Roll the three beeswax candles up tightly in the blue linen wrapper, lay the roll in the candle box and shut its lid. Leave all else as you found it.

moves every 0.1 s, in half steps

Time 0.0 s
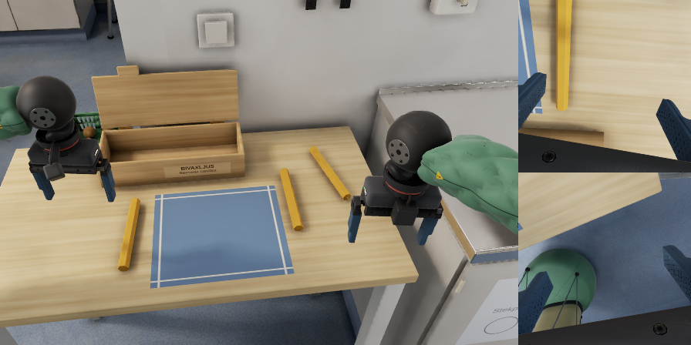C543 R560654373500600500600500498110e626587265 L418659400500600500400500502110e298621366

R498496498500500500460 L498498498500500500460
R492500507500500500460 L504502499500500500460
R483506523500498500460 L514512503500498500460
R470514545500496500474 L525526505500494500500
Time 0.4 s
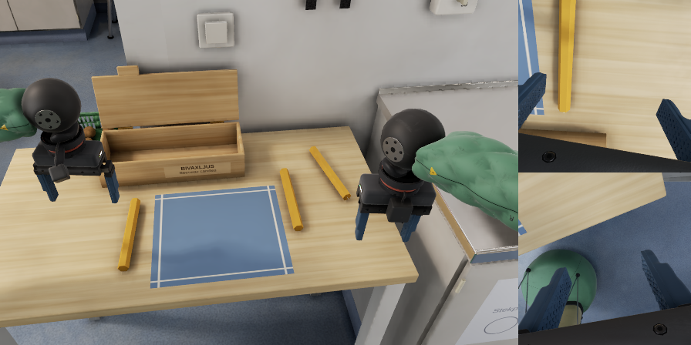C543 R558655376500600500600500499070e625584268 L420661400500600500400500501110e299622367

R457520567500494500500 L539540510500492500500
R446526583500494500500 L549548510500492498500
R440532592502492500500 L553550511500492498463
R435534597502492500500 L551546511502492498500
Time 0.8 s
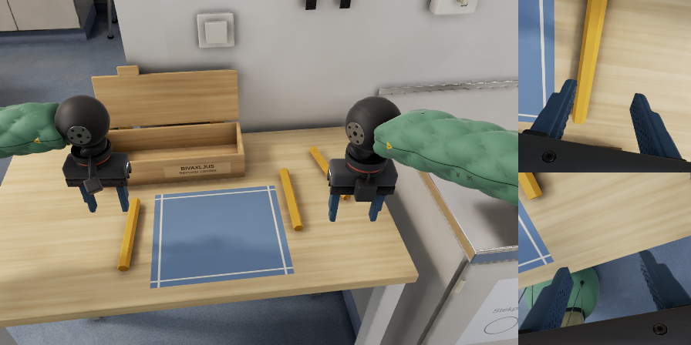C543 R548662394500600499600500504056e615572288 L430671403500600499400500495054e307626373

R434534601502492500500 L540534506502494500500
R434532601502492500500 L522518503502496500500
R434532601502492500500 L508506500
R434532601502492500500 L500500498500498498500
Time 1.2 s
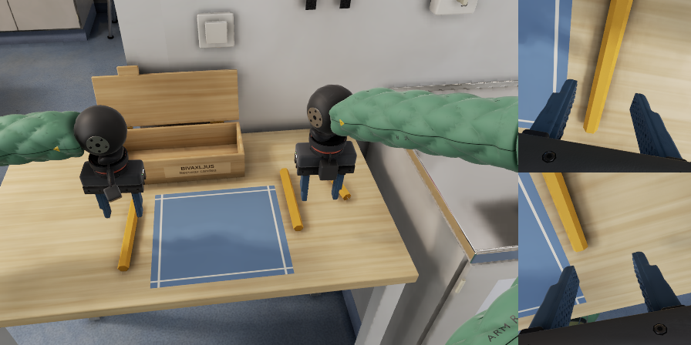C543 R535669415500600499600500509054e601566313 L435675404499600500400500493054e312628376

R436532599502492500500e444534623 Le504500503
R443528586502494500500e472566606
R460522565502496500500e485568583
R477510540e485540554
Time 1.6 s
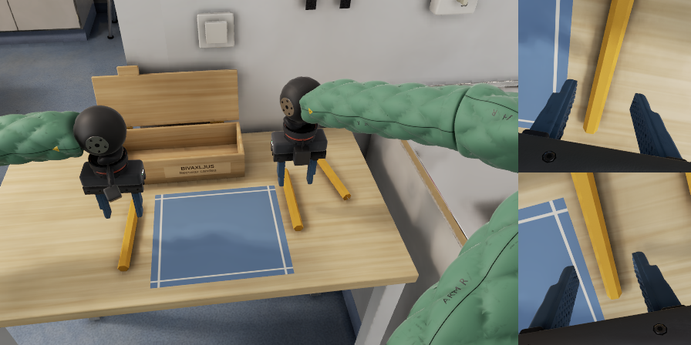C543 R525675431500600499599500513054e594575333 L435676404500600500400500492054e312627376

R488500516502498500500
hold
hold
hold
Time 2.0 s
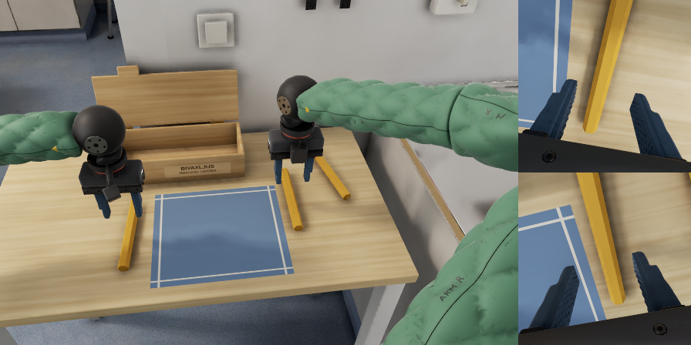C543 R524675432500600500599500514054e593576335 L434675404500600500400500492054e312627376

hold
hold
R498494498 L498496498
R499492496
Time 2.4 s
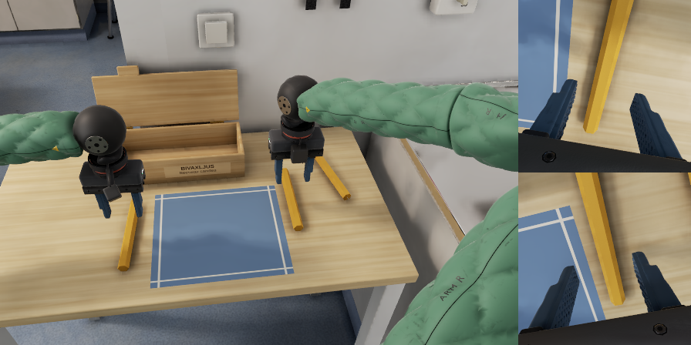C543 R524675433500600500599500514054e593576335 L435675404500600500400500492054e312627376

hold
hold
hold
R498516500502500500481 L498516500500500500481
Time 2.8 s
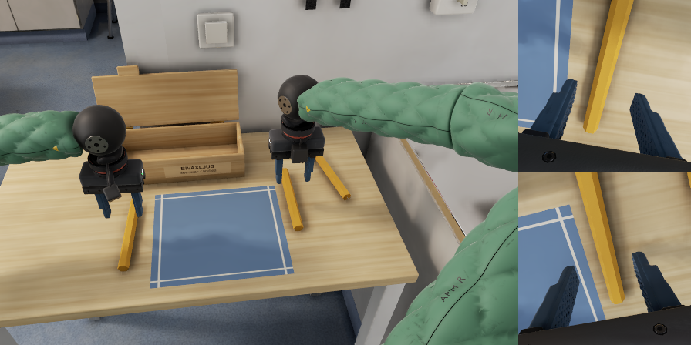C543 R524675432500600500599500514054e593576335 L435675404500600500400500492054e312627376

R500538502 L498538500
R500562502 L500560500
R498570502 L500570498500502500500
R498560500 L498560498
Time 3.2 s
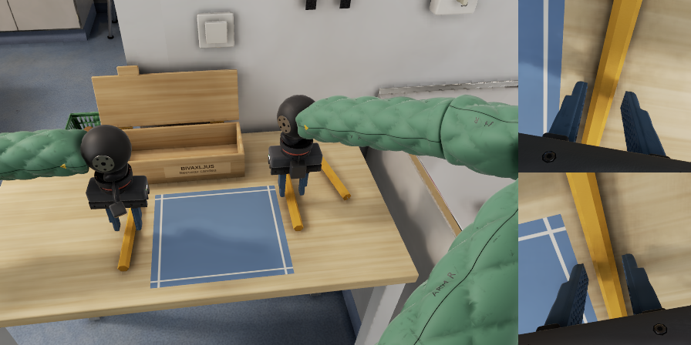C543 R524689433500600500599500514035e592580338 L435688404500600500400500493035e312633377

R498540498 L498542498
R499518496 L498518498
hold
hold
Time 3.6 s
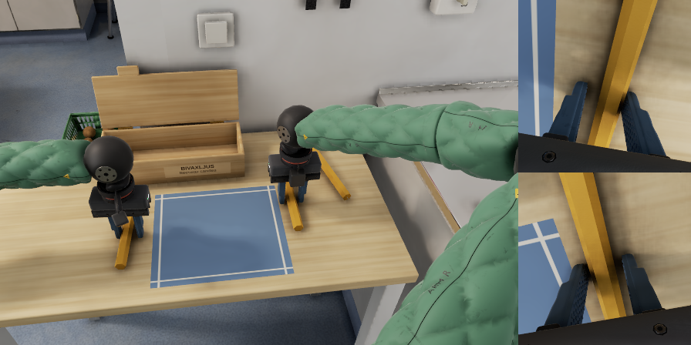C543 R524693433500600500599500514035e592582340 L435692404500600500400500493035e312636377

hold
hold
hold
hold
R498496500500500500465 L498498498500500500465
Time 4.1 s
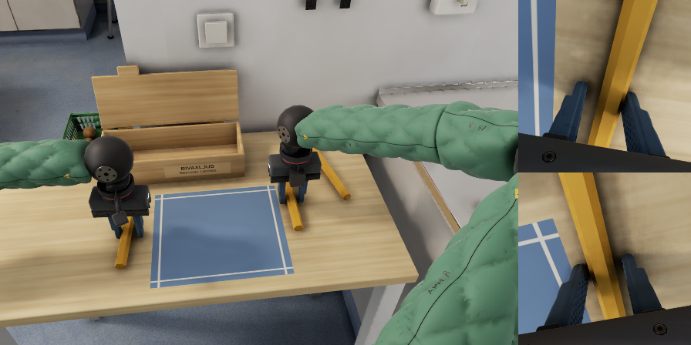C543 R524693433500600500599500514035e592582340 L435692404500600500400500493035e312636377

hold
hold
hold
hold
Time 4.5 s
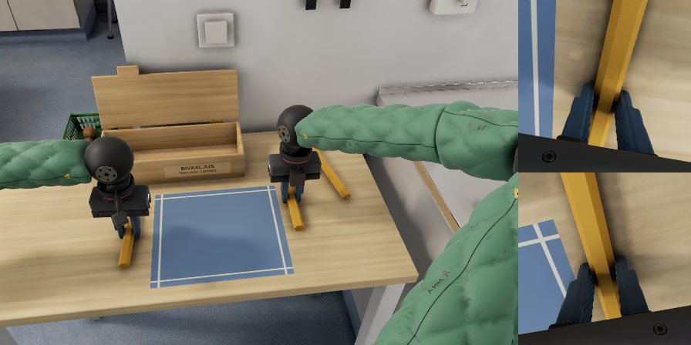C543 R524693433500600500599500514022e592582340 L435692404500600500400500493022e312636377

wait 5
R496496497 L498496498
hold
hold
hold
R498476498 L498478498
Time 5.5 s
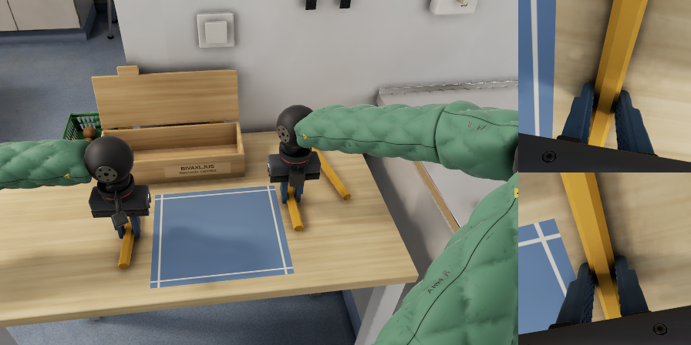C543 R524693433500600500599500514022e592582340 L435692404500600500400500493022e312636377

R496456497500502500500 L496458497500498500500e502480500
R486440489500512500500 L491442496500490500500
R474440478500524500500 L482442496500478500500
R458454469500544498500 L482458496500458500500
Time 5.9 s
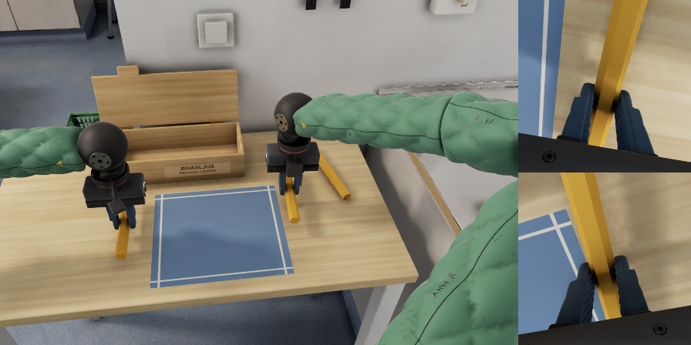C543 R521683431500600500600500506022e591577337 L433683404500600500401500485022e310631376

R447478462500558498500e469472514 L486480497500444500500
R441494459500564500500e482498519 L490492498500436500500
R441496459500566502500e488506518 L492492498500434500500
R442498455500568502500e492516521 L493492496500434500500
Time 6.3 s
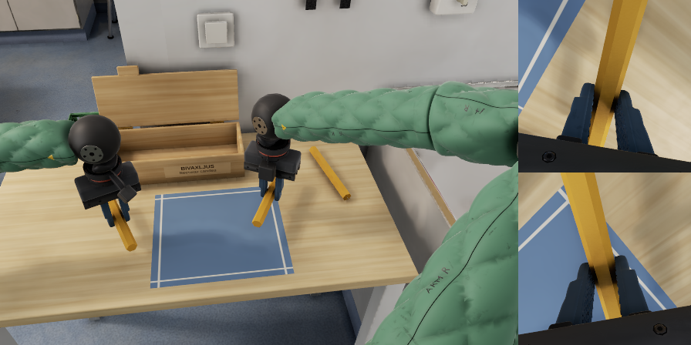C543 R510681423500600500593500462022e588572337 L431680404500600500417499445022e309629375

R440496455500568500500e481502523 L491490496500436500500
R440498455500568500500e481504525 L487492495500434500500
R438496456500566500500e481504525 L486492497502434500500
R438498454500568502500e484514527 L486492497502434500500
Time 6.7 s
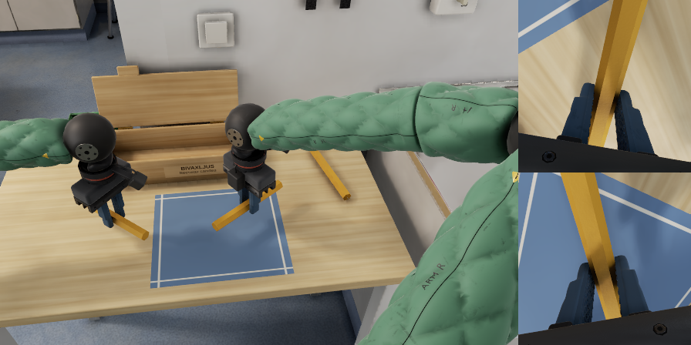C543 R498680414500600500565500424022e585572340 L429679403500600500451499413022e307627373

R440496455500568502500e480510527 L488492498500436500500
R443500458500568500500e472502527 L488494498500434500500
R449508461500562500500e479514530 L486496497500436500500
R461530471500542500500e484530538 L489494496500446500500
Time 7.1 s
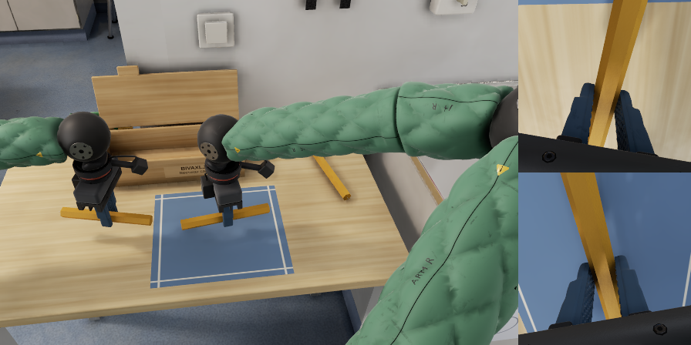C543 R486681406500600500523500403022e582572343 L426678403500600500495500400022e305625372

R479552483500520500500e488536540 L491496496500460500500
R493552494e487530534 L496498497500478500500
R498538498e488522526
R500516498
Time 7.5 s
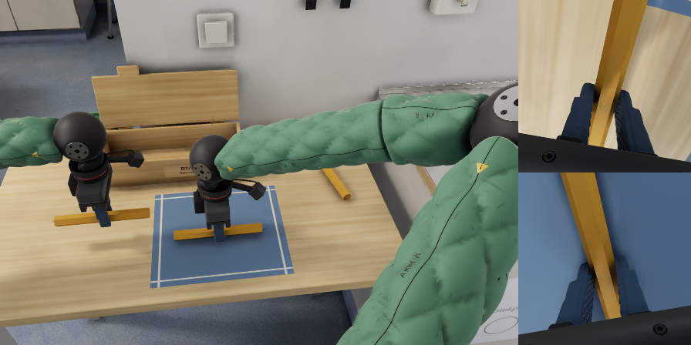C543 R483691404500600500514500401022e580577348 L425679403500600499514499401022e304625371

L500494498
hold
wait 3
R500498498
L503498496
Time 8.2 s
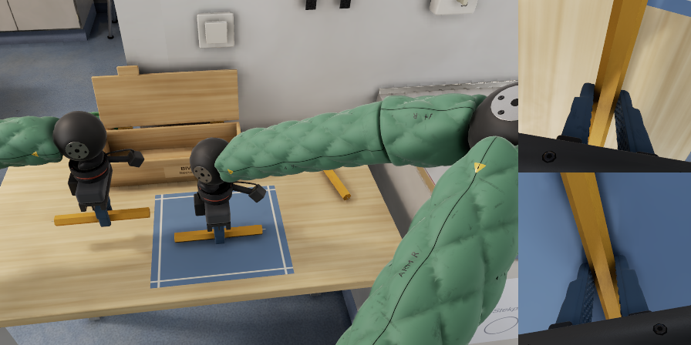C543 R483692404500600500514500401022e580577348 L425678403500600499514499401022e304625371

R500498498
L500496498
hold
hold
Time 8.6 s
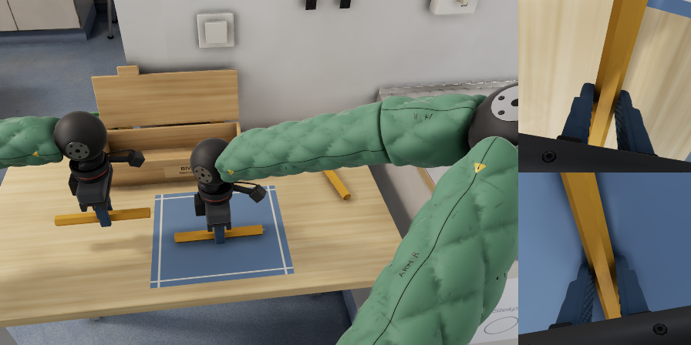C543 R484692404500600500514500401022e580577348 L426678403500600499514499401022e304625371

R500498498500500500510
R500498498500500500507
L500498498
hold
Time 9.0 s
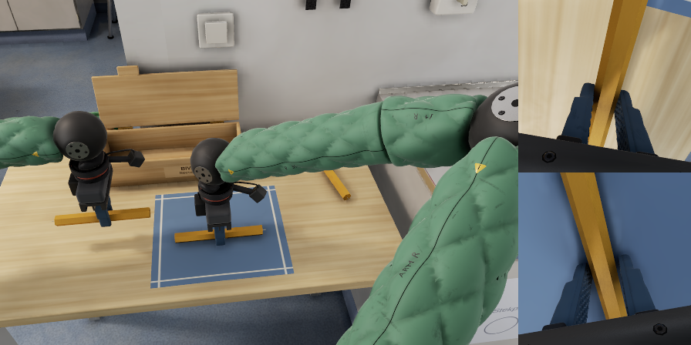C543 R484692404500600500514500401029e580577348 L426678403500600499514499401022e304625371

hold
hold
R500488498
R500470498
R505446503500504500500 L510496500
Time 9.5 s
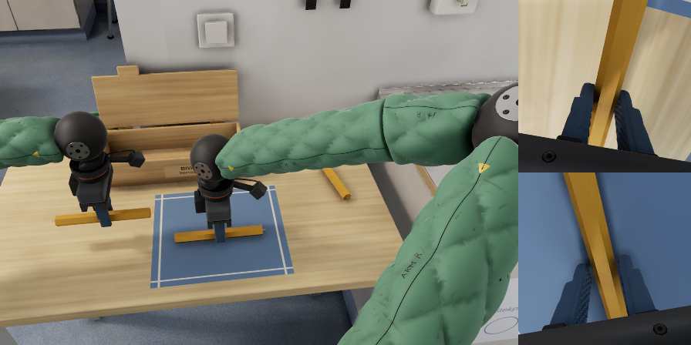C543 R484689404500600500514500401029e580576347 L426678403500600499514499401022e304625371

R518426514500510500500 L532498503
R542430533500524500500 L562500509
R571460554500542500500e526508481 L590500517e585498551
R592484570500554500500 L612502521e603494556
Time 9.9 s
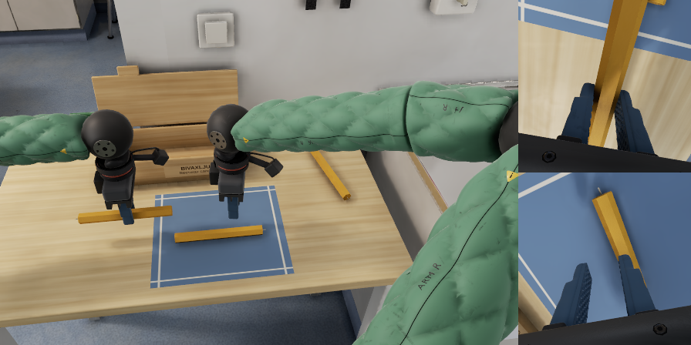C543 R494678413500600500493500400029e585572341 L440679406500600499514499401022e315624377

R599494576500558500500 L620502523e613500556
R596492577502558500500 L618500521e614504550
R591490574502556500500 L612498519502500498500
R591492572502556498500 L611500517
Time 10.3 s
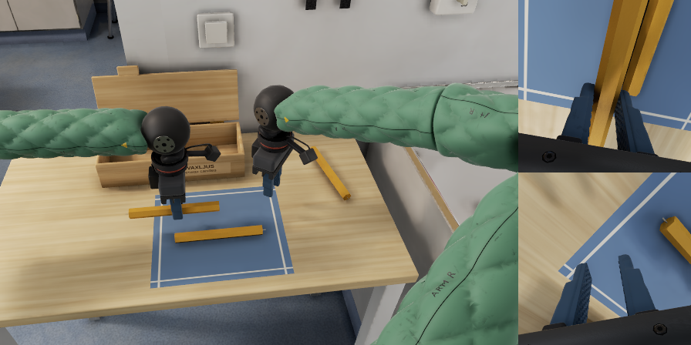C543 R512678427499600500458499409029e590575337 L461680410499600499514499401022e337623387

R593490575500558498500 L614500520
R593494573500556498500 L594518518
R593494575500556498500e495520525 L561546511
R589492574502554498500 L526558503
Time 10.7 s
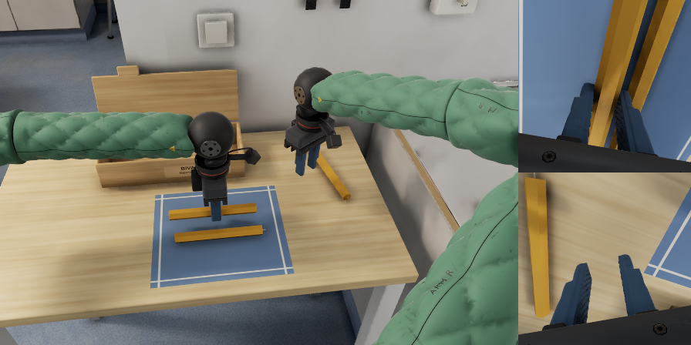C543 R534677445500600500422499438029e590577338 L482686414499600500514500401022e357626393

R583492571502552498500 L504550501
R572494558500544498500 L498530498
R553494542500532500500 L498510498
R532494523502520498500
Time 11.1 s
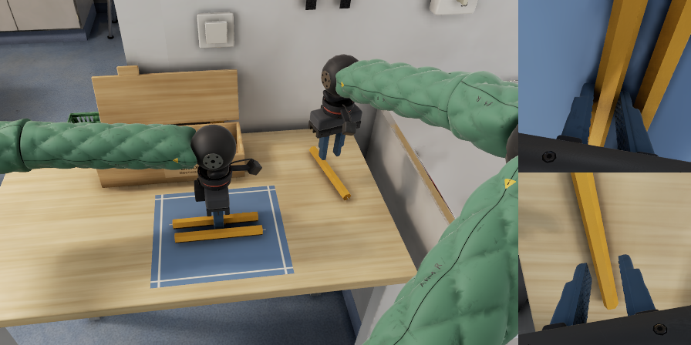C543 R548676456499600500407499462029e589578341 L482692414500600500514500401022e358630393

R513496507
L496496497
R496496497500500500500
hold
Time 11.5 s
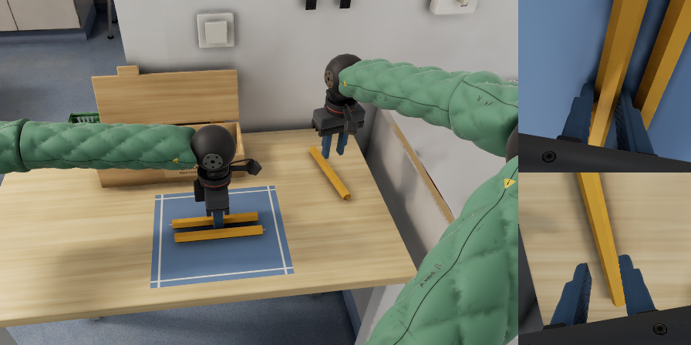C543 R549676456500600500406500465029e588578342 L482692414500600500514500401022e358630393

hold
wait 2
R496494497
hold
hold
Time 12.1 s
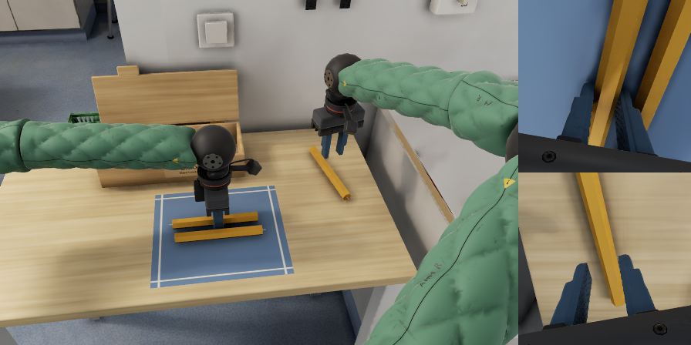C543 R549676456500600500407500464029e588578342 L482692414500600500514500401022e358630393

hold
R498496498500500500506 L498496498500500500510
L498496498500500500507
hold
hold
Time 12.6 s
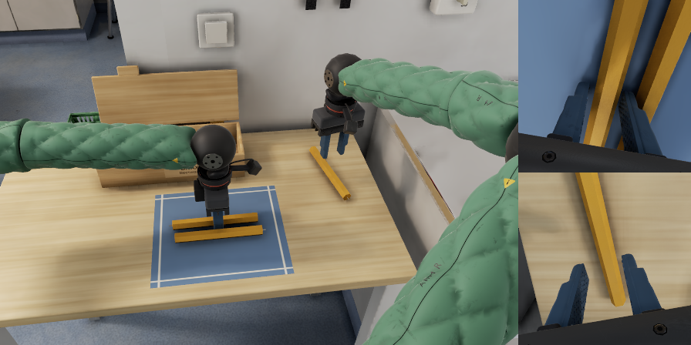C543 R549676456500600500407500464035e588578342 L482692414500600500514500401029e358630393

R496500497 L498494498
R496514499 L498480498
R498534500 L495460497
R498556498e495542534 L479442485
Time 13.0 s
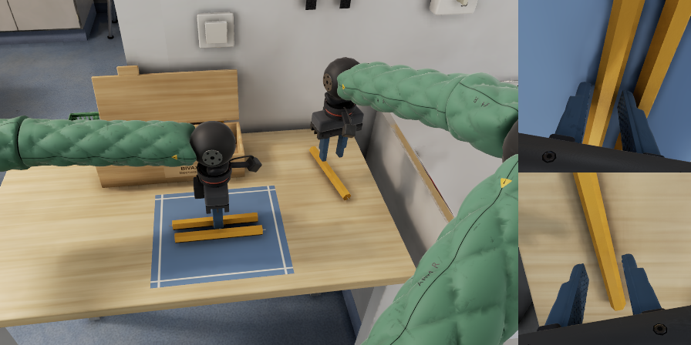C543 R549680457500600500407500464035e588580343 L482688413500600500514500401029e357628393

R498566498 L458436469
R496558497 L431454451
R496536497 L415478437
R498516498 L403492429
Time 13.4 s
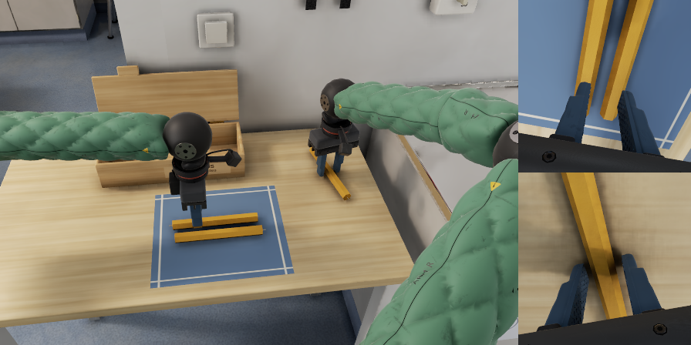C543 R548692456500600500407500464035e588585346 L470680405500600500514500401029e344623390

L403496429e412500469
L401496428
R498496498 L404496429
L410496432
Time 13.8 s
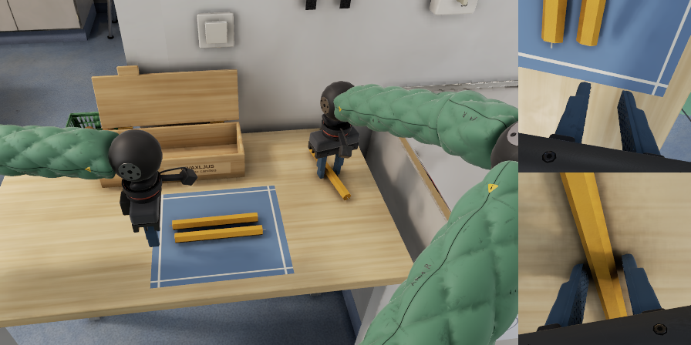C543 R549692456500600500407500464035e588585346 L450679390500600500514500401029e324622382

L415498437
L433498451
L454498466
L479498483
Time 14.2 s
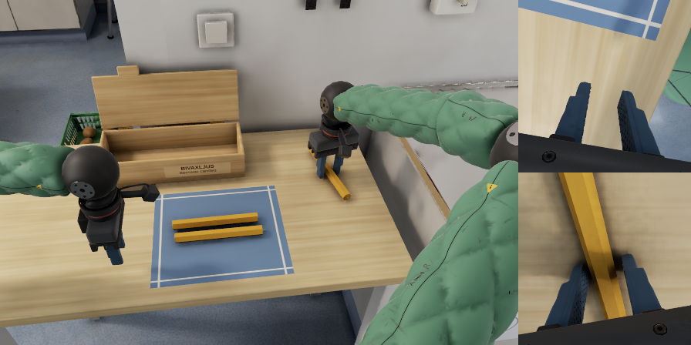C543 R549692456500600500407500464035e589586346 L436679380500600500514500401029e310623375

L493498492
hold
hold
R498494498500500500465
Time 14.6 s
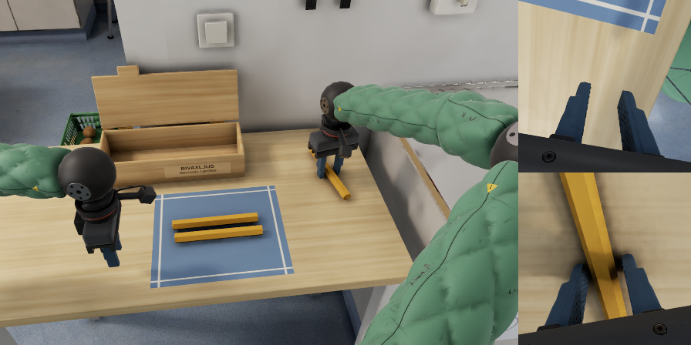C543 R549692456500600500407500464035e588586346 L435679380500600500514500401029e310623374

hold
R498496498
hold
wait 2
R498476498
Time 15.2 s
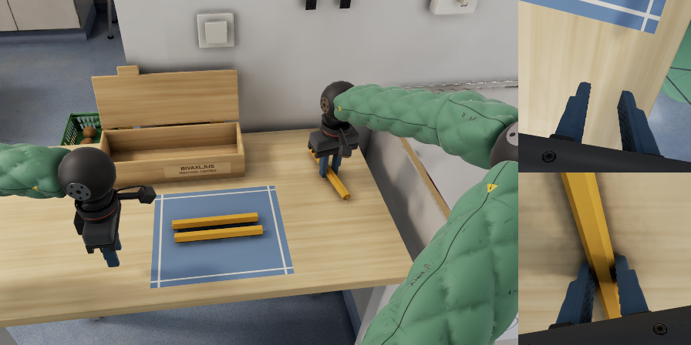C543 R549692456500600500407500464022e588586346 L435679380500600500514500401029e310623374

R498450498
R498414498
R495392497500498498500e491474494
R480390490500490498500
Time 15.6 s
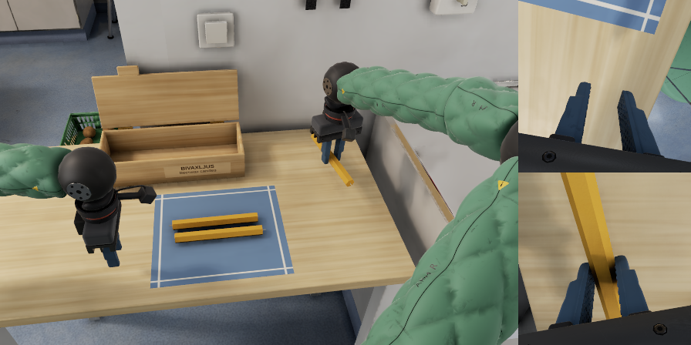C543 R548678456500600500407500464022e589580342 L435679380500600500514500401029e310623374

R459408479498478500500
R424444462498458500500
R396478450500442500500
R384496441500434500500e484500517
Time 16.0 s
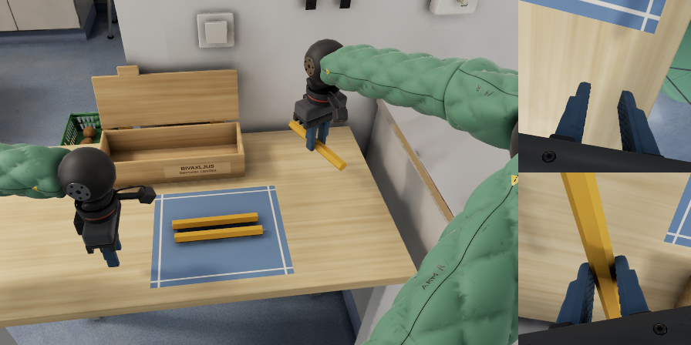C543 R534666450501600500420500440022e587573339 L435679380500600500514500401029e310623374

R380496440500432502500e483504521
R380496440500432502500e476504526
R380496440500432500500e471504531
R378496440500432500500
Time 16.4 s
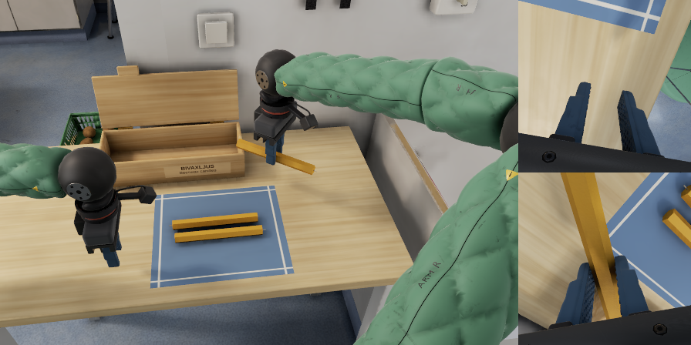C543 R510666438500600500458501409022e584572341 L435679380500600500514500401029e310623374

R378498440498432502500
R382504441498430502500
R393516445500434500500e460516545
R426542462500458500500
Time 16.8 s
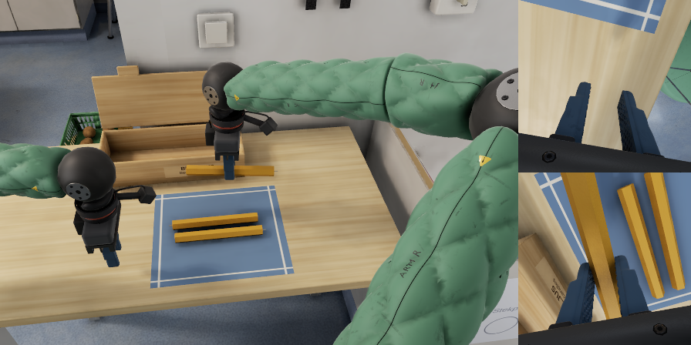C543 R489666427500600500500500400022e577571347 L435679380500600500514500401029e310623375

R459570479500480502500
R484588490
R497590495e488546540
R501572494e491542535
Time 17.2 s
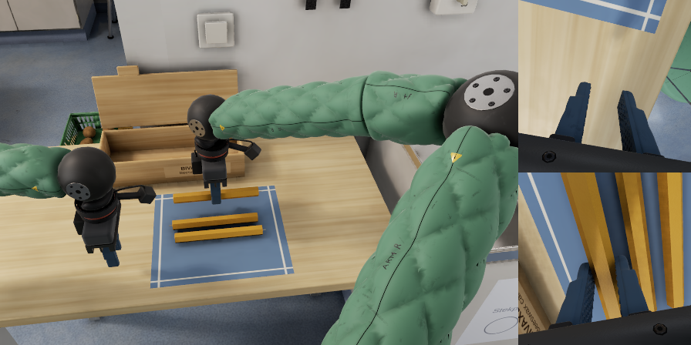C543 R481684424500600500515500401022e573577354 L435679380500600500514500401029e310623374

R502554490e494534527
R502526480e497518514
R504508470e504510503
R504498472
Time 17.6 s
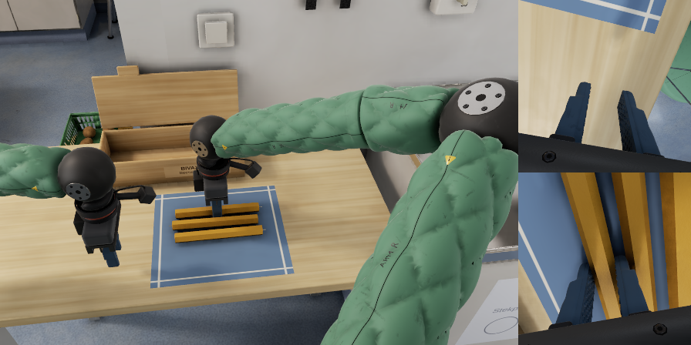C543 R481692420500600500514500401022e574580355 L435679380500600500514500401029e310623374

R504496478
hold
R499494496
R498482500
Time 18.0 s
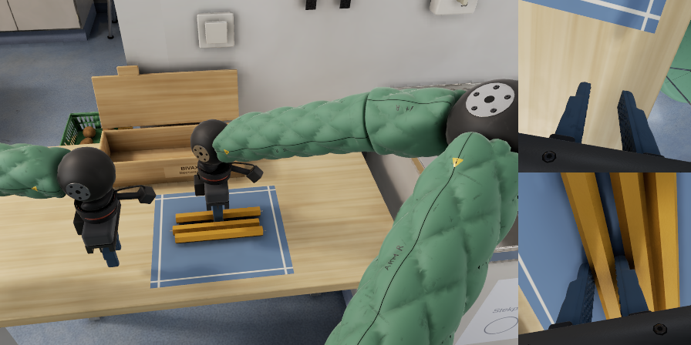C543 R482692418500600500514500401022e575579354 L435679380500600500514500401029e310623374

R498466498
R500456490
R503458476
R506472460
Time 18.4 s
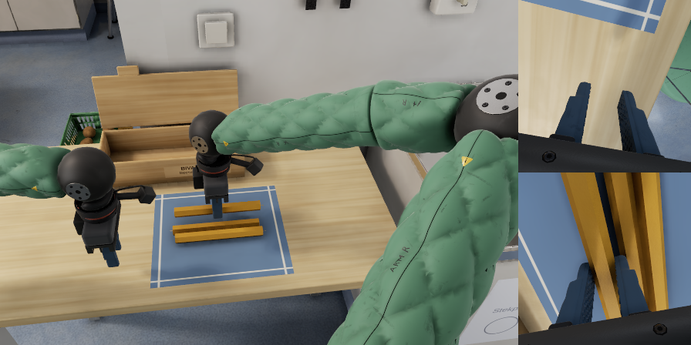C543 R482685416500600500514500401022e577576350 L435679380500600500514500401029e310623374

R506488450e517502487
R505504458
R503510474
R500514488
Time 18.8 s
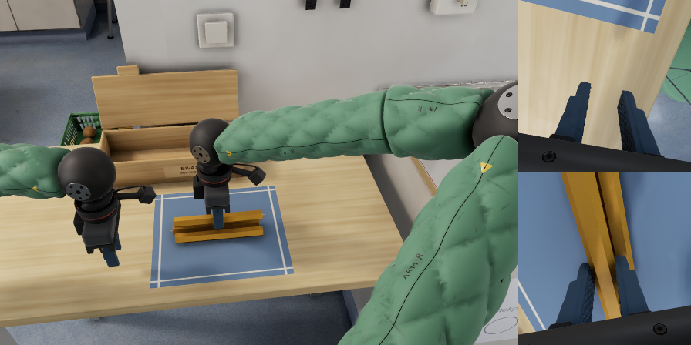C543 R483684408500600500514500401022e580575347 L435679380500600500514500401029e310623374

R499516494
hold
R500500498
hold
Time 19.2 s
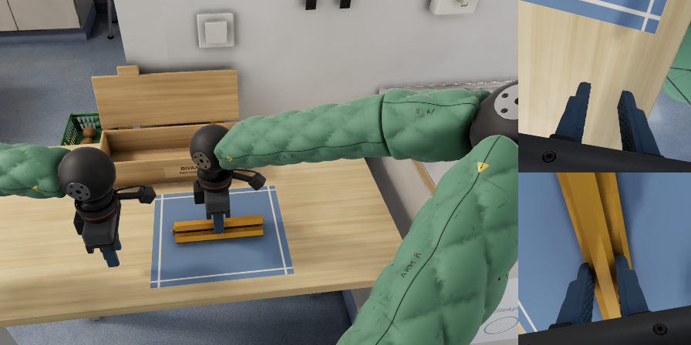C543 R483687407500600500514500401022e580576348 L435679380500600500514500401029e310623374

hold
R498498498500500500510 L498496498500500500495
hold
hold
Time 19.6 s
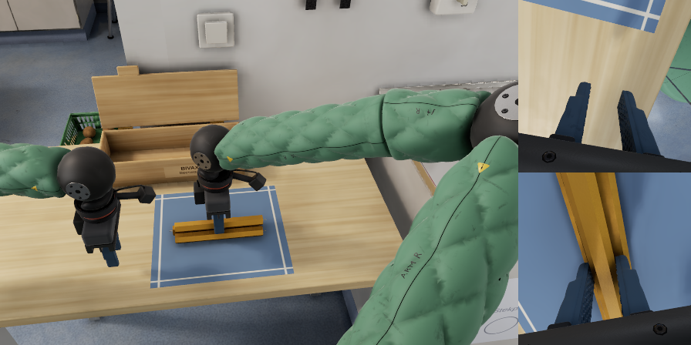C543 R483687407500600500514500401031e580576348 L435679380500600500514500401029e310623374

hold
hold
hold
hold
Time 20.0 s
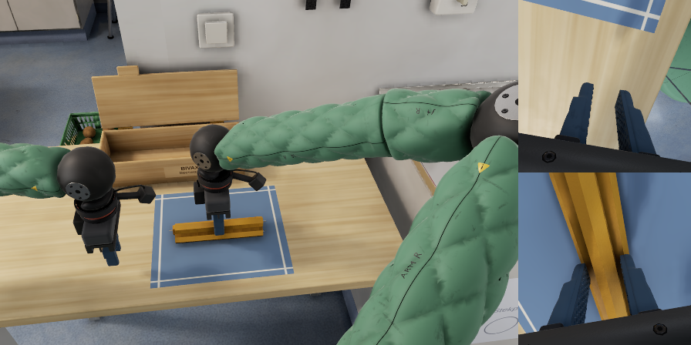C543 R483687407500600500514500401032e580576348 L435679380500600500514500401024e310623374

hold
R498494500
R498478500
R501460496
R513448488
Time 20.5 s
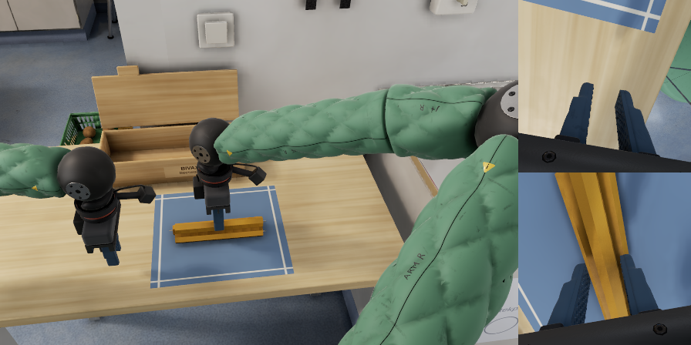C543 R483683407500600500514500401032e580574346 L435679380500600500514500401024e310623374

R525450479e526496473 L503498496
R551472462e549510459 L522500492
R575498444e566522448 L546504487
R591512435e579530437 L578508479
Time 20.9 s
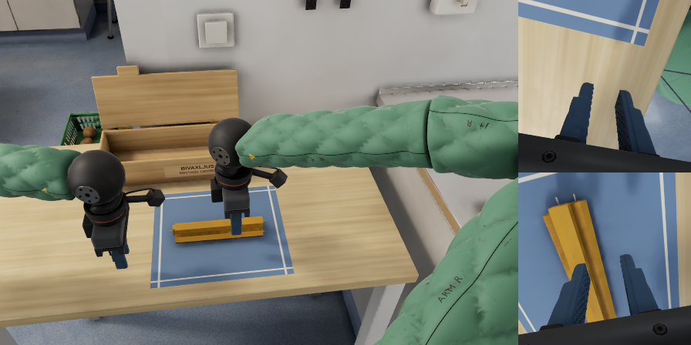C543 R495678399500600500514500401032e591574336 L441680378500600500514500401024e314623377

R592512433e578534430 L595510475
R587512434e576540428 L585510475
R581512437e570544429 L559506480
R562508450e555538444 L529502490
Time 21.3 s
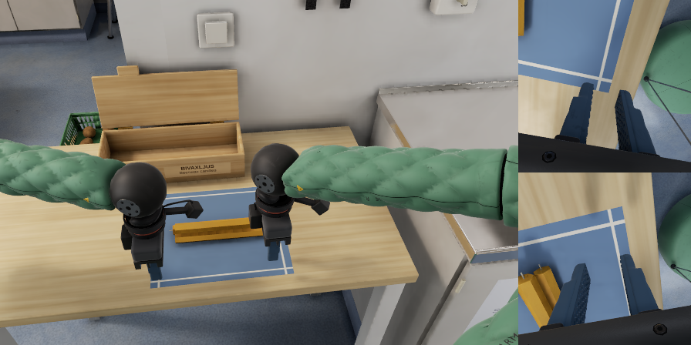C543 R513682386499600500514500401032e608582318 L457682374499600500514500401024e331623385

R540504465e534528464
R520502482
R506498493
hold
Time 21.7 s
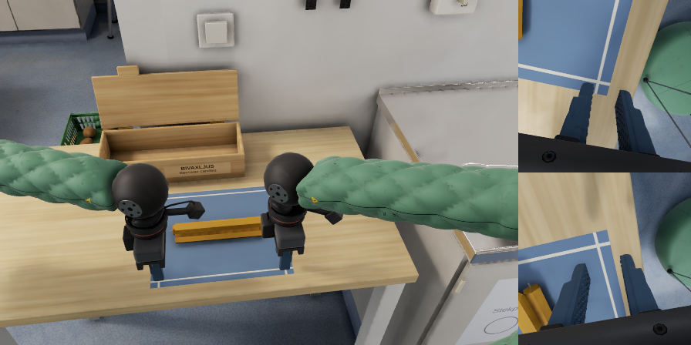C543 R517682382500600500514500401032e613585312 L457682374500600500514500401024e332623386

hold
R487494512500500498534
R472488529
R448480553
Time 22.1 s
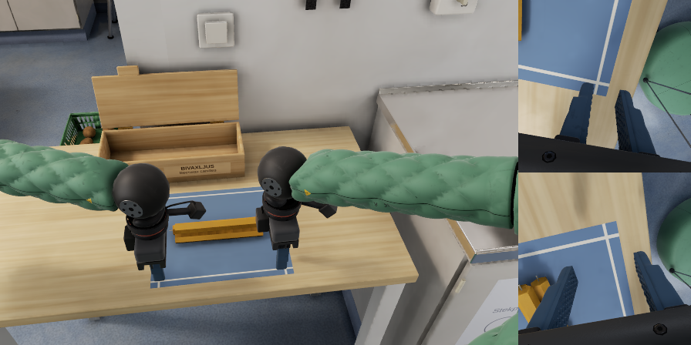C543 R514681387500600500514500401065e610583315 L457682374500600500514500401024e332623386

R430476569
R420472581e419470595
R422476580e420482590
R435500566e430494581 L501496496
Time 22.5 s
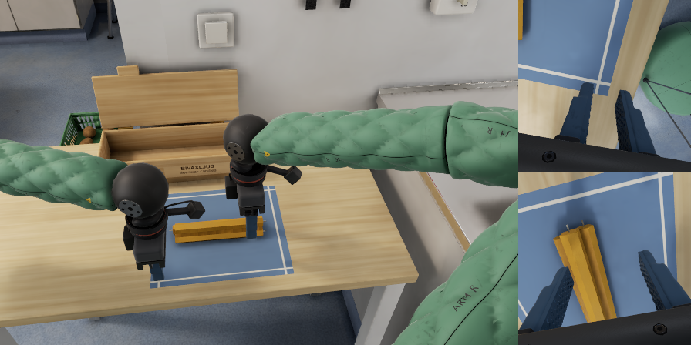C543 R498677403501600499514499401066e595575332 L457682374500600500514500401024e332623386

R451530547e442510572
R472554525e463524558
R490564508e481532543
R500556500
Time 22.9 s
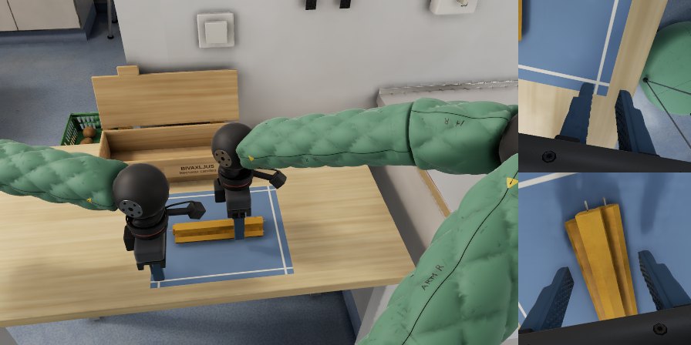C543 R493688408500600499514499401066e587578342 L457682374500600500514500401024e333623386

R501538496
R498516498
R498504498
hold
hold
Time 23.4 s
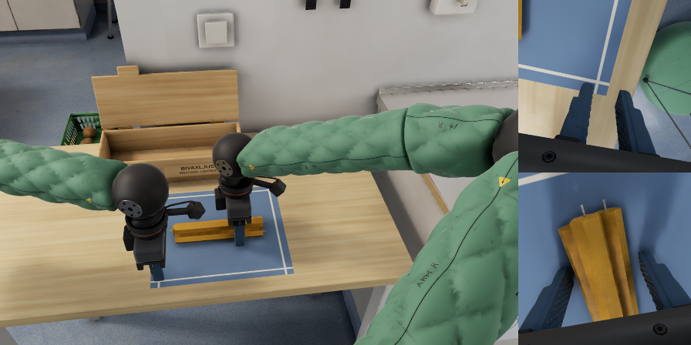C543 R493692408500600500514500401066e586579344 L457682374500600500514500401024e333623386

hold
hold
R496496497500500500482
hold
hold
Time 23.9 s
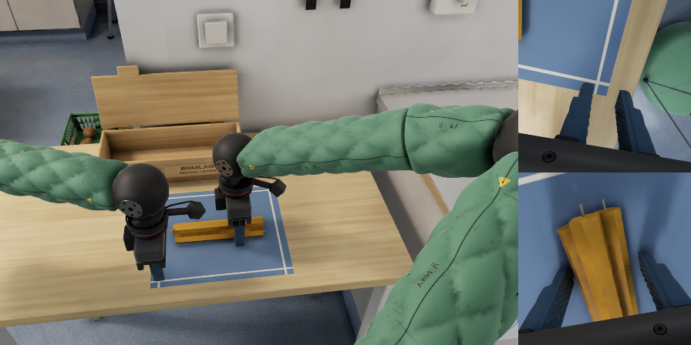C543 R493692408500600500514500401064e586579344 L457682374500600500514500401024e333623386

hold
hold
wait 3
R500498498500500500506
hold
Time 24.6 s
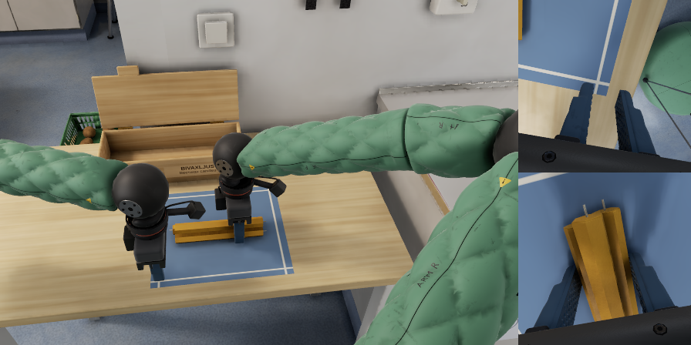C543 R494692408500600500514500401053e587579344 L457682374500600500514500401024e333623386

hold
hold
R496486497
R496468497
R498448498
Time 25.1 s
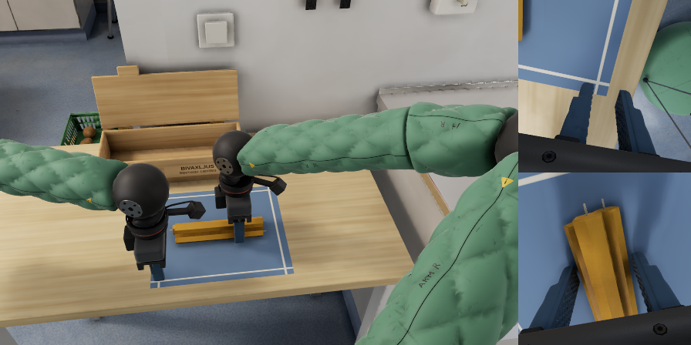C543 R493690408500600500514500401054e587578343 L457682374500600500514500401024e333623386

R498434500e502486488
R506436489e512490480
R525450470e525496468
R547474449e547508453
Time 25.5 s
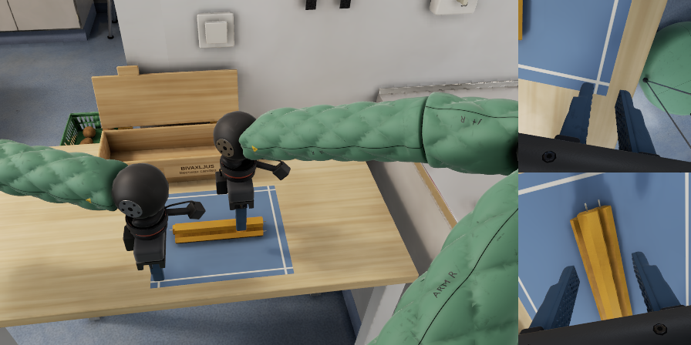C543 R496678406500600500514500401054e590575337 L457682374500600500514500401024e333623386

R564498430e563522442
R572516419e571532435
R574520417e572540429
R564516428e563540435
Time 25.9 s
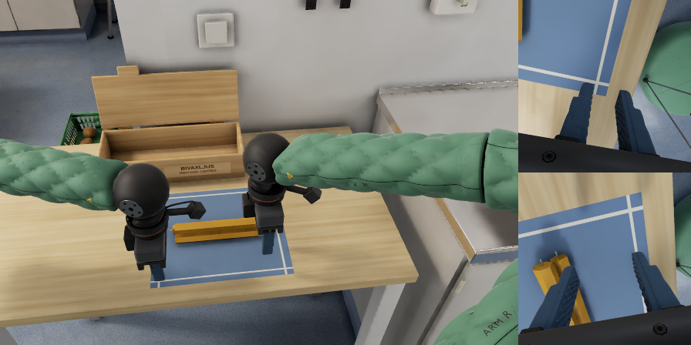C543 R510680390500600500514500401054e606580321 L458682374500600500514500401024e333623386

R548512445e545534452
R530506465e526522473
Re507510495
hold
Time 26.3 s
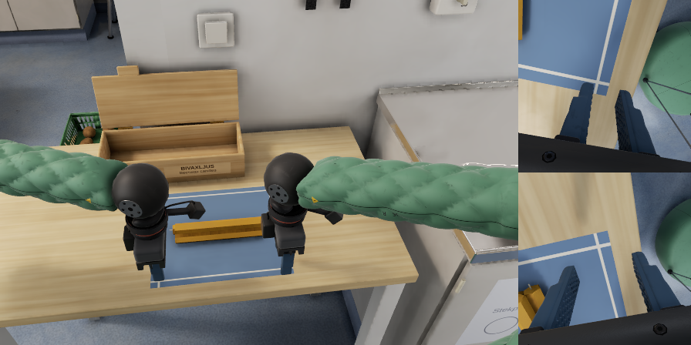C543 R517682383500600500514500401054e613585312 L457682374500600500514500401024e332623386

R498496500500500498500
hold
hold
hold
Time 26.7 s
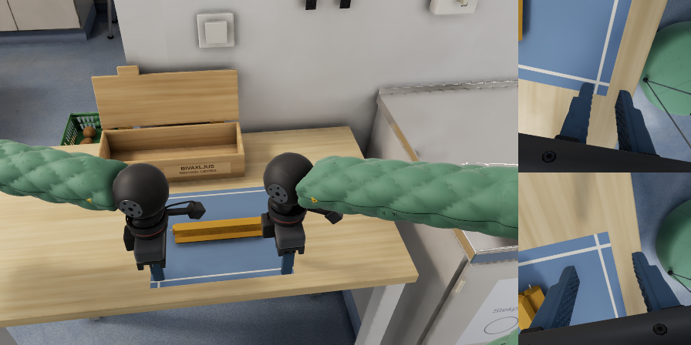C543 R517682383500600500514500401054e613584312 L457682374500600500514500401024e332623386

R498508498500500500470 L498508500
R496518497 L498518500
R496524497 L500526500
R496524497 L500526500
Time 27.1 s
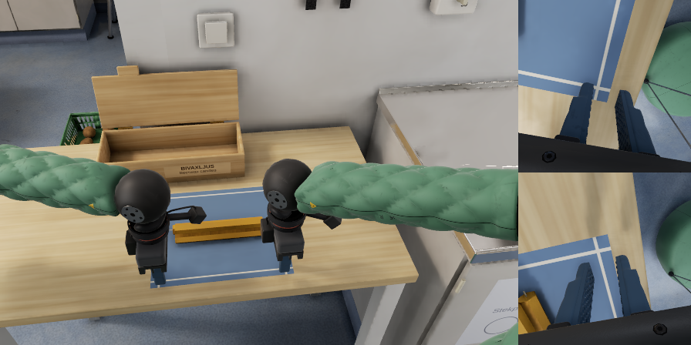C543 R517686383500600500514500401024e612585314 L458686374500600500514500401024e333625386

R498524498500502500500 L498526500
R498524498 L498524498
R498522498 L498522498e502514502
R498520498 L498520498
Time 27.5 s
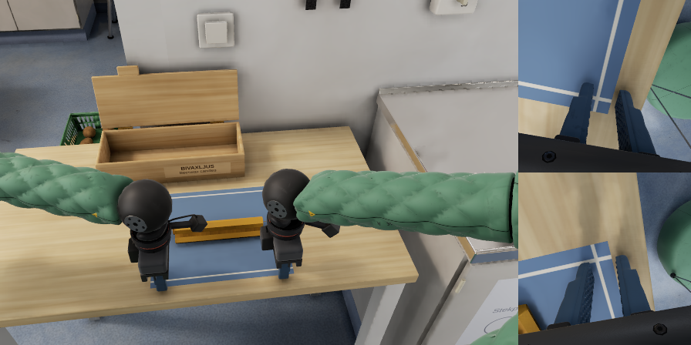C543 R517692383500600500513500401024e612586316 L457692374500600500514500401024e333628386

R498510498 L498512498
R498504498 L498504500
R497504504 L499502506
R498504510e496512518 L498502512
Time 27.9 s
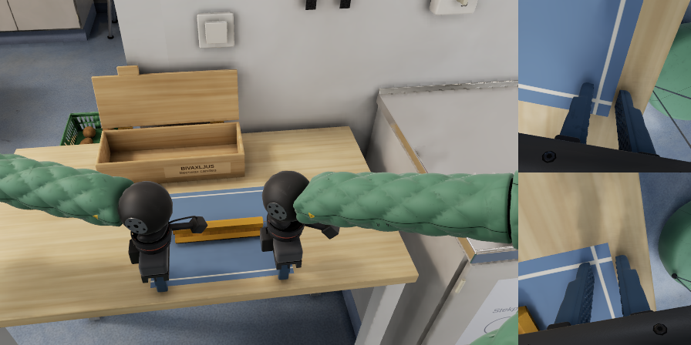C543 R517692383500600500513500401023e612587317 L458692375500600500514500401024e333629387

R497504516e494510521 L497502516
R497504516e492506521 L495502515
R497504516e487500524 L495502513
R497504514 L495502513
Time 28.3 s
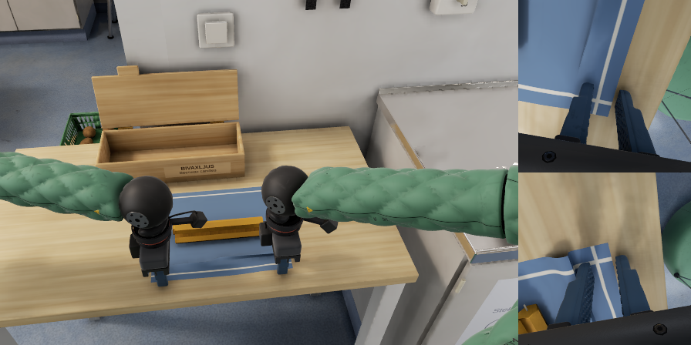C543 R517692386500600500513500401023e611587318 L457692378500600500514500401024e332629386

hold
L497502504
R498504500
hold
hold
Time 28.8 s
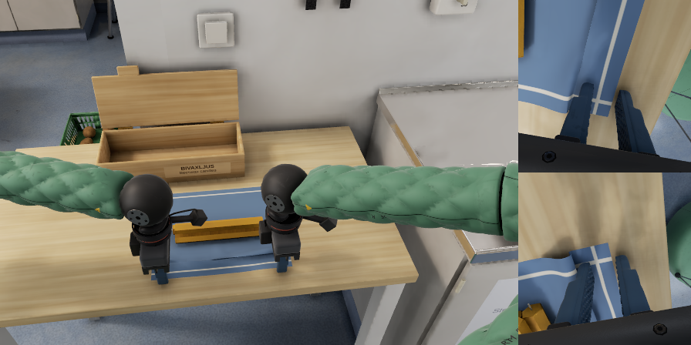C543 R516692387500600500513500401023e610587319 L457692379500600500514500401024e332629386

R498504500500500500477 L498502500500500500477
hold
hold
hold
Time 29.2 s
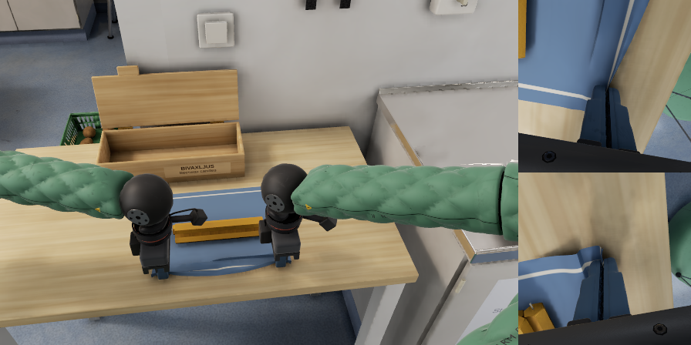C543 R516692387500600501513501401002e610587319 L457692379500600500514500401002e332629386

L496502497
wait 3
R500484500 L498484502
R499464504 L496464507
R495442513 L494444517
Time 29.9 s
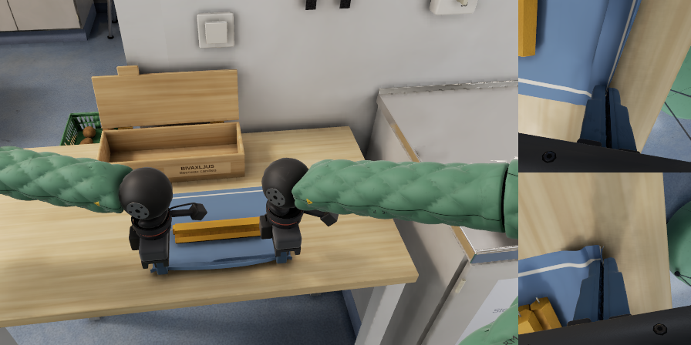C543 R516688388500600500513500401002e610586318 L457688380500600500514500401002e332627386

R493432523498500500500 L492436527
R493436535490500498500 L492440537492500498500
R493448543480500498500e462482547 L491452543482500496500
R491462551472500496500e449486567 L492466547472500496500
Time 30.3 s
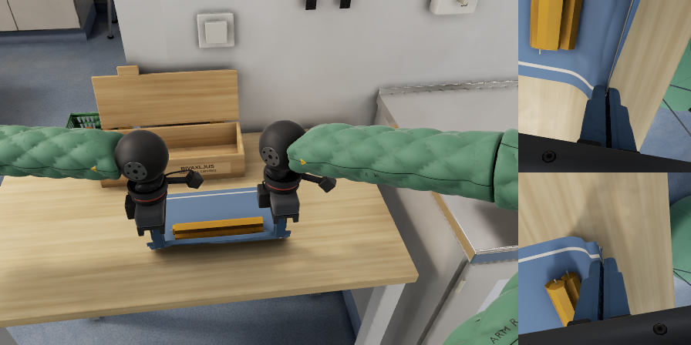C543 R515677395501600493513493401002e605580321 L456678387501600494514494401002e329624385

R491474551468500495500e441490578 L492476547466500495500
R489484551466500495500e433494584 L492486547464500495500
R489492551464500495500e430506590 L490494547466500495500
R489502553464500495500 L490504547466500495500
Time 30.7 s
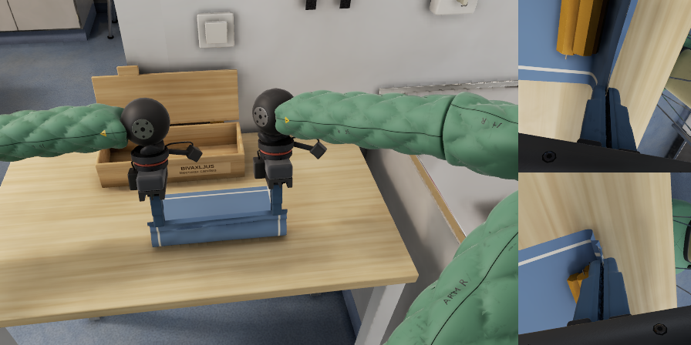C543 R514674406504595469513469406002e594578336 L454675398504595470513470406002e329630385

R491512551466500495500 L492510547466500495500
R493520542470500496500 L494518540468500495500
R495524534474500497500 L494522529472500496500
R495526523478500496500 L494524519478500496500
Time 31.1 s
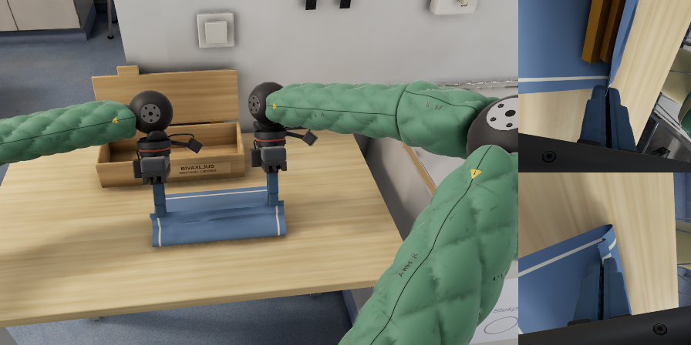C543 R513679417506585447511447416002e582582350 L453680407507585447512447416002e332638387

R495526513484498497500 L495520513486500497500
R497514504 L497512504494500499500e511514504
R500502500498500500500
L498496498500500500500
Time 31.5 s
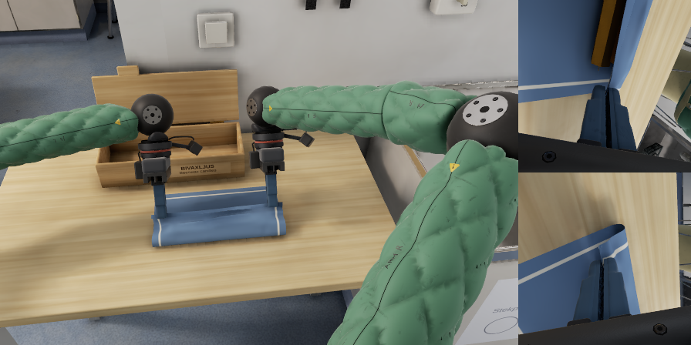C543 R512682418508582443511443419002e578585355 L453682408508582444511443419002e333641387

hold
L498498500
hold
R498498500
hold
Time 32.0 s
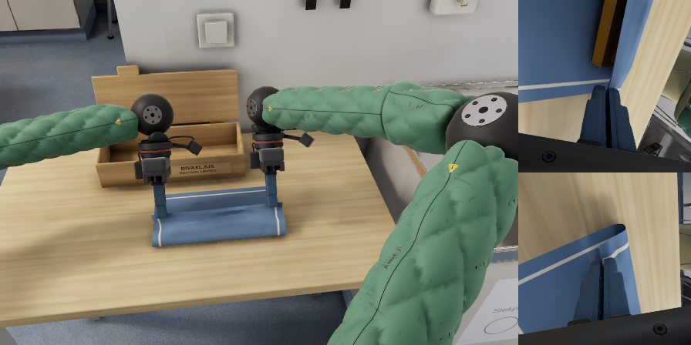C543 R512682418508582443511442419002e578585356 L453682408508582443511443419002e333641387

hold
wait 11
R498496498500500500522 L498498498500500500522
hold
hold
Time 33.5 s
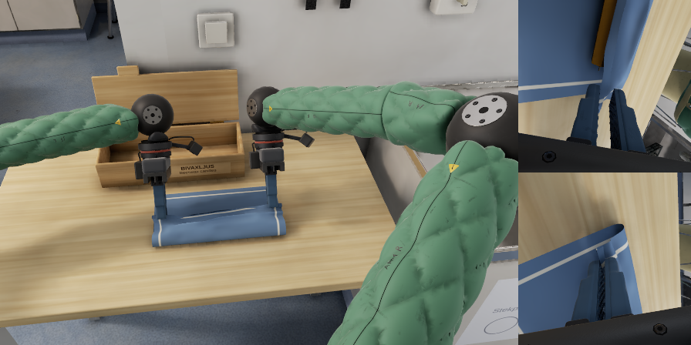C543 R512682418507582443511442419014e578585356 L453682408508582443511443419023e333641387

R498498498
hold
R496490507 L496490507
R496478522 L496478522
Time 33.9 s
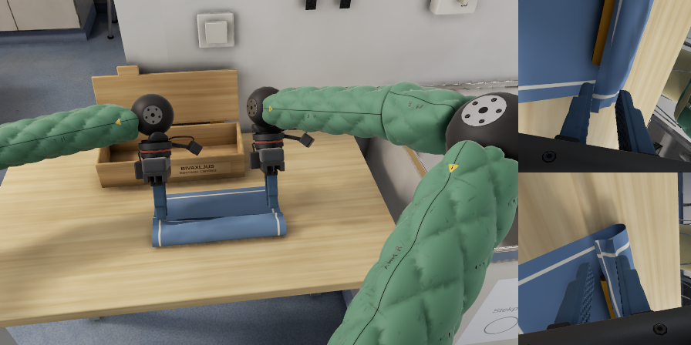C543 R512682419507582443511442419024e577585356 L453682409508582443511443419024e333641387

R493474535516500501500 L493474535516500501500
R491478543540500504500e511494486 L493478545540500506500
R492482547560500508500 L491482551558500508500
R494484548565500510500 L491482553565500510500
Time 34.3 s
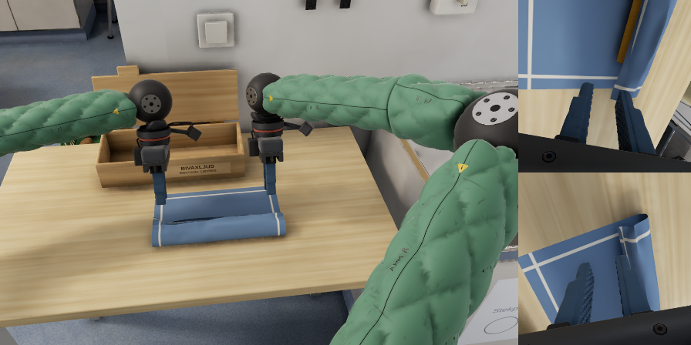C543 R511679427505593463513463408024e580582352 L452678418505593463513463408024e333633387

R491492555562500509500 L488492559562500509500
R487504561552500507500 L487506563552500507500e502472498
R488520557534500505500 L490522559534500505500e506492501
R493528543 L491526545e507508504
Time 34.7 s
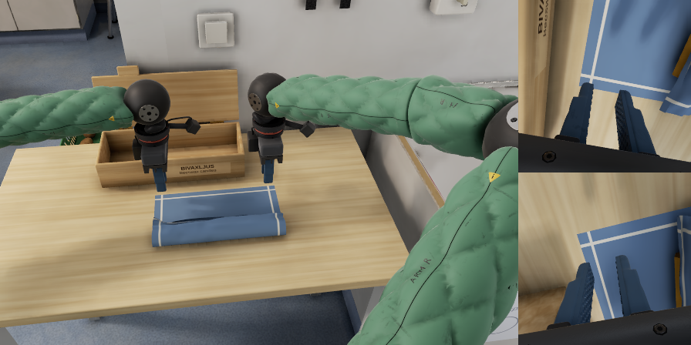C543 R509679439500600498514498401024e584580347 L450679430500600499514499401024e332625386

R497524524 L495522525
R496508509
L499498496
hold
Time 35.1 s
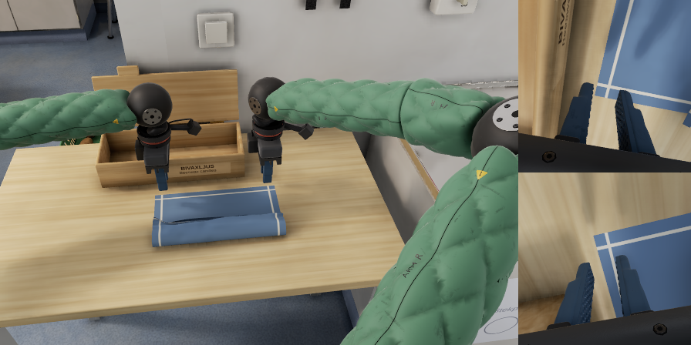C543 R509683443500600499514499401024e583582349 L449682434500600500514500401024e332626386

hold
hold
hold
L498500500
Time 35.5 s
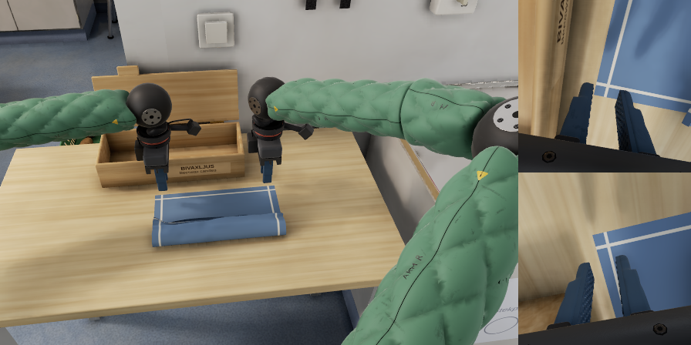C543 R509683443500600499514499401024e583582349 L449682434500600500514500401024e332626386

L498498500
hold
hold
hold
R498512498502500498500 L498512498
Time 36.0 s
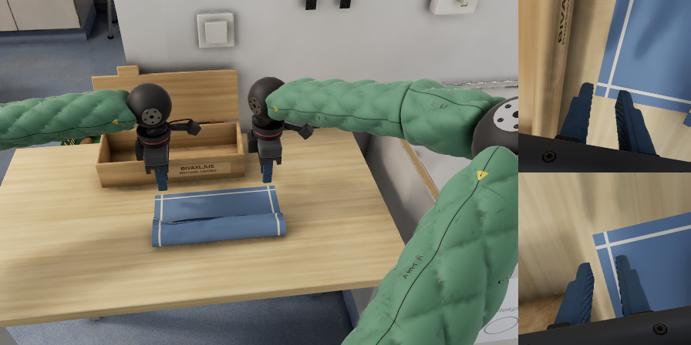C543 R509683443500600499514499401024e583582349 L449682434500600500514500401024e332626386

R498526498 L499528496500498498500
R499536496e493530525 L499538496
R499536496 L498538498
R498532498 L498530498
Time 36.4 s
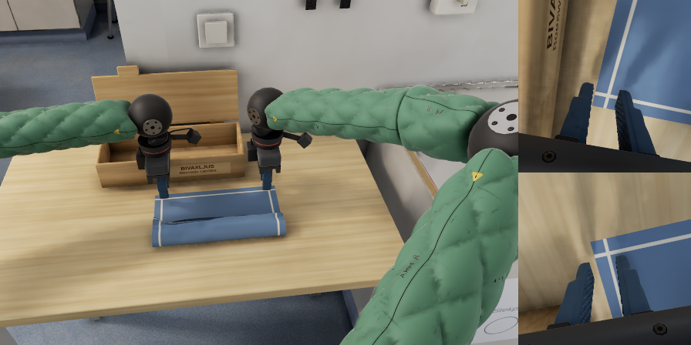C543 R509690442500600500514500401024e583584351 L449690434500600500515500401024e332630386

R498522498 L498522498
R498510498 L496510497
hold
R500502492 L500502492
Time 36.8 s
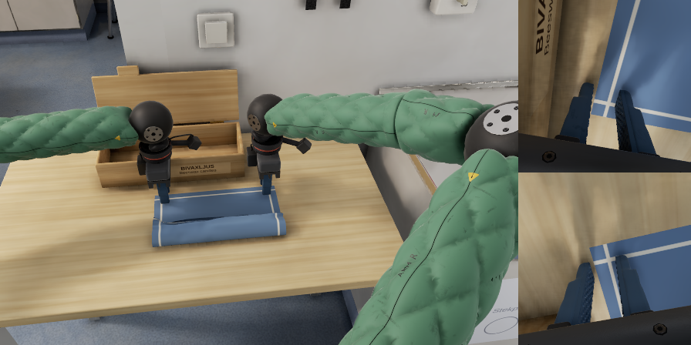C543 R509692442500600500514500401023e582585352 L449692434500600500514500401024e332632386

R501502486 L500502488
R502502482 L501502484
R502502482 L502502482
R502502482 L502502480
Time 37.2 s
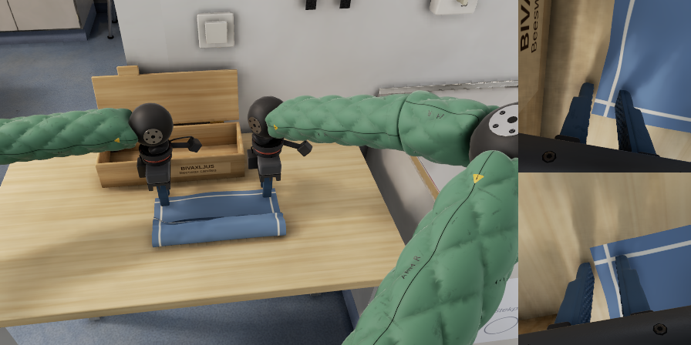C543 R509692440500600500514500401023e584585351 L449692432500600500514500401024e331632386

R502502482 L500502482
hold
R499502494
hold
hold
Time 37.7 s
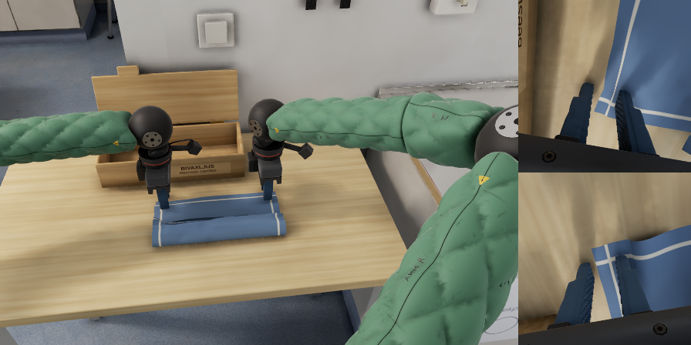C543 R509692438500600500514500401023e584584349 L450692429500600500515500401024e331632386

hold
hold
R498502498500498500477 L499502496502500500477
hold
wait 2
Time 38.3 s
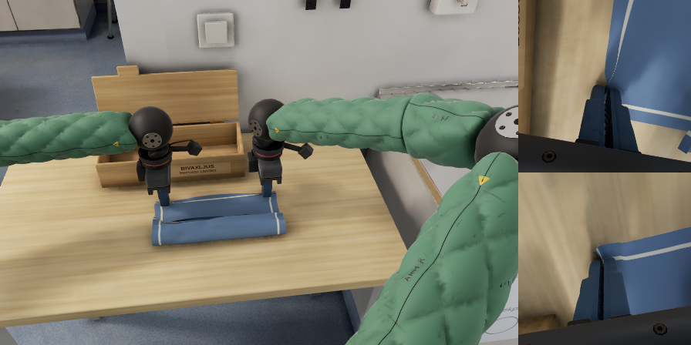C543 R509692438500600500514500401002e585584349 L450692429500600500515500401004e331632386

hold
L500502500
hold
hold
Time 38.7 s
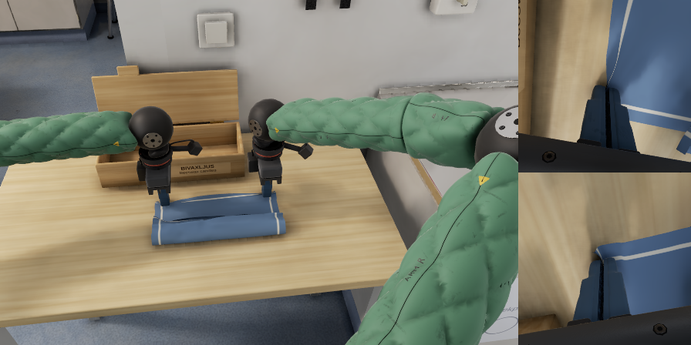C543 R509692438500600500514500401002e585585350 L450692429500600500515500401002e331632386

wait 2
R502484490500502500500 L499482494500502500500
R504462480500504500500e508496489 L503462486500504500500
R504438472e513486478 L503440474
R503428464502502498500e514480474 L504432462
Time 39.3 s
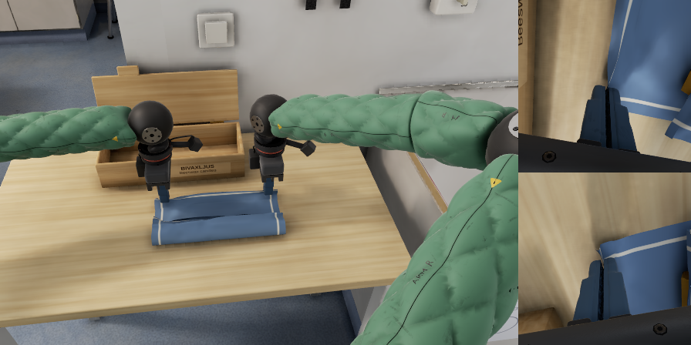C543 R510687435500600500513500401002e587582345 L451687427500600500513500401002e331629386

R503430456510500500500 L504434454508500500500
R504442450516500501500 L504448450518500502500
R507458446526500503500 L507460448526500503500
R508470444532500505500 L508472444532500505500
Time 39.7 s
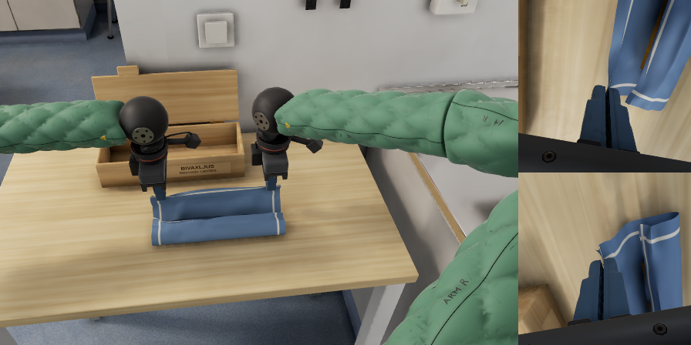C543 R511675425499599511512511401002e595576333 L452676417499599511513511401002e329621384

R507484438536500503500e555508432 L506484440536500505500
R505494436536500503500 L506494440538500506500e511468498
R505506438536500505500 L506506442536500505500
R506514442536500505500 L505514446534500503500
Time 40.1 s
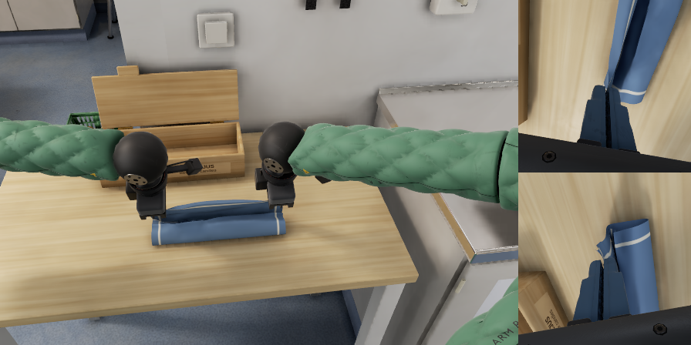C543 R513674413496593536512537408002e607579317 L453674405496593537512537408002e330613383

R504524450532500505500 L504522454530500504500
R502528460528500504500 L501524464528500504500
R500530471522500503500 L501526474522500503500
R500526482516500501500 L502526482516500501500
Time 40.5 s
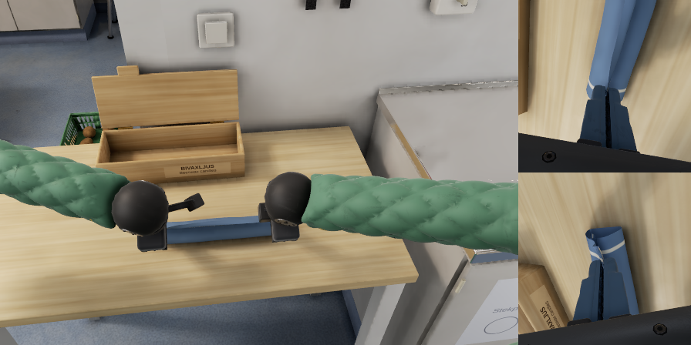C543 R514679404493584554510555417002e615587309 L454679397494584554511554417002e335613385

R498516489 L500514490
L497504495
hold
L498498500502500500500
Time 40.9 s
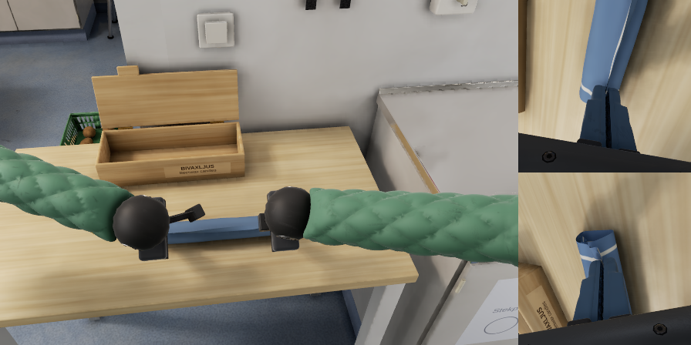C543 R514682403493582557510557419002e616589309 L454682396493582557511557418002e336613385

hold
R500498498502500500500
L498496498
hold
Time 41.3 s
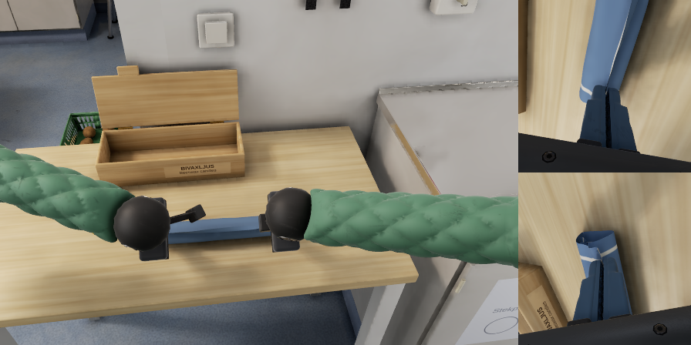C543 R514682403493582557510558419002e616589309 L454682397493582557510558419002e336613385

hold
hold
R498496498500500500538 L498498498500500500540
L498498498500500500540
L498498498500500500540
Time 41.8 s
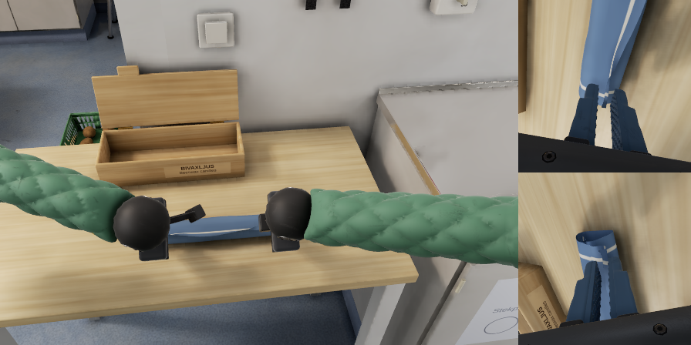C543 R514682403493582557510558419021e616589309 L454682396493582557510557419025e336613385

L498498500500500500521
hold
hold
R500490498498500500500
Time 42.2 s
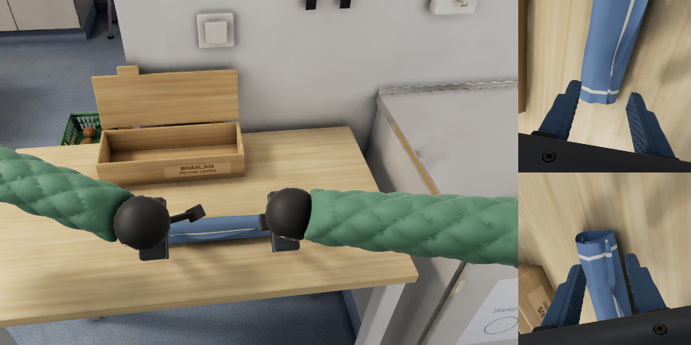C543 R514682403493582557510558419040e616589309 L454682397493582557510557419046e336613385

R507478497494500499500
R525472505484500497500 L505490497496500499500
R552472517470500496500e491480494 L516478499490500498500
R570474529458500493500e487476503 L541474511474500497500
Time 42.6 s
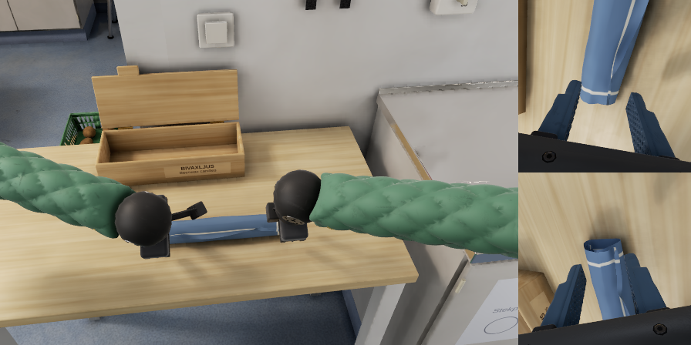C543 R520678405495588548511548413040e616586306 L456680397493584554511555417046e337613386

R579472535450500494500e482478519 L572478525457500493500
R578474537450500494500e475480534 L595482536442500492500
R577472534450500494500e473482543 L602482542438500491500
R562476525460500494500e473488543 L587482534447500491500
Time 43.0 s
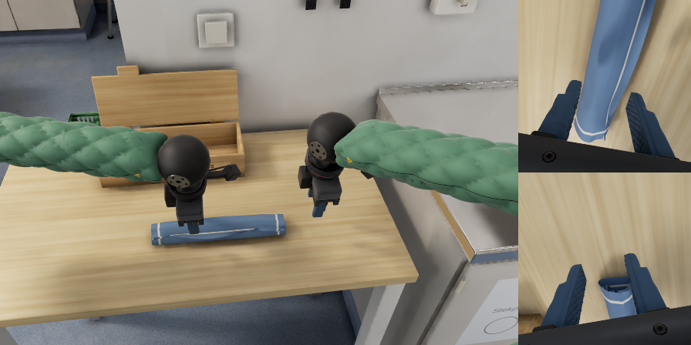C543 R537673412498599515512515402040e613582309 L474676404497598520512520403046e349618390

R542476515472500496500 L563484523460500494500
R523484505482500496500 L537488510477500495500
L516490501
R500496498 L500496498498500498500
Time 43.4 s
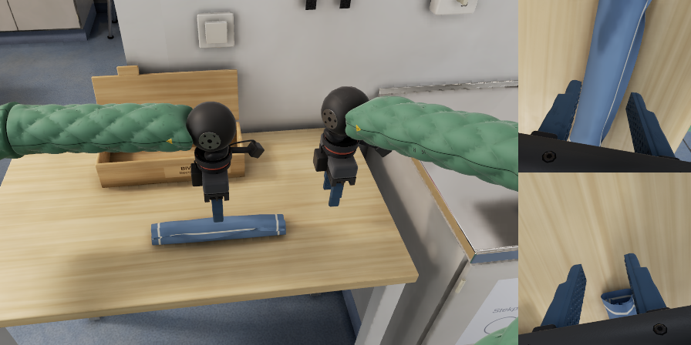C543 R543670415500600500513500401040e610580313 L483674407500600500513500401046e357623392

hold
L498498500
hold
hold
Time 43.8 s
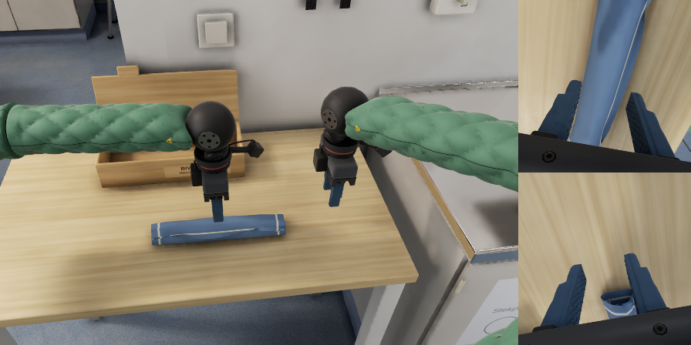C543 R543670415500600500513500401040e610580313 L483674407501600500513500401046e357623393

hold
L498496498
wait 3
L498516500500500502500
L498534500
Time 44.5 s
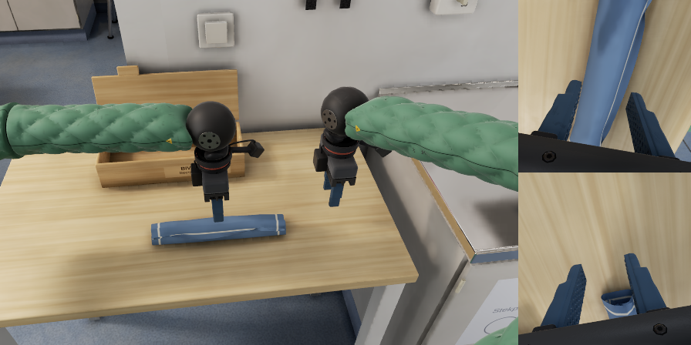C543 R543670415500600500513500401040e610580313 L483675407500600500513500401046e357623393

L498544500
L498538500
L496534497500502500500
L497530495
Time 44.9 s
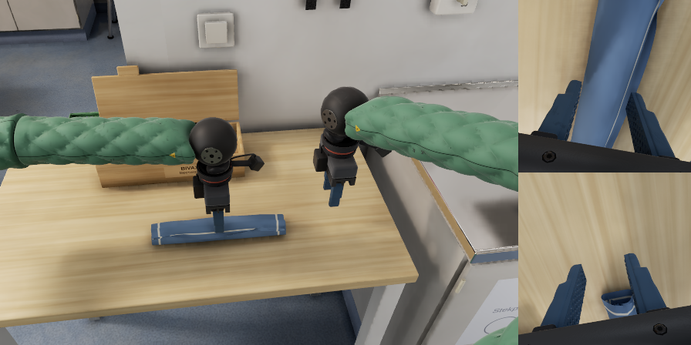C543 R543670415500600500513500401040e610580313 L483684407500600500512500401046e358628393

L498518498
hold
hold
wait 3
L496496497
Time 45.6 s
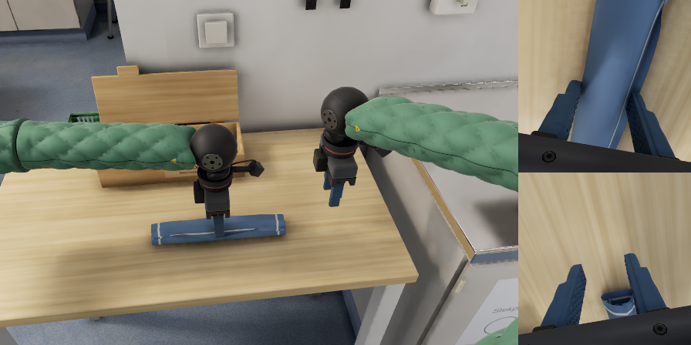C543 R543670415500600500513500401040e610580313 L483687407500600500512500401046e358630393

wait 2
L498496498
hold
L498496498500500500495
hold
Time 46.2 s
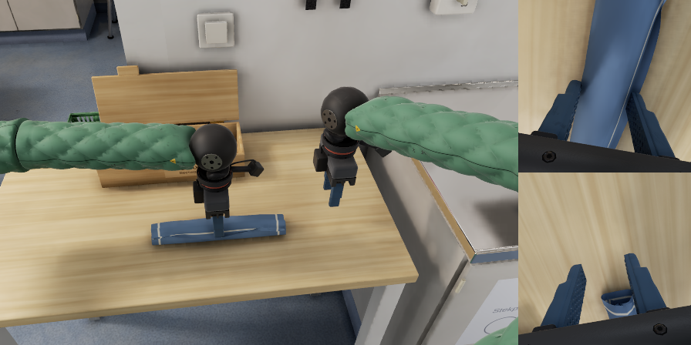C543 R543670415500600500513500401040e610580313 L483687407500600500512500401046e357629393

L498496498500500500495
L498498498500500500495
hold
L498498498500500500495
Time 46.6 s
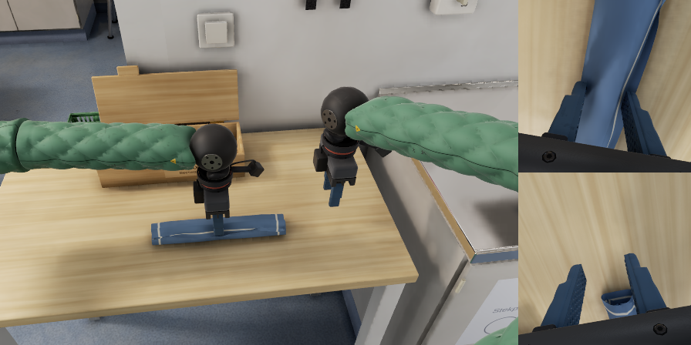C543 R543670415500600500513500401040e610580313 L483687407500600500512500401031e358629393

hold
L498496498502500500495
hold
L498498498500500500495
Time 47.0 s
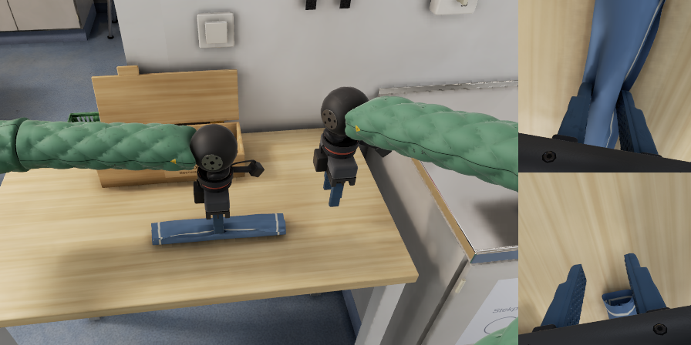C543 R543670415500600500513500401040e610580313 L483687407499600500512500401023e358629393

hold
L498498500500500500495
hold
L498500498500500500495
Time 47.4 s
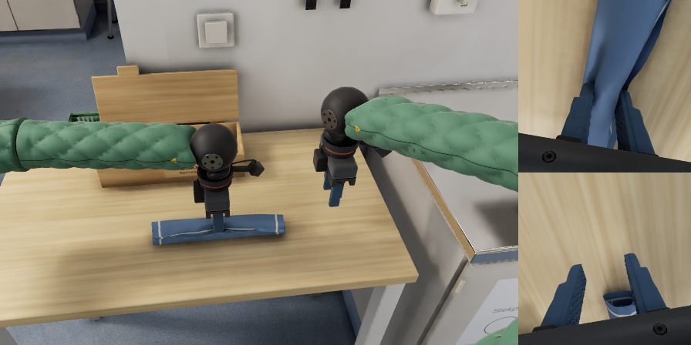C543 R543670415500600500513500401040e610580313 L483686407499600500512500401022e358629393

hold
hold
hold
L498486498
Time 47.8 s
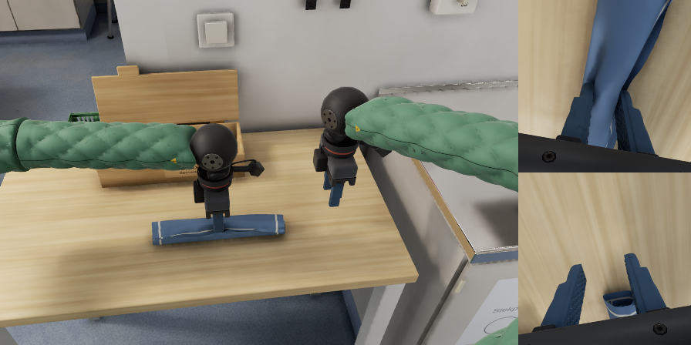C543 R543670415500600500513500401040e610580313 L483686407499600500512500401022e358629393

L498472498
L498454500500500498504
L497442504
L496424507e507466497
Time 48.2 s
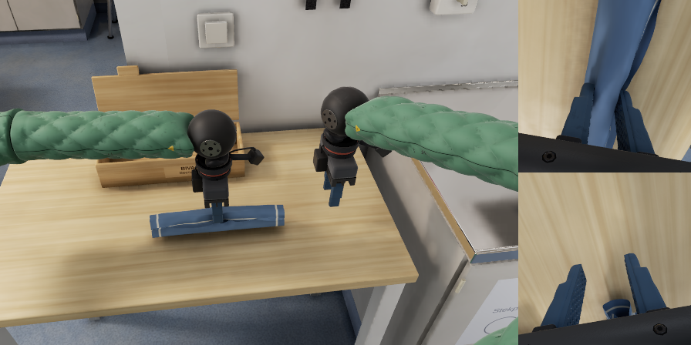C543 R543670415500600500513500401040e610580313 L483677408500600500512500401022e357626393

L495408513e511456496
L486406528
L473418543
L454444564500498500500
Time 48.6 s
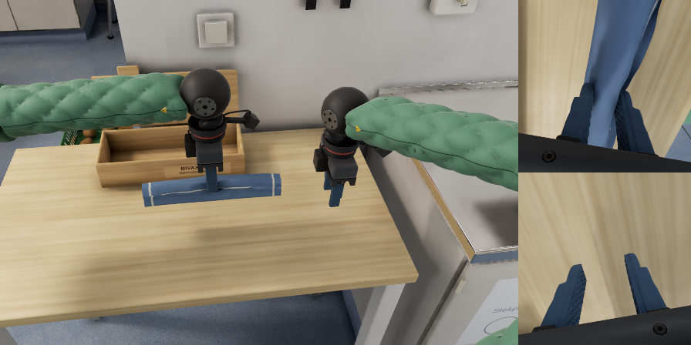C543 R543670415500600500513500401040e610580313 L479660415500600500512500401022e356616391

L441470580
L435486587
L435490588
L435492588
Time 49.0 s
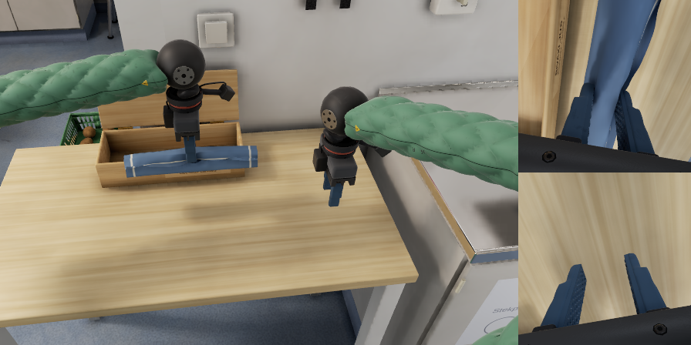C543 R543670415500600500513500401040e610580313 L467658433500600499513500401022e349616390

L435494587
L435494587
L439498585500498500500
L453510578
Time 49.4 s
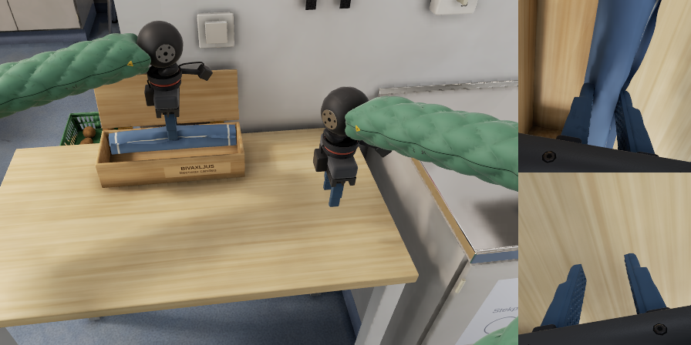C543 R543670415500600500513500401040e610580312 L454658452500600499513499401022e345618389

L468520565
L482522547
L490518531502500500500
L495508513
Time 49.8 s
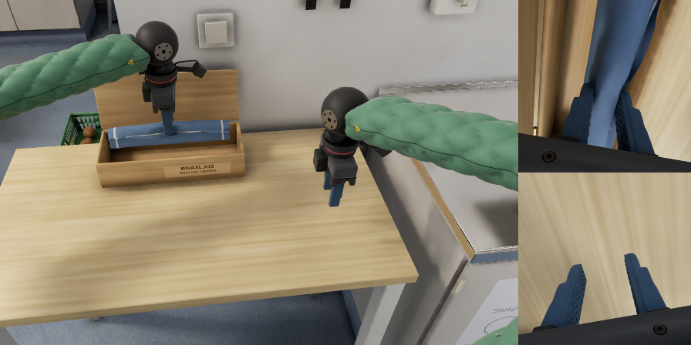C543 R543670415500600500513500401040e610580312 L451663461500600500514500401022e346621390

hold
hold
hold
hold
L498518498e511512504
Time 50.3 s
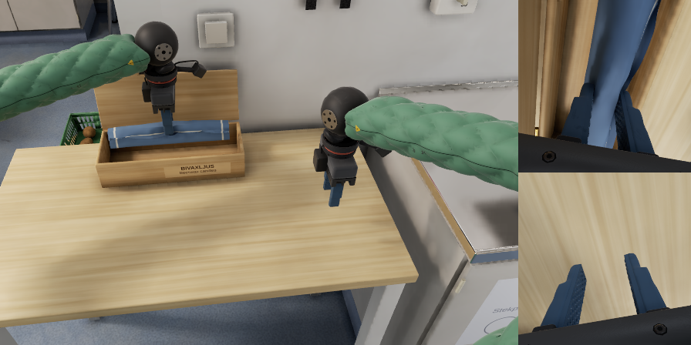C543 R543670415500600500513500401040e610580312 L451663461500600500514500401022e346621390

L499540494
L500560492
L500568490
L500562488
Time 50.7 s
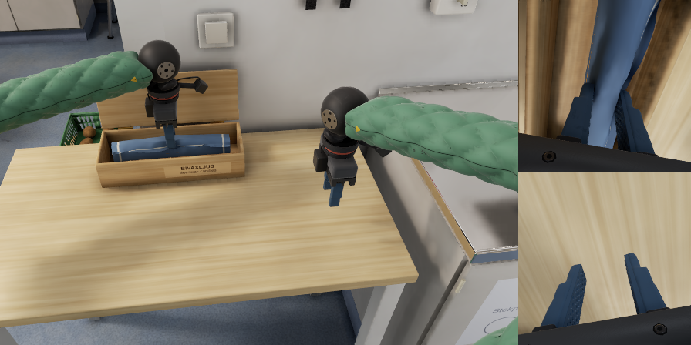C543 R543670415500600500513500401040e610580312 L451675460500600500514500401022e345626390

L498546489
L499530487
L499520485
L500514490
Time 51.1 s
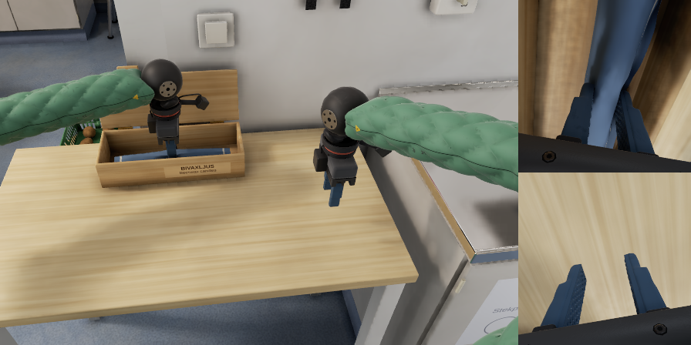C543 R543670415500600500513500401040e610580312 L451683458500600500514500401022e344630390

L499510496
L498506498
hold
hold
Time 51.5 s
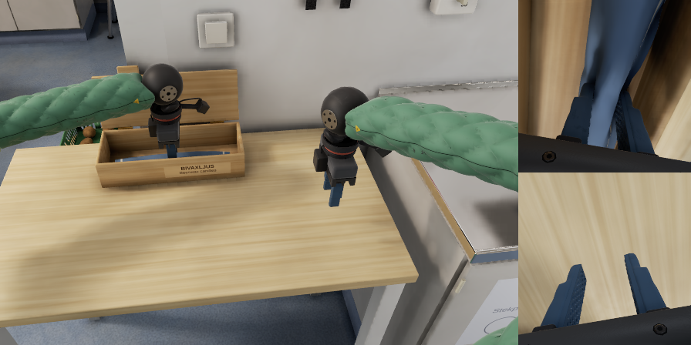C543 R543670415500600500513500401040e610580312 L451685458500600500514500401022e344631390

hold
hold
hold
hold
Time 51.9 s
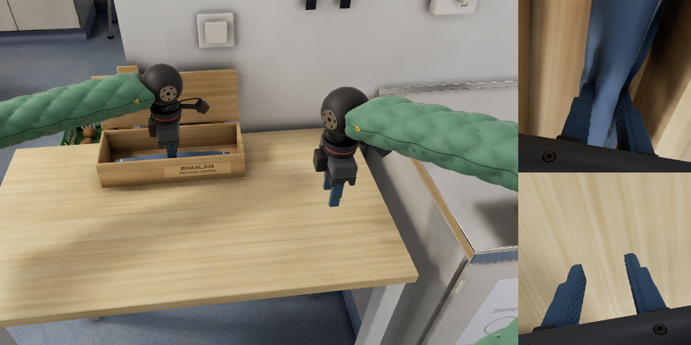C543 R543670415500600500513500401040e610580312 L451685458500600500514500401022e344631390

hold
hold
L498498498500500500510
hold
hold
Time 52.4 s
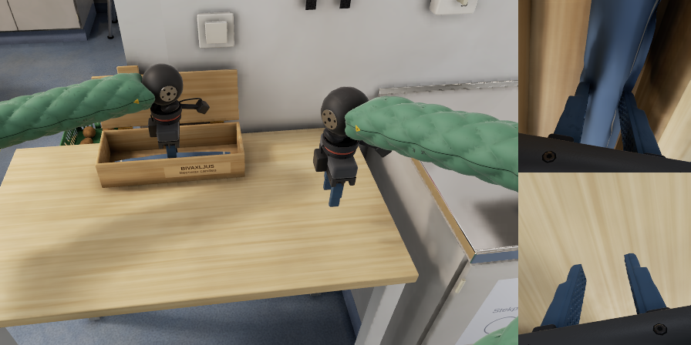C543 R543670415500600500513500401040e610580312 L451685458500600500514500401032e344631390

hold
L498494498
L498480498
L498460498
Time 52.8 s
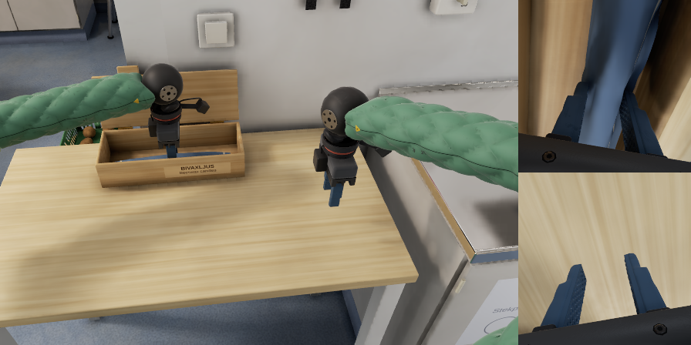C543 R543670415500600500513500401040e610580312 L451684458500600500514500401032e344631390

L498440498
L496426497
L493412496502508502500
L487406493505518505500
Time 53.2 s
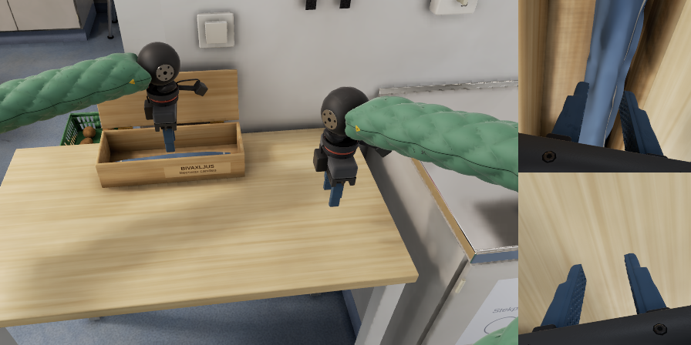C543 R543670415500600500513500401040e610580312 L451670458499600500512500401032e344624390

L480406488510536512500
L470412486514552519500
L466418485518560522500e495440487
L466418489518562522500
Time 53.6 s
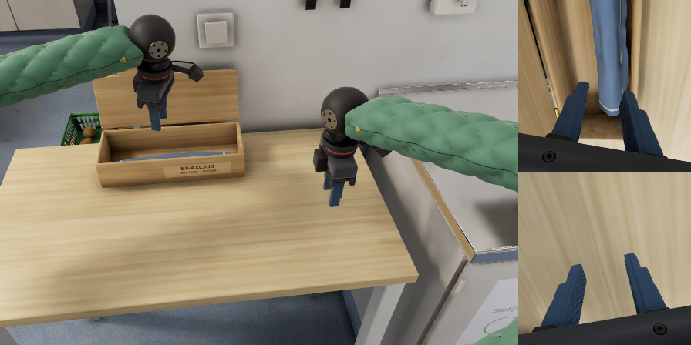C543 R543670415500600500513500401040e610580312 L446652455490599511479509403032e342612387

L466422497517562524500
L463432509517562524500
L463442523516562522500
L462450535516560522500
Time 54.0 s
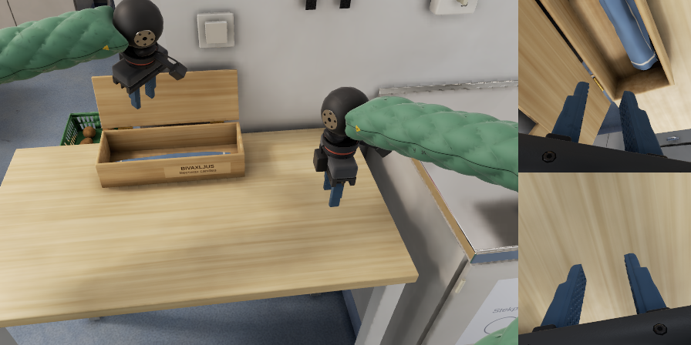C543 R543670415500600500513500401040e610580313 L439638457483594530437513423032e336602382

L461456551518560522500
L458464563517562524500
L459470569517562524500
L461474569516558522500
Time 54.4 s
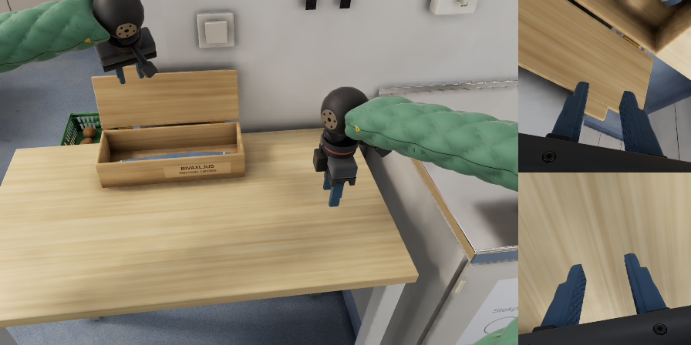C543 R543670415500600500513500401040e610580313 L431631470485586548409507459032e331599379

L465478560515550517500
L476484544512538513500
L485490521507520508500
R498496498 L494494507
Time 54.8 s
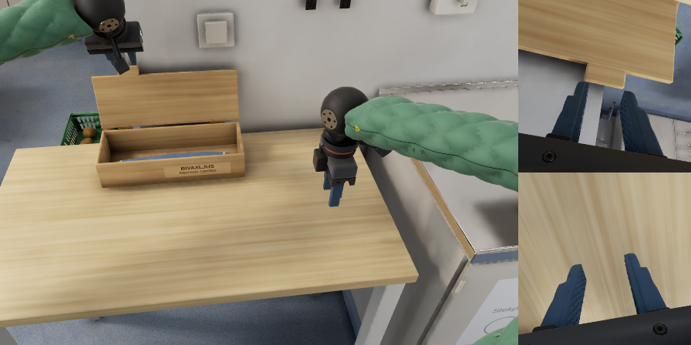C543 R543670415500600500513500401040e610580312 L426628480492581558401500486032e326600377

hold
hold
hold
L496496497
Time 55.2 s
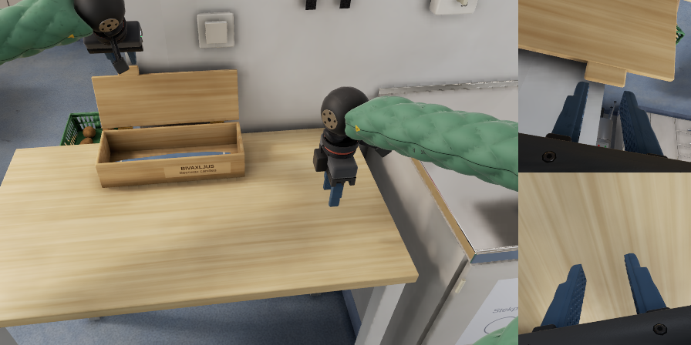C543 R543670415500600500513500401040e610580312 L426628480491581558401500486032e326600377

hold
L497496495
hold
hold
hold
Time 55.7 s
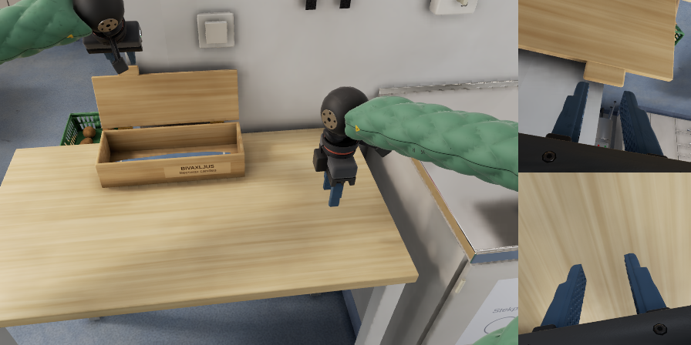C543 R543670415500600500513500401040e610580312 L426628480491581558401500486032e326599377

L496510507500502500536
L496524518
L495536525
L495534525500500498500
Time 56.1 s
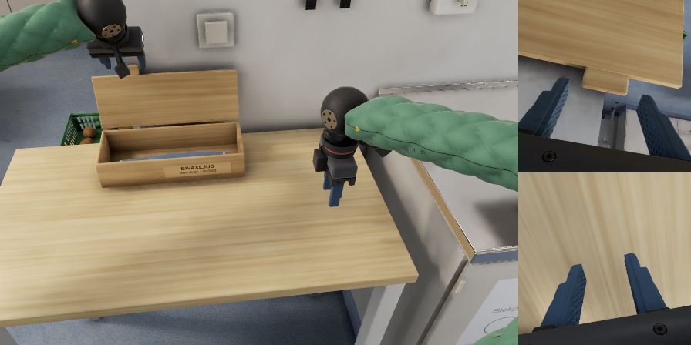C543 R543670415500600500513500401040e610580313 L426634484492581558401500487068e327602379

L496532522
L495524515
L496512507
hold
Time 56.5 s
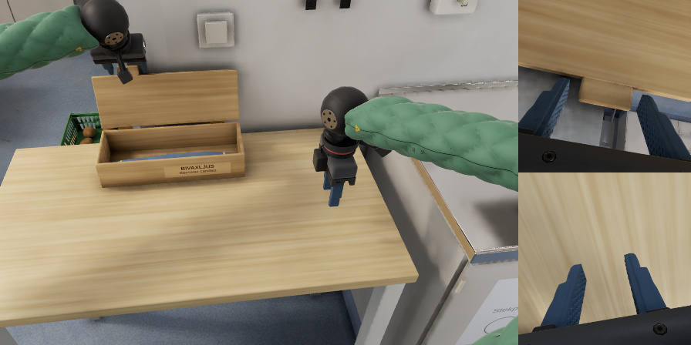C543 R543670415500600500513500401040e610580312 L425638487493581558401500487068e327605380

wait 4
L498498498
hold
hold
hold
L498496498500500500478
hold
hold
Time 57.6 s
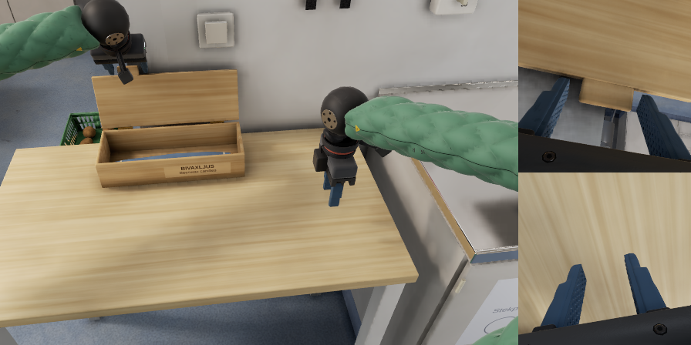C543 R543670415500600500513500401040e610580312 L425638487492581558401500487062e328605380

hold
L498498498
hold
L498498498500500500495
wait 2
L500494480504500501500
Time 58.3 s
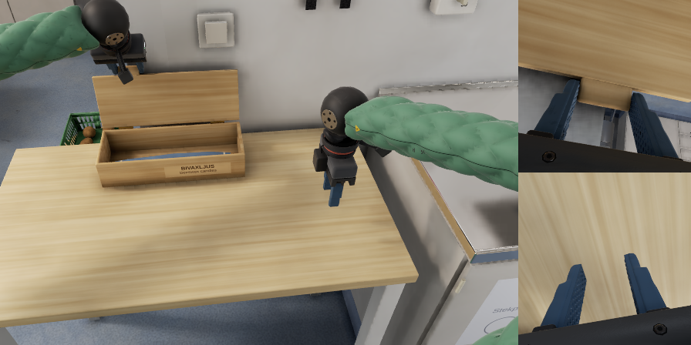C543 R543670415500600500513500401040e610580312 L425638487492581558401500487050e328605380

L505492458506500501500
L508494432506500501500
L509498416506500499500e478494487
L511508410508500500500
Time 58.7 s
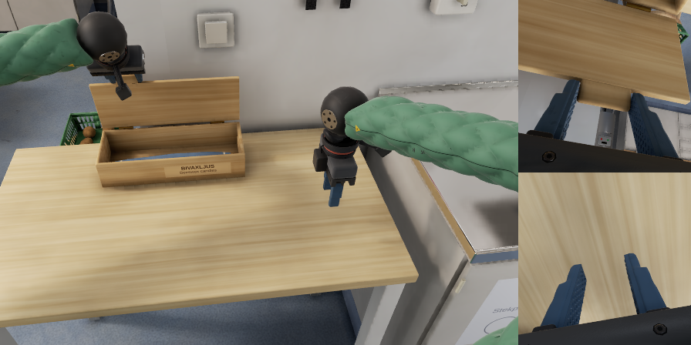C543 R543670415500600500513500401040e610580312 L427638473492577563401500487050e322603377

L510518412508500500500
L511528419508500500500
L510536422508500500500
L509546426508500500500
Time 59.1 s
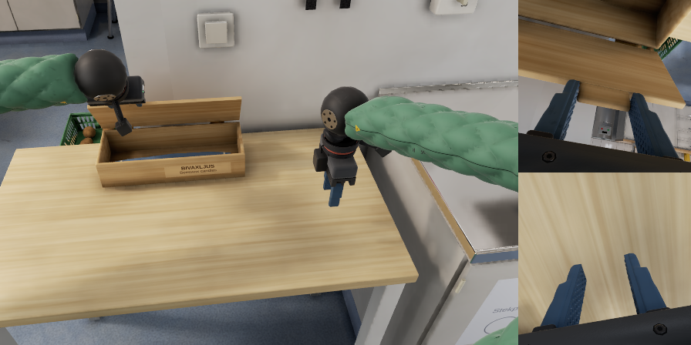C543 R543670415500600500513500401040e610580313 L429644457491572569401500487050e317603374

L508554432508500500500
L506564440508500500500
L507570448510500500500
L505574458510500500500
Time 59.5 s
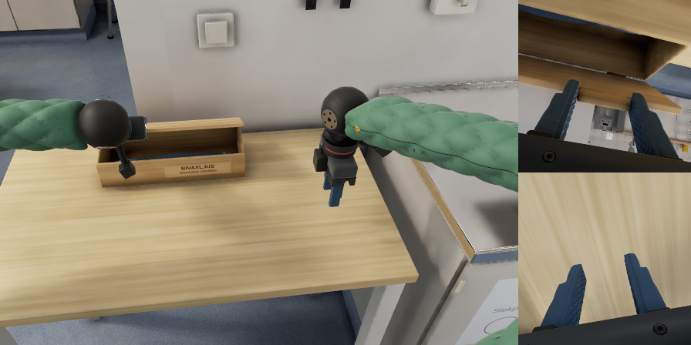C543 R543670415500600500513500401040e610580313 L431657445490566574401500486050e314608374

L505574468508500500500
L503564478506500499500
L500550488506500501500e508526512
L500538492
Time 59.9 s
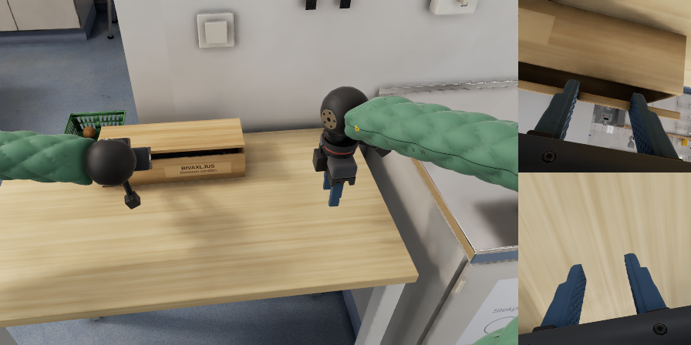C543 R543670415500600500513500401040e610580313 L432670441489562577401500486050e315614376

L499530494502500500500
L499518496502500500500
hold
hold
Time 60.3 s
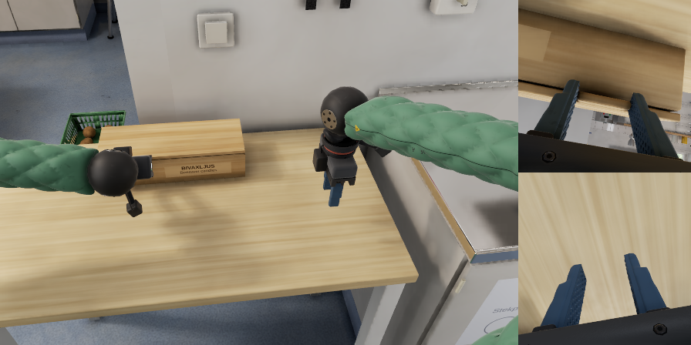C543 R543670415500600500513500401040e610580313 L432674441489561578401500486050e315616377

hold
L498496498500500500520
hold
hold
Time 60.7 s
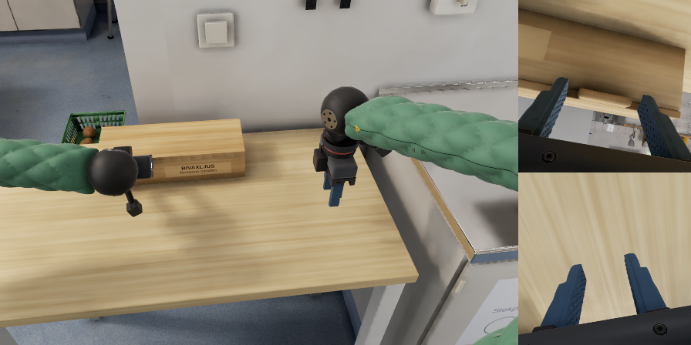C543 R543670415500600500513500401040e610580313 L432673441489562578401500487070e315616377

hold
L498490489
L501478474
L505460458
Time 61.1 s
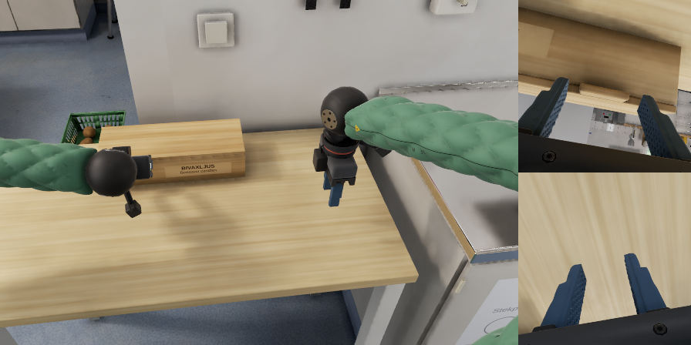C543 R543670415500600500513500401040e610580313 L432671438489562578401500486070e315615376

L506444444
L507428436
L508416434
L506420442
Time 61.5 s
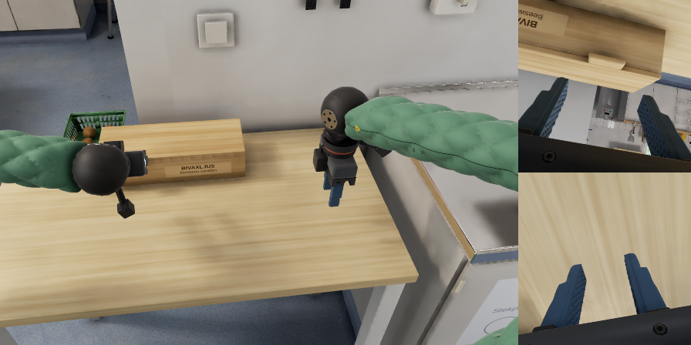C543 R543670415500600500513500401040e610580313 L434656425489561578401500487070e315608374

L503438456
L501462474
hold
L498494498
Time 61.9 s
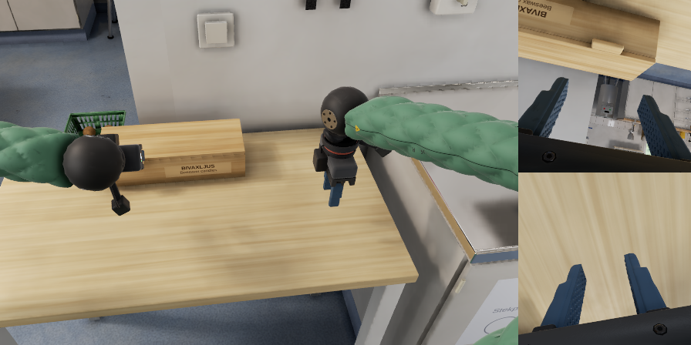C543 R543670415500600500513500401040e610580313 L434650421489562578401500487070e315603373

hold
hold
hold
hold
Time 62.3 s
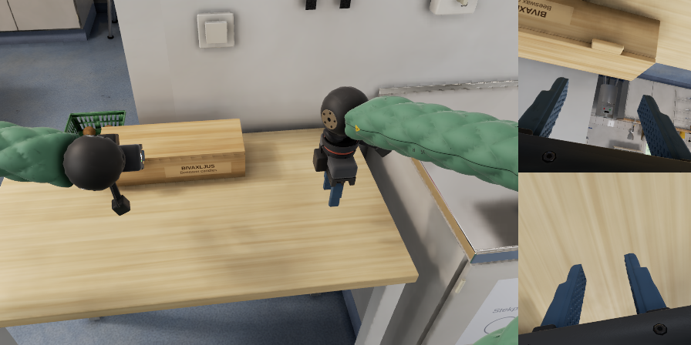C543 R543670415500600500513500401040e610580313 L434650421489562578401500486070e315603373

hold
hold
hold
hold
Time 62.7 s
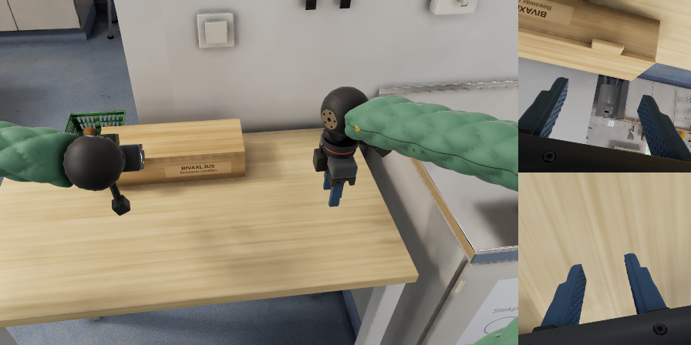C543 R543670415500600500513500401040e610580313 L434650421489562578401500486070e315603373

done
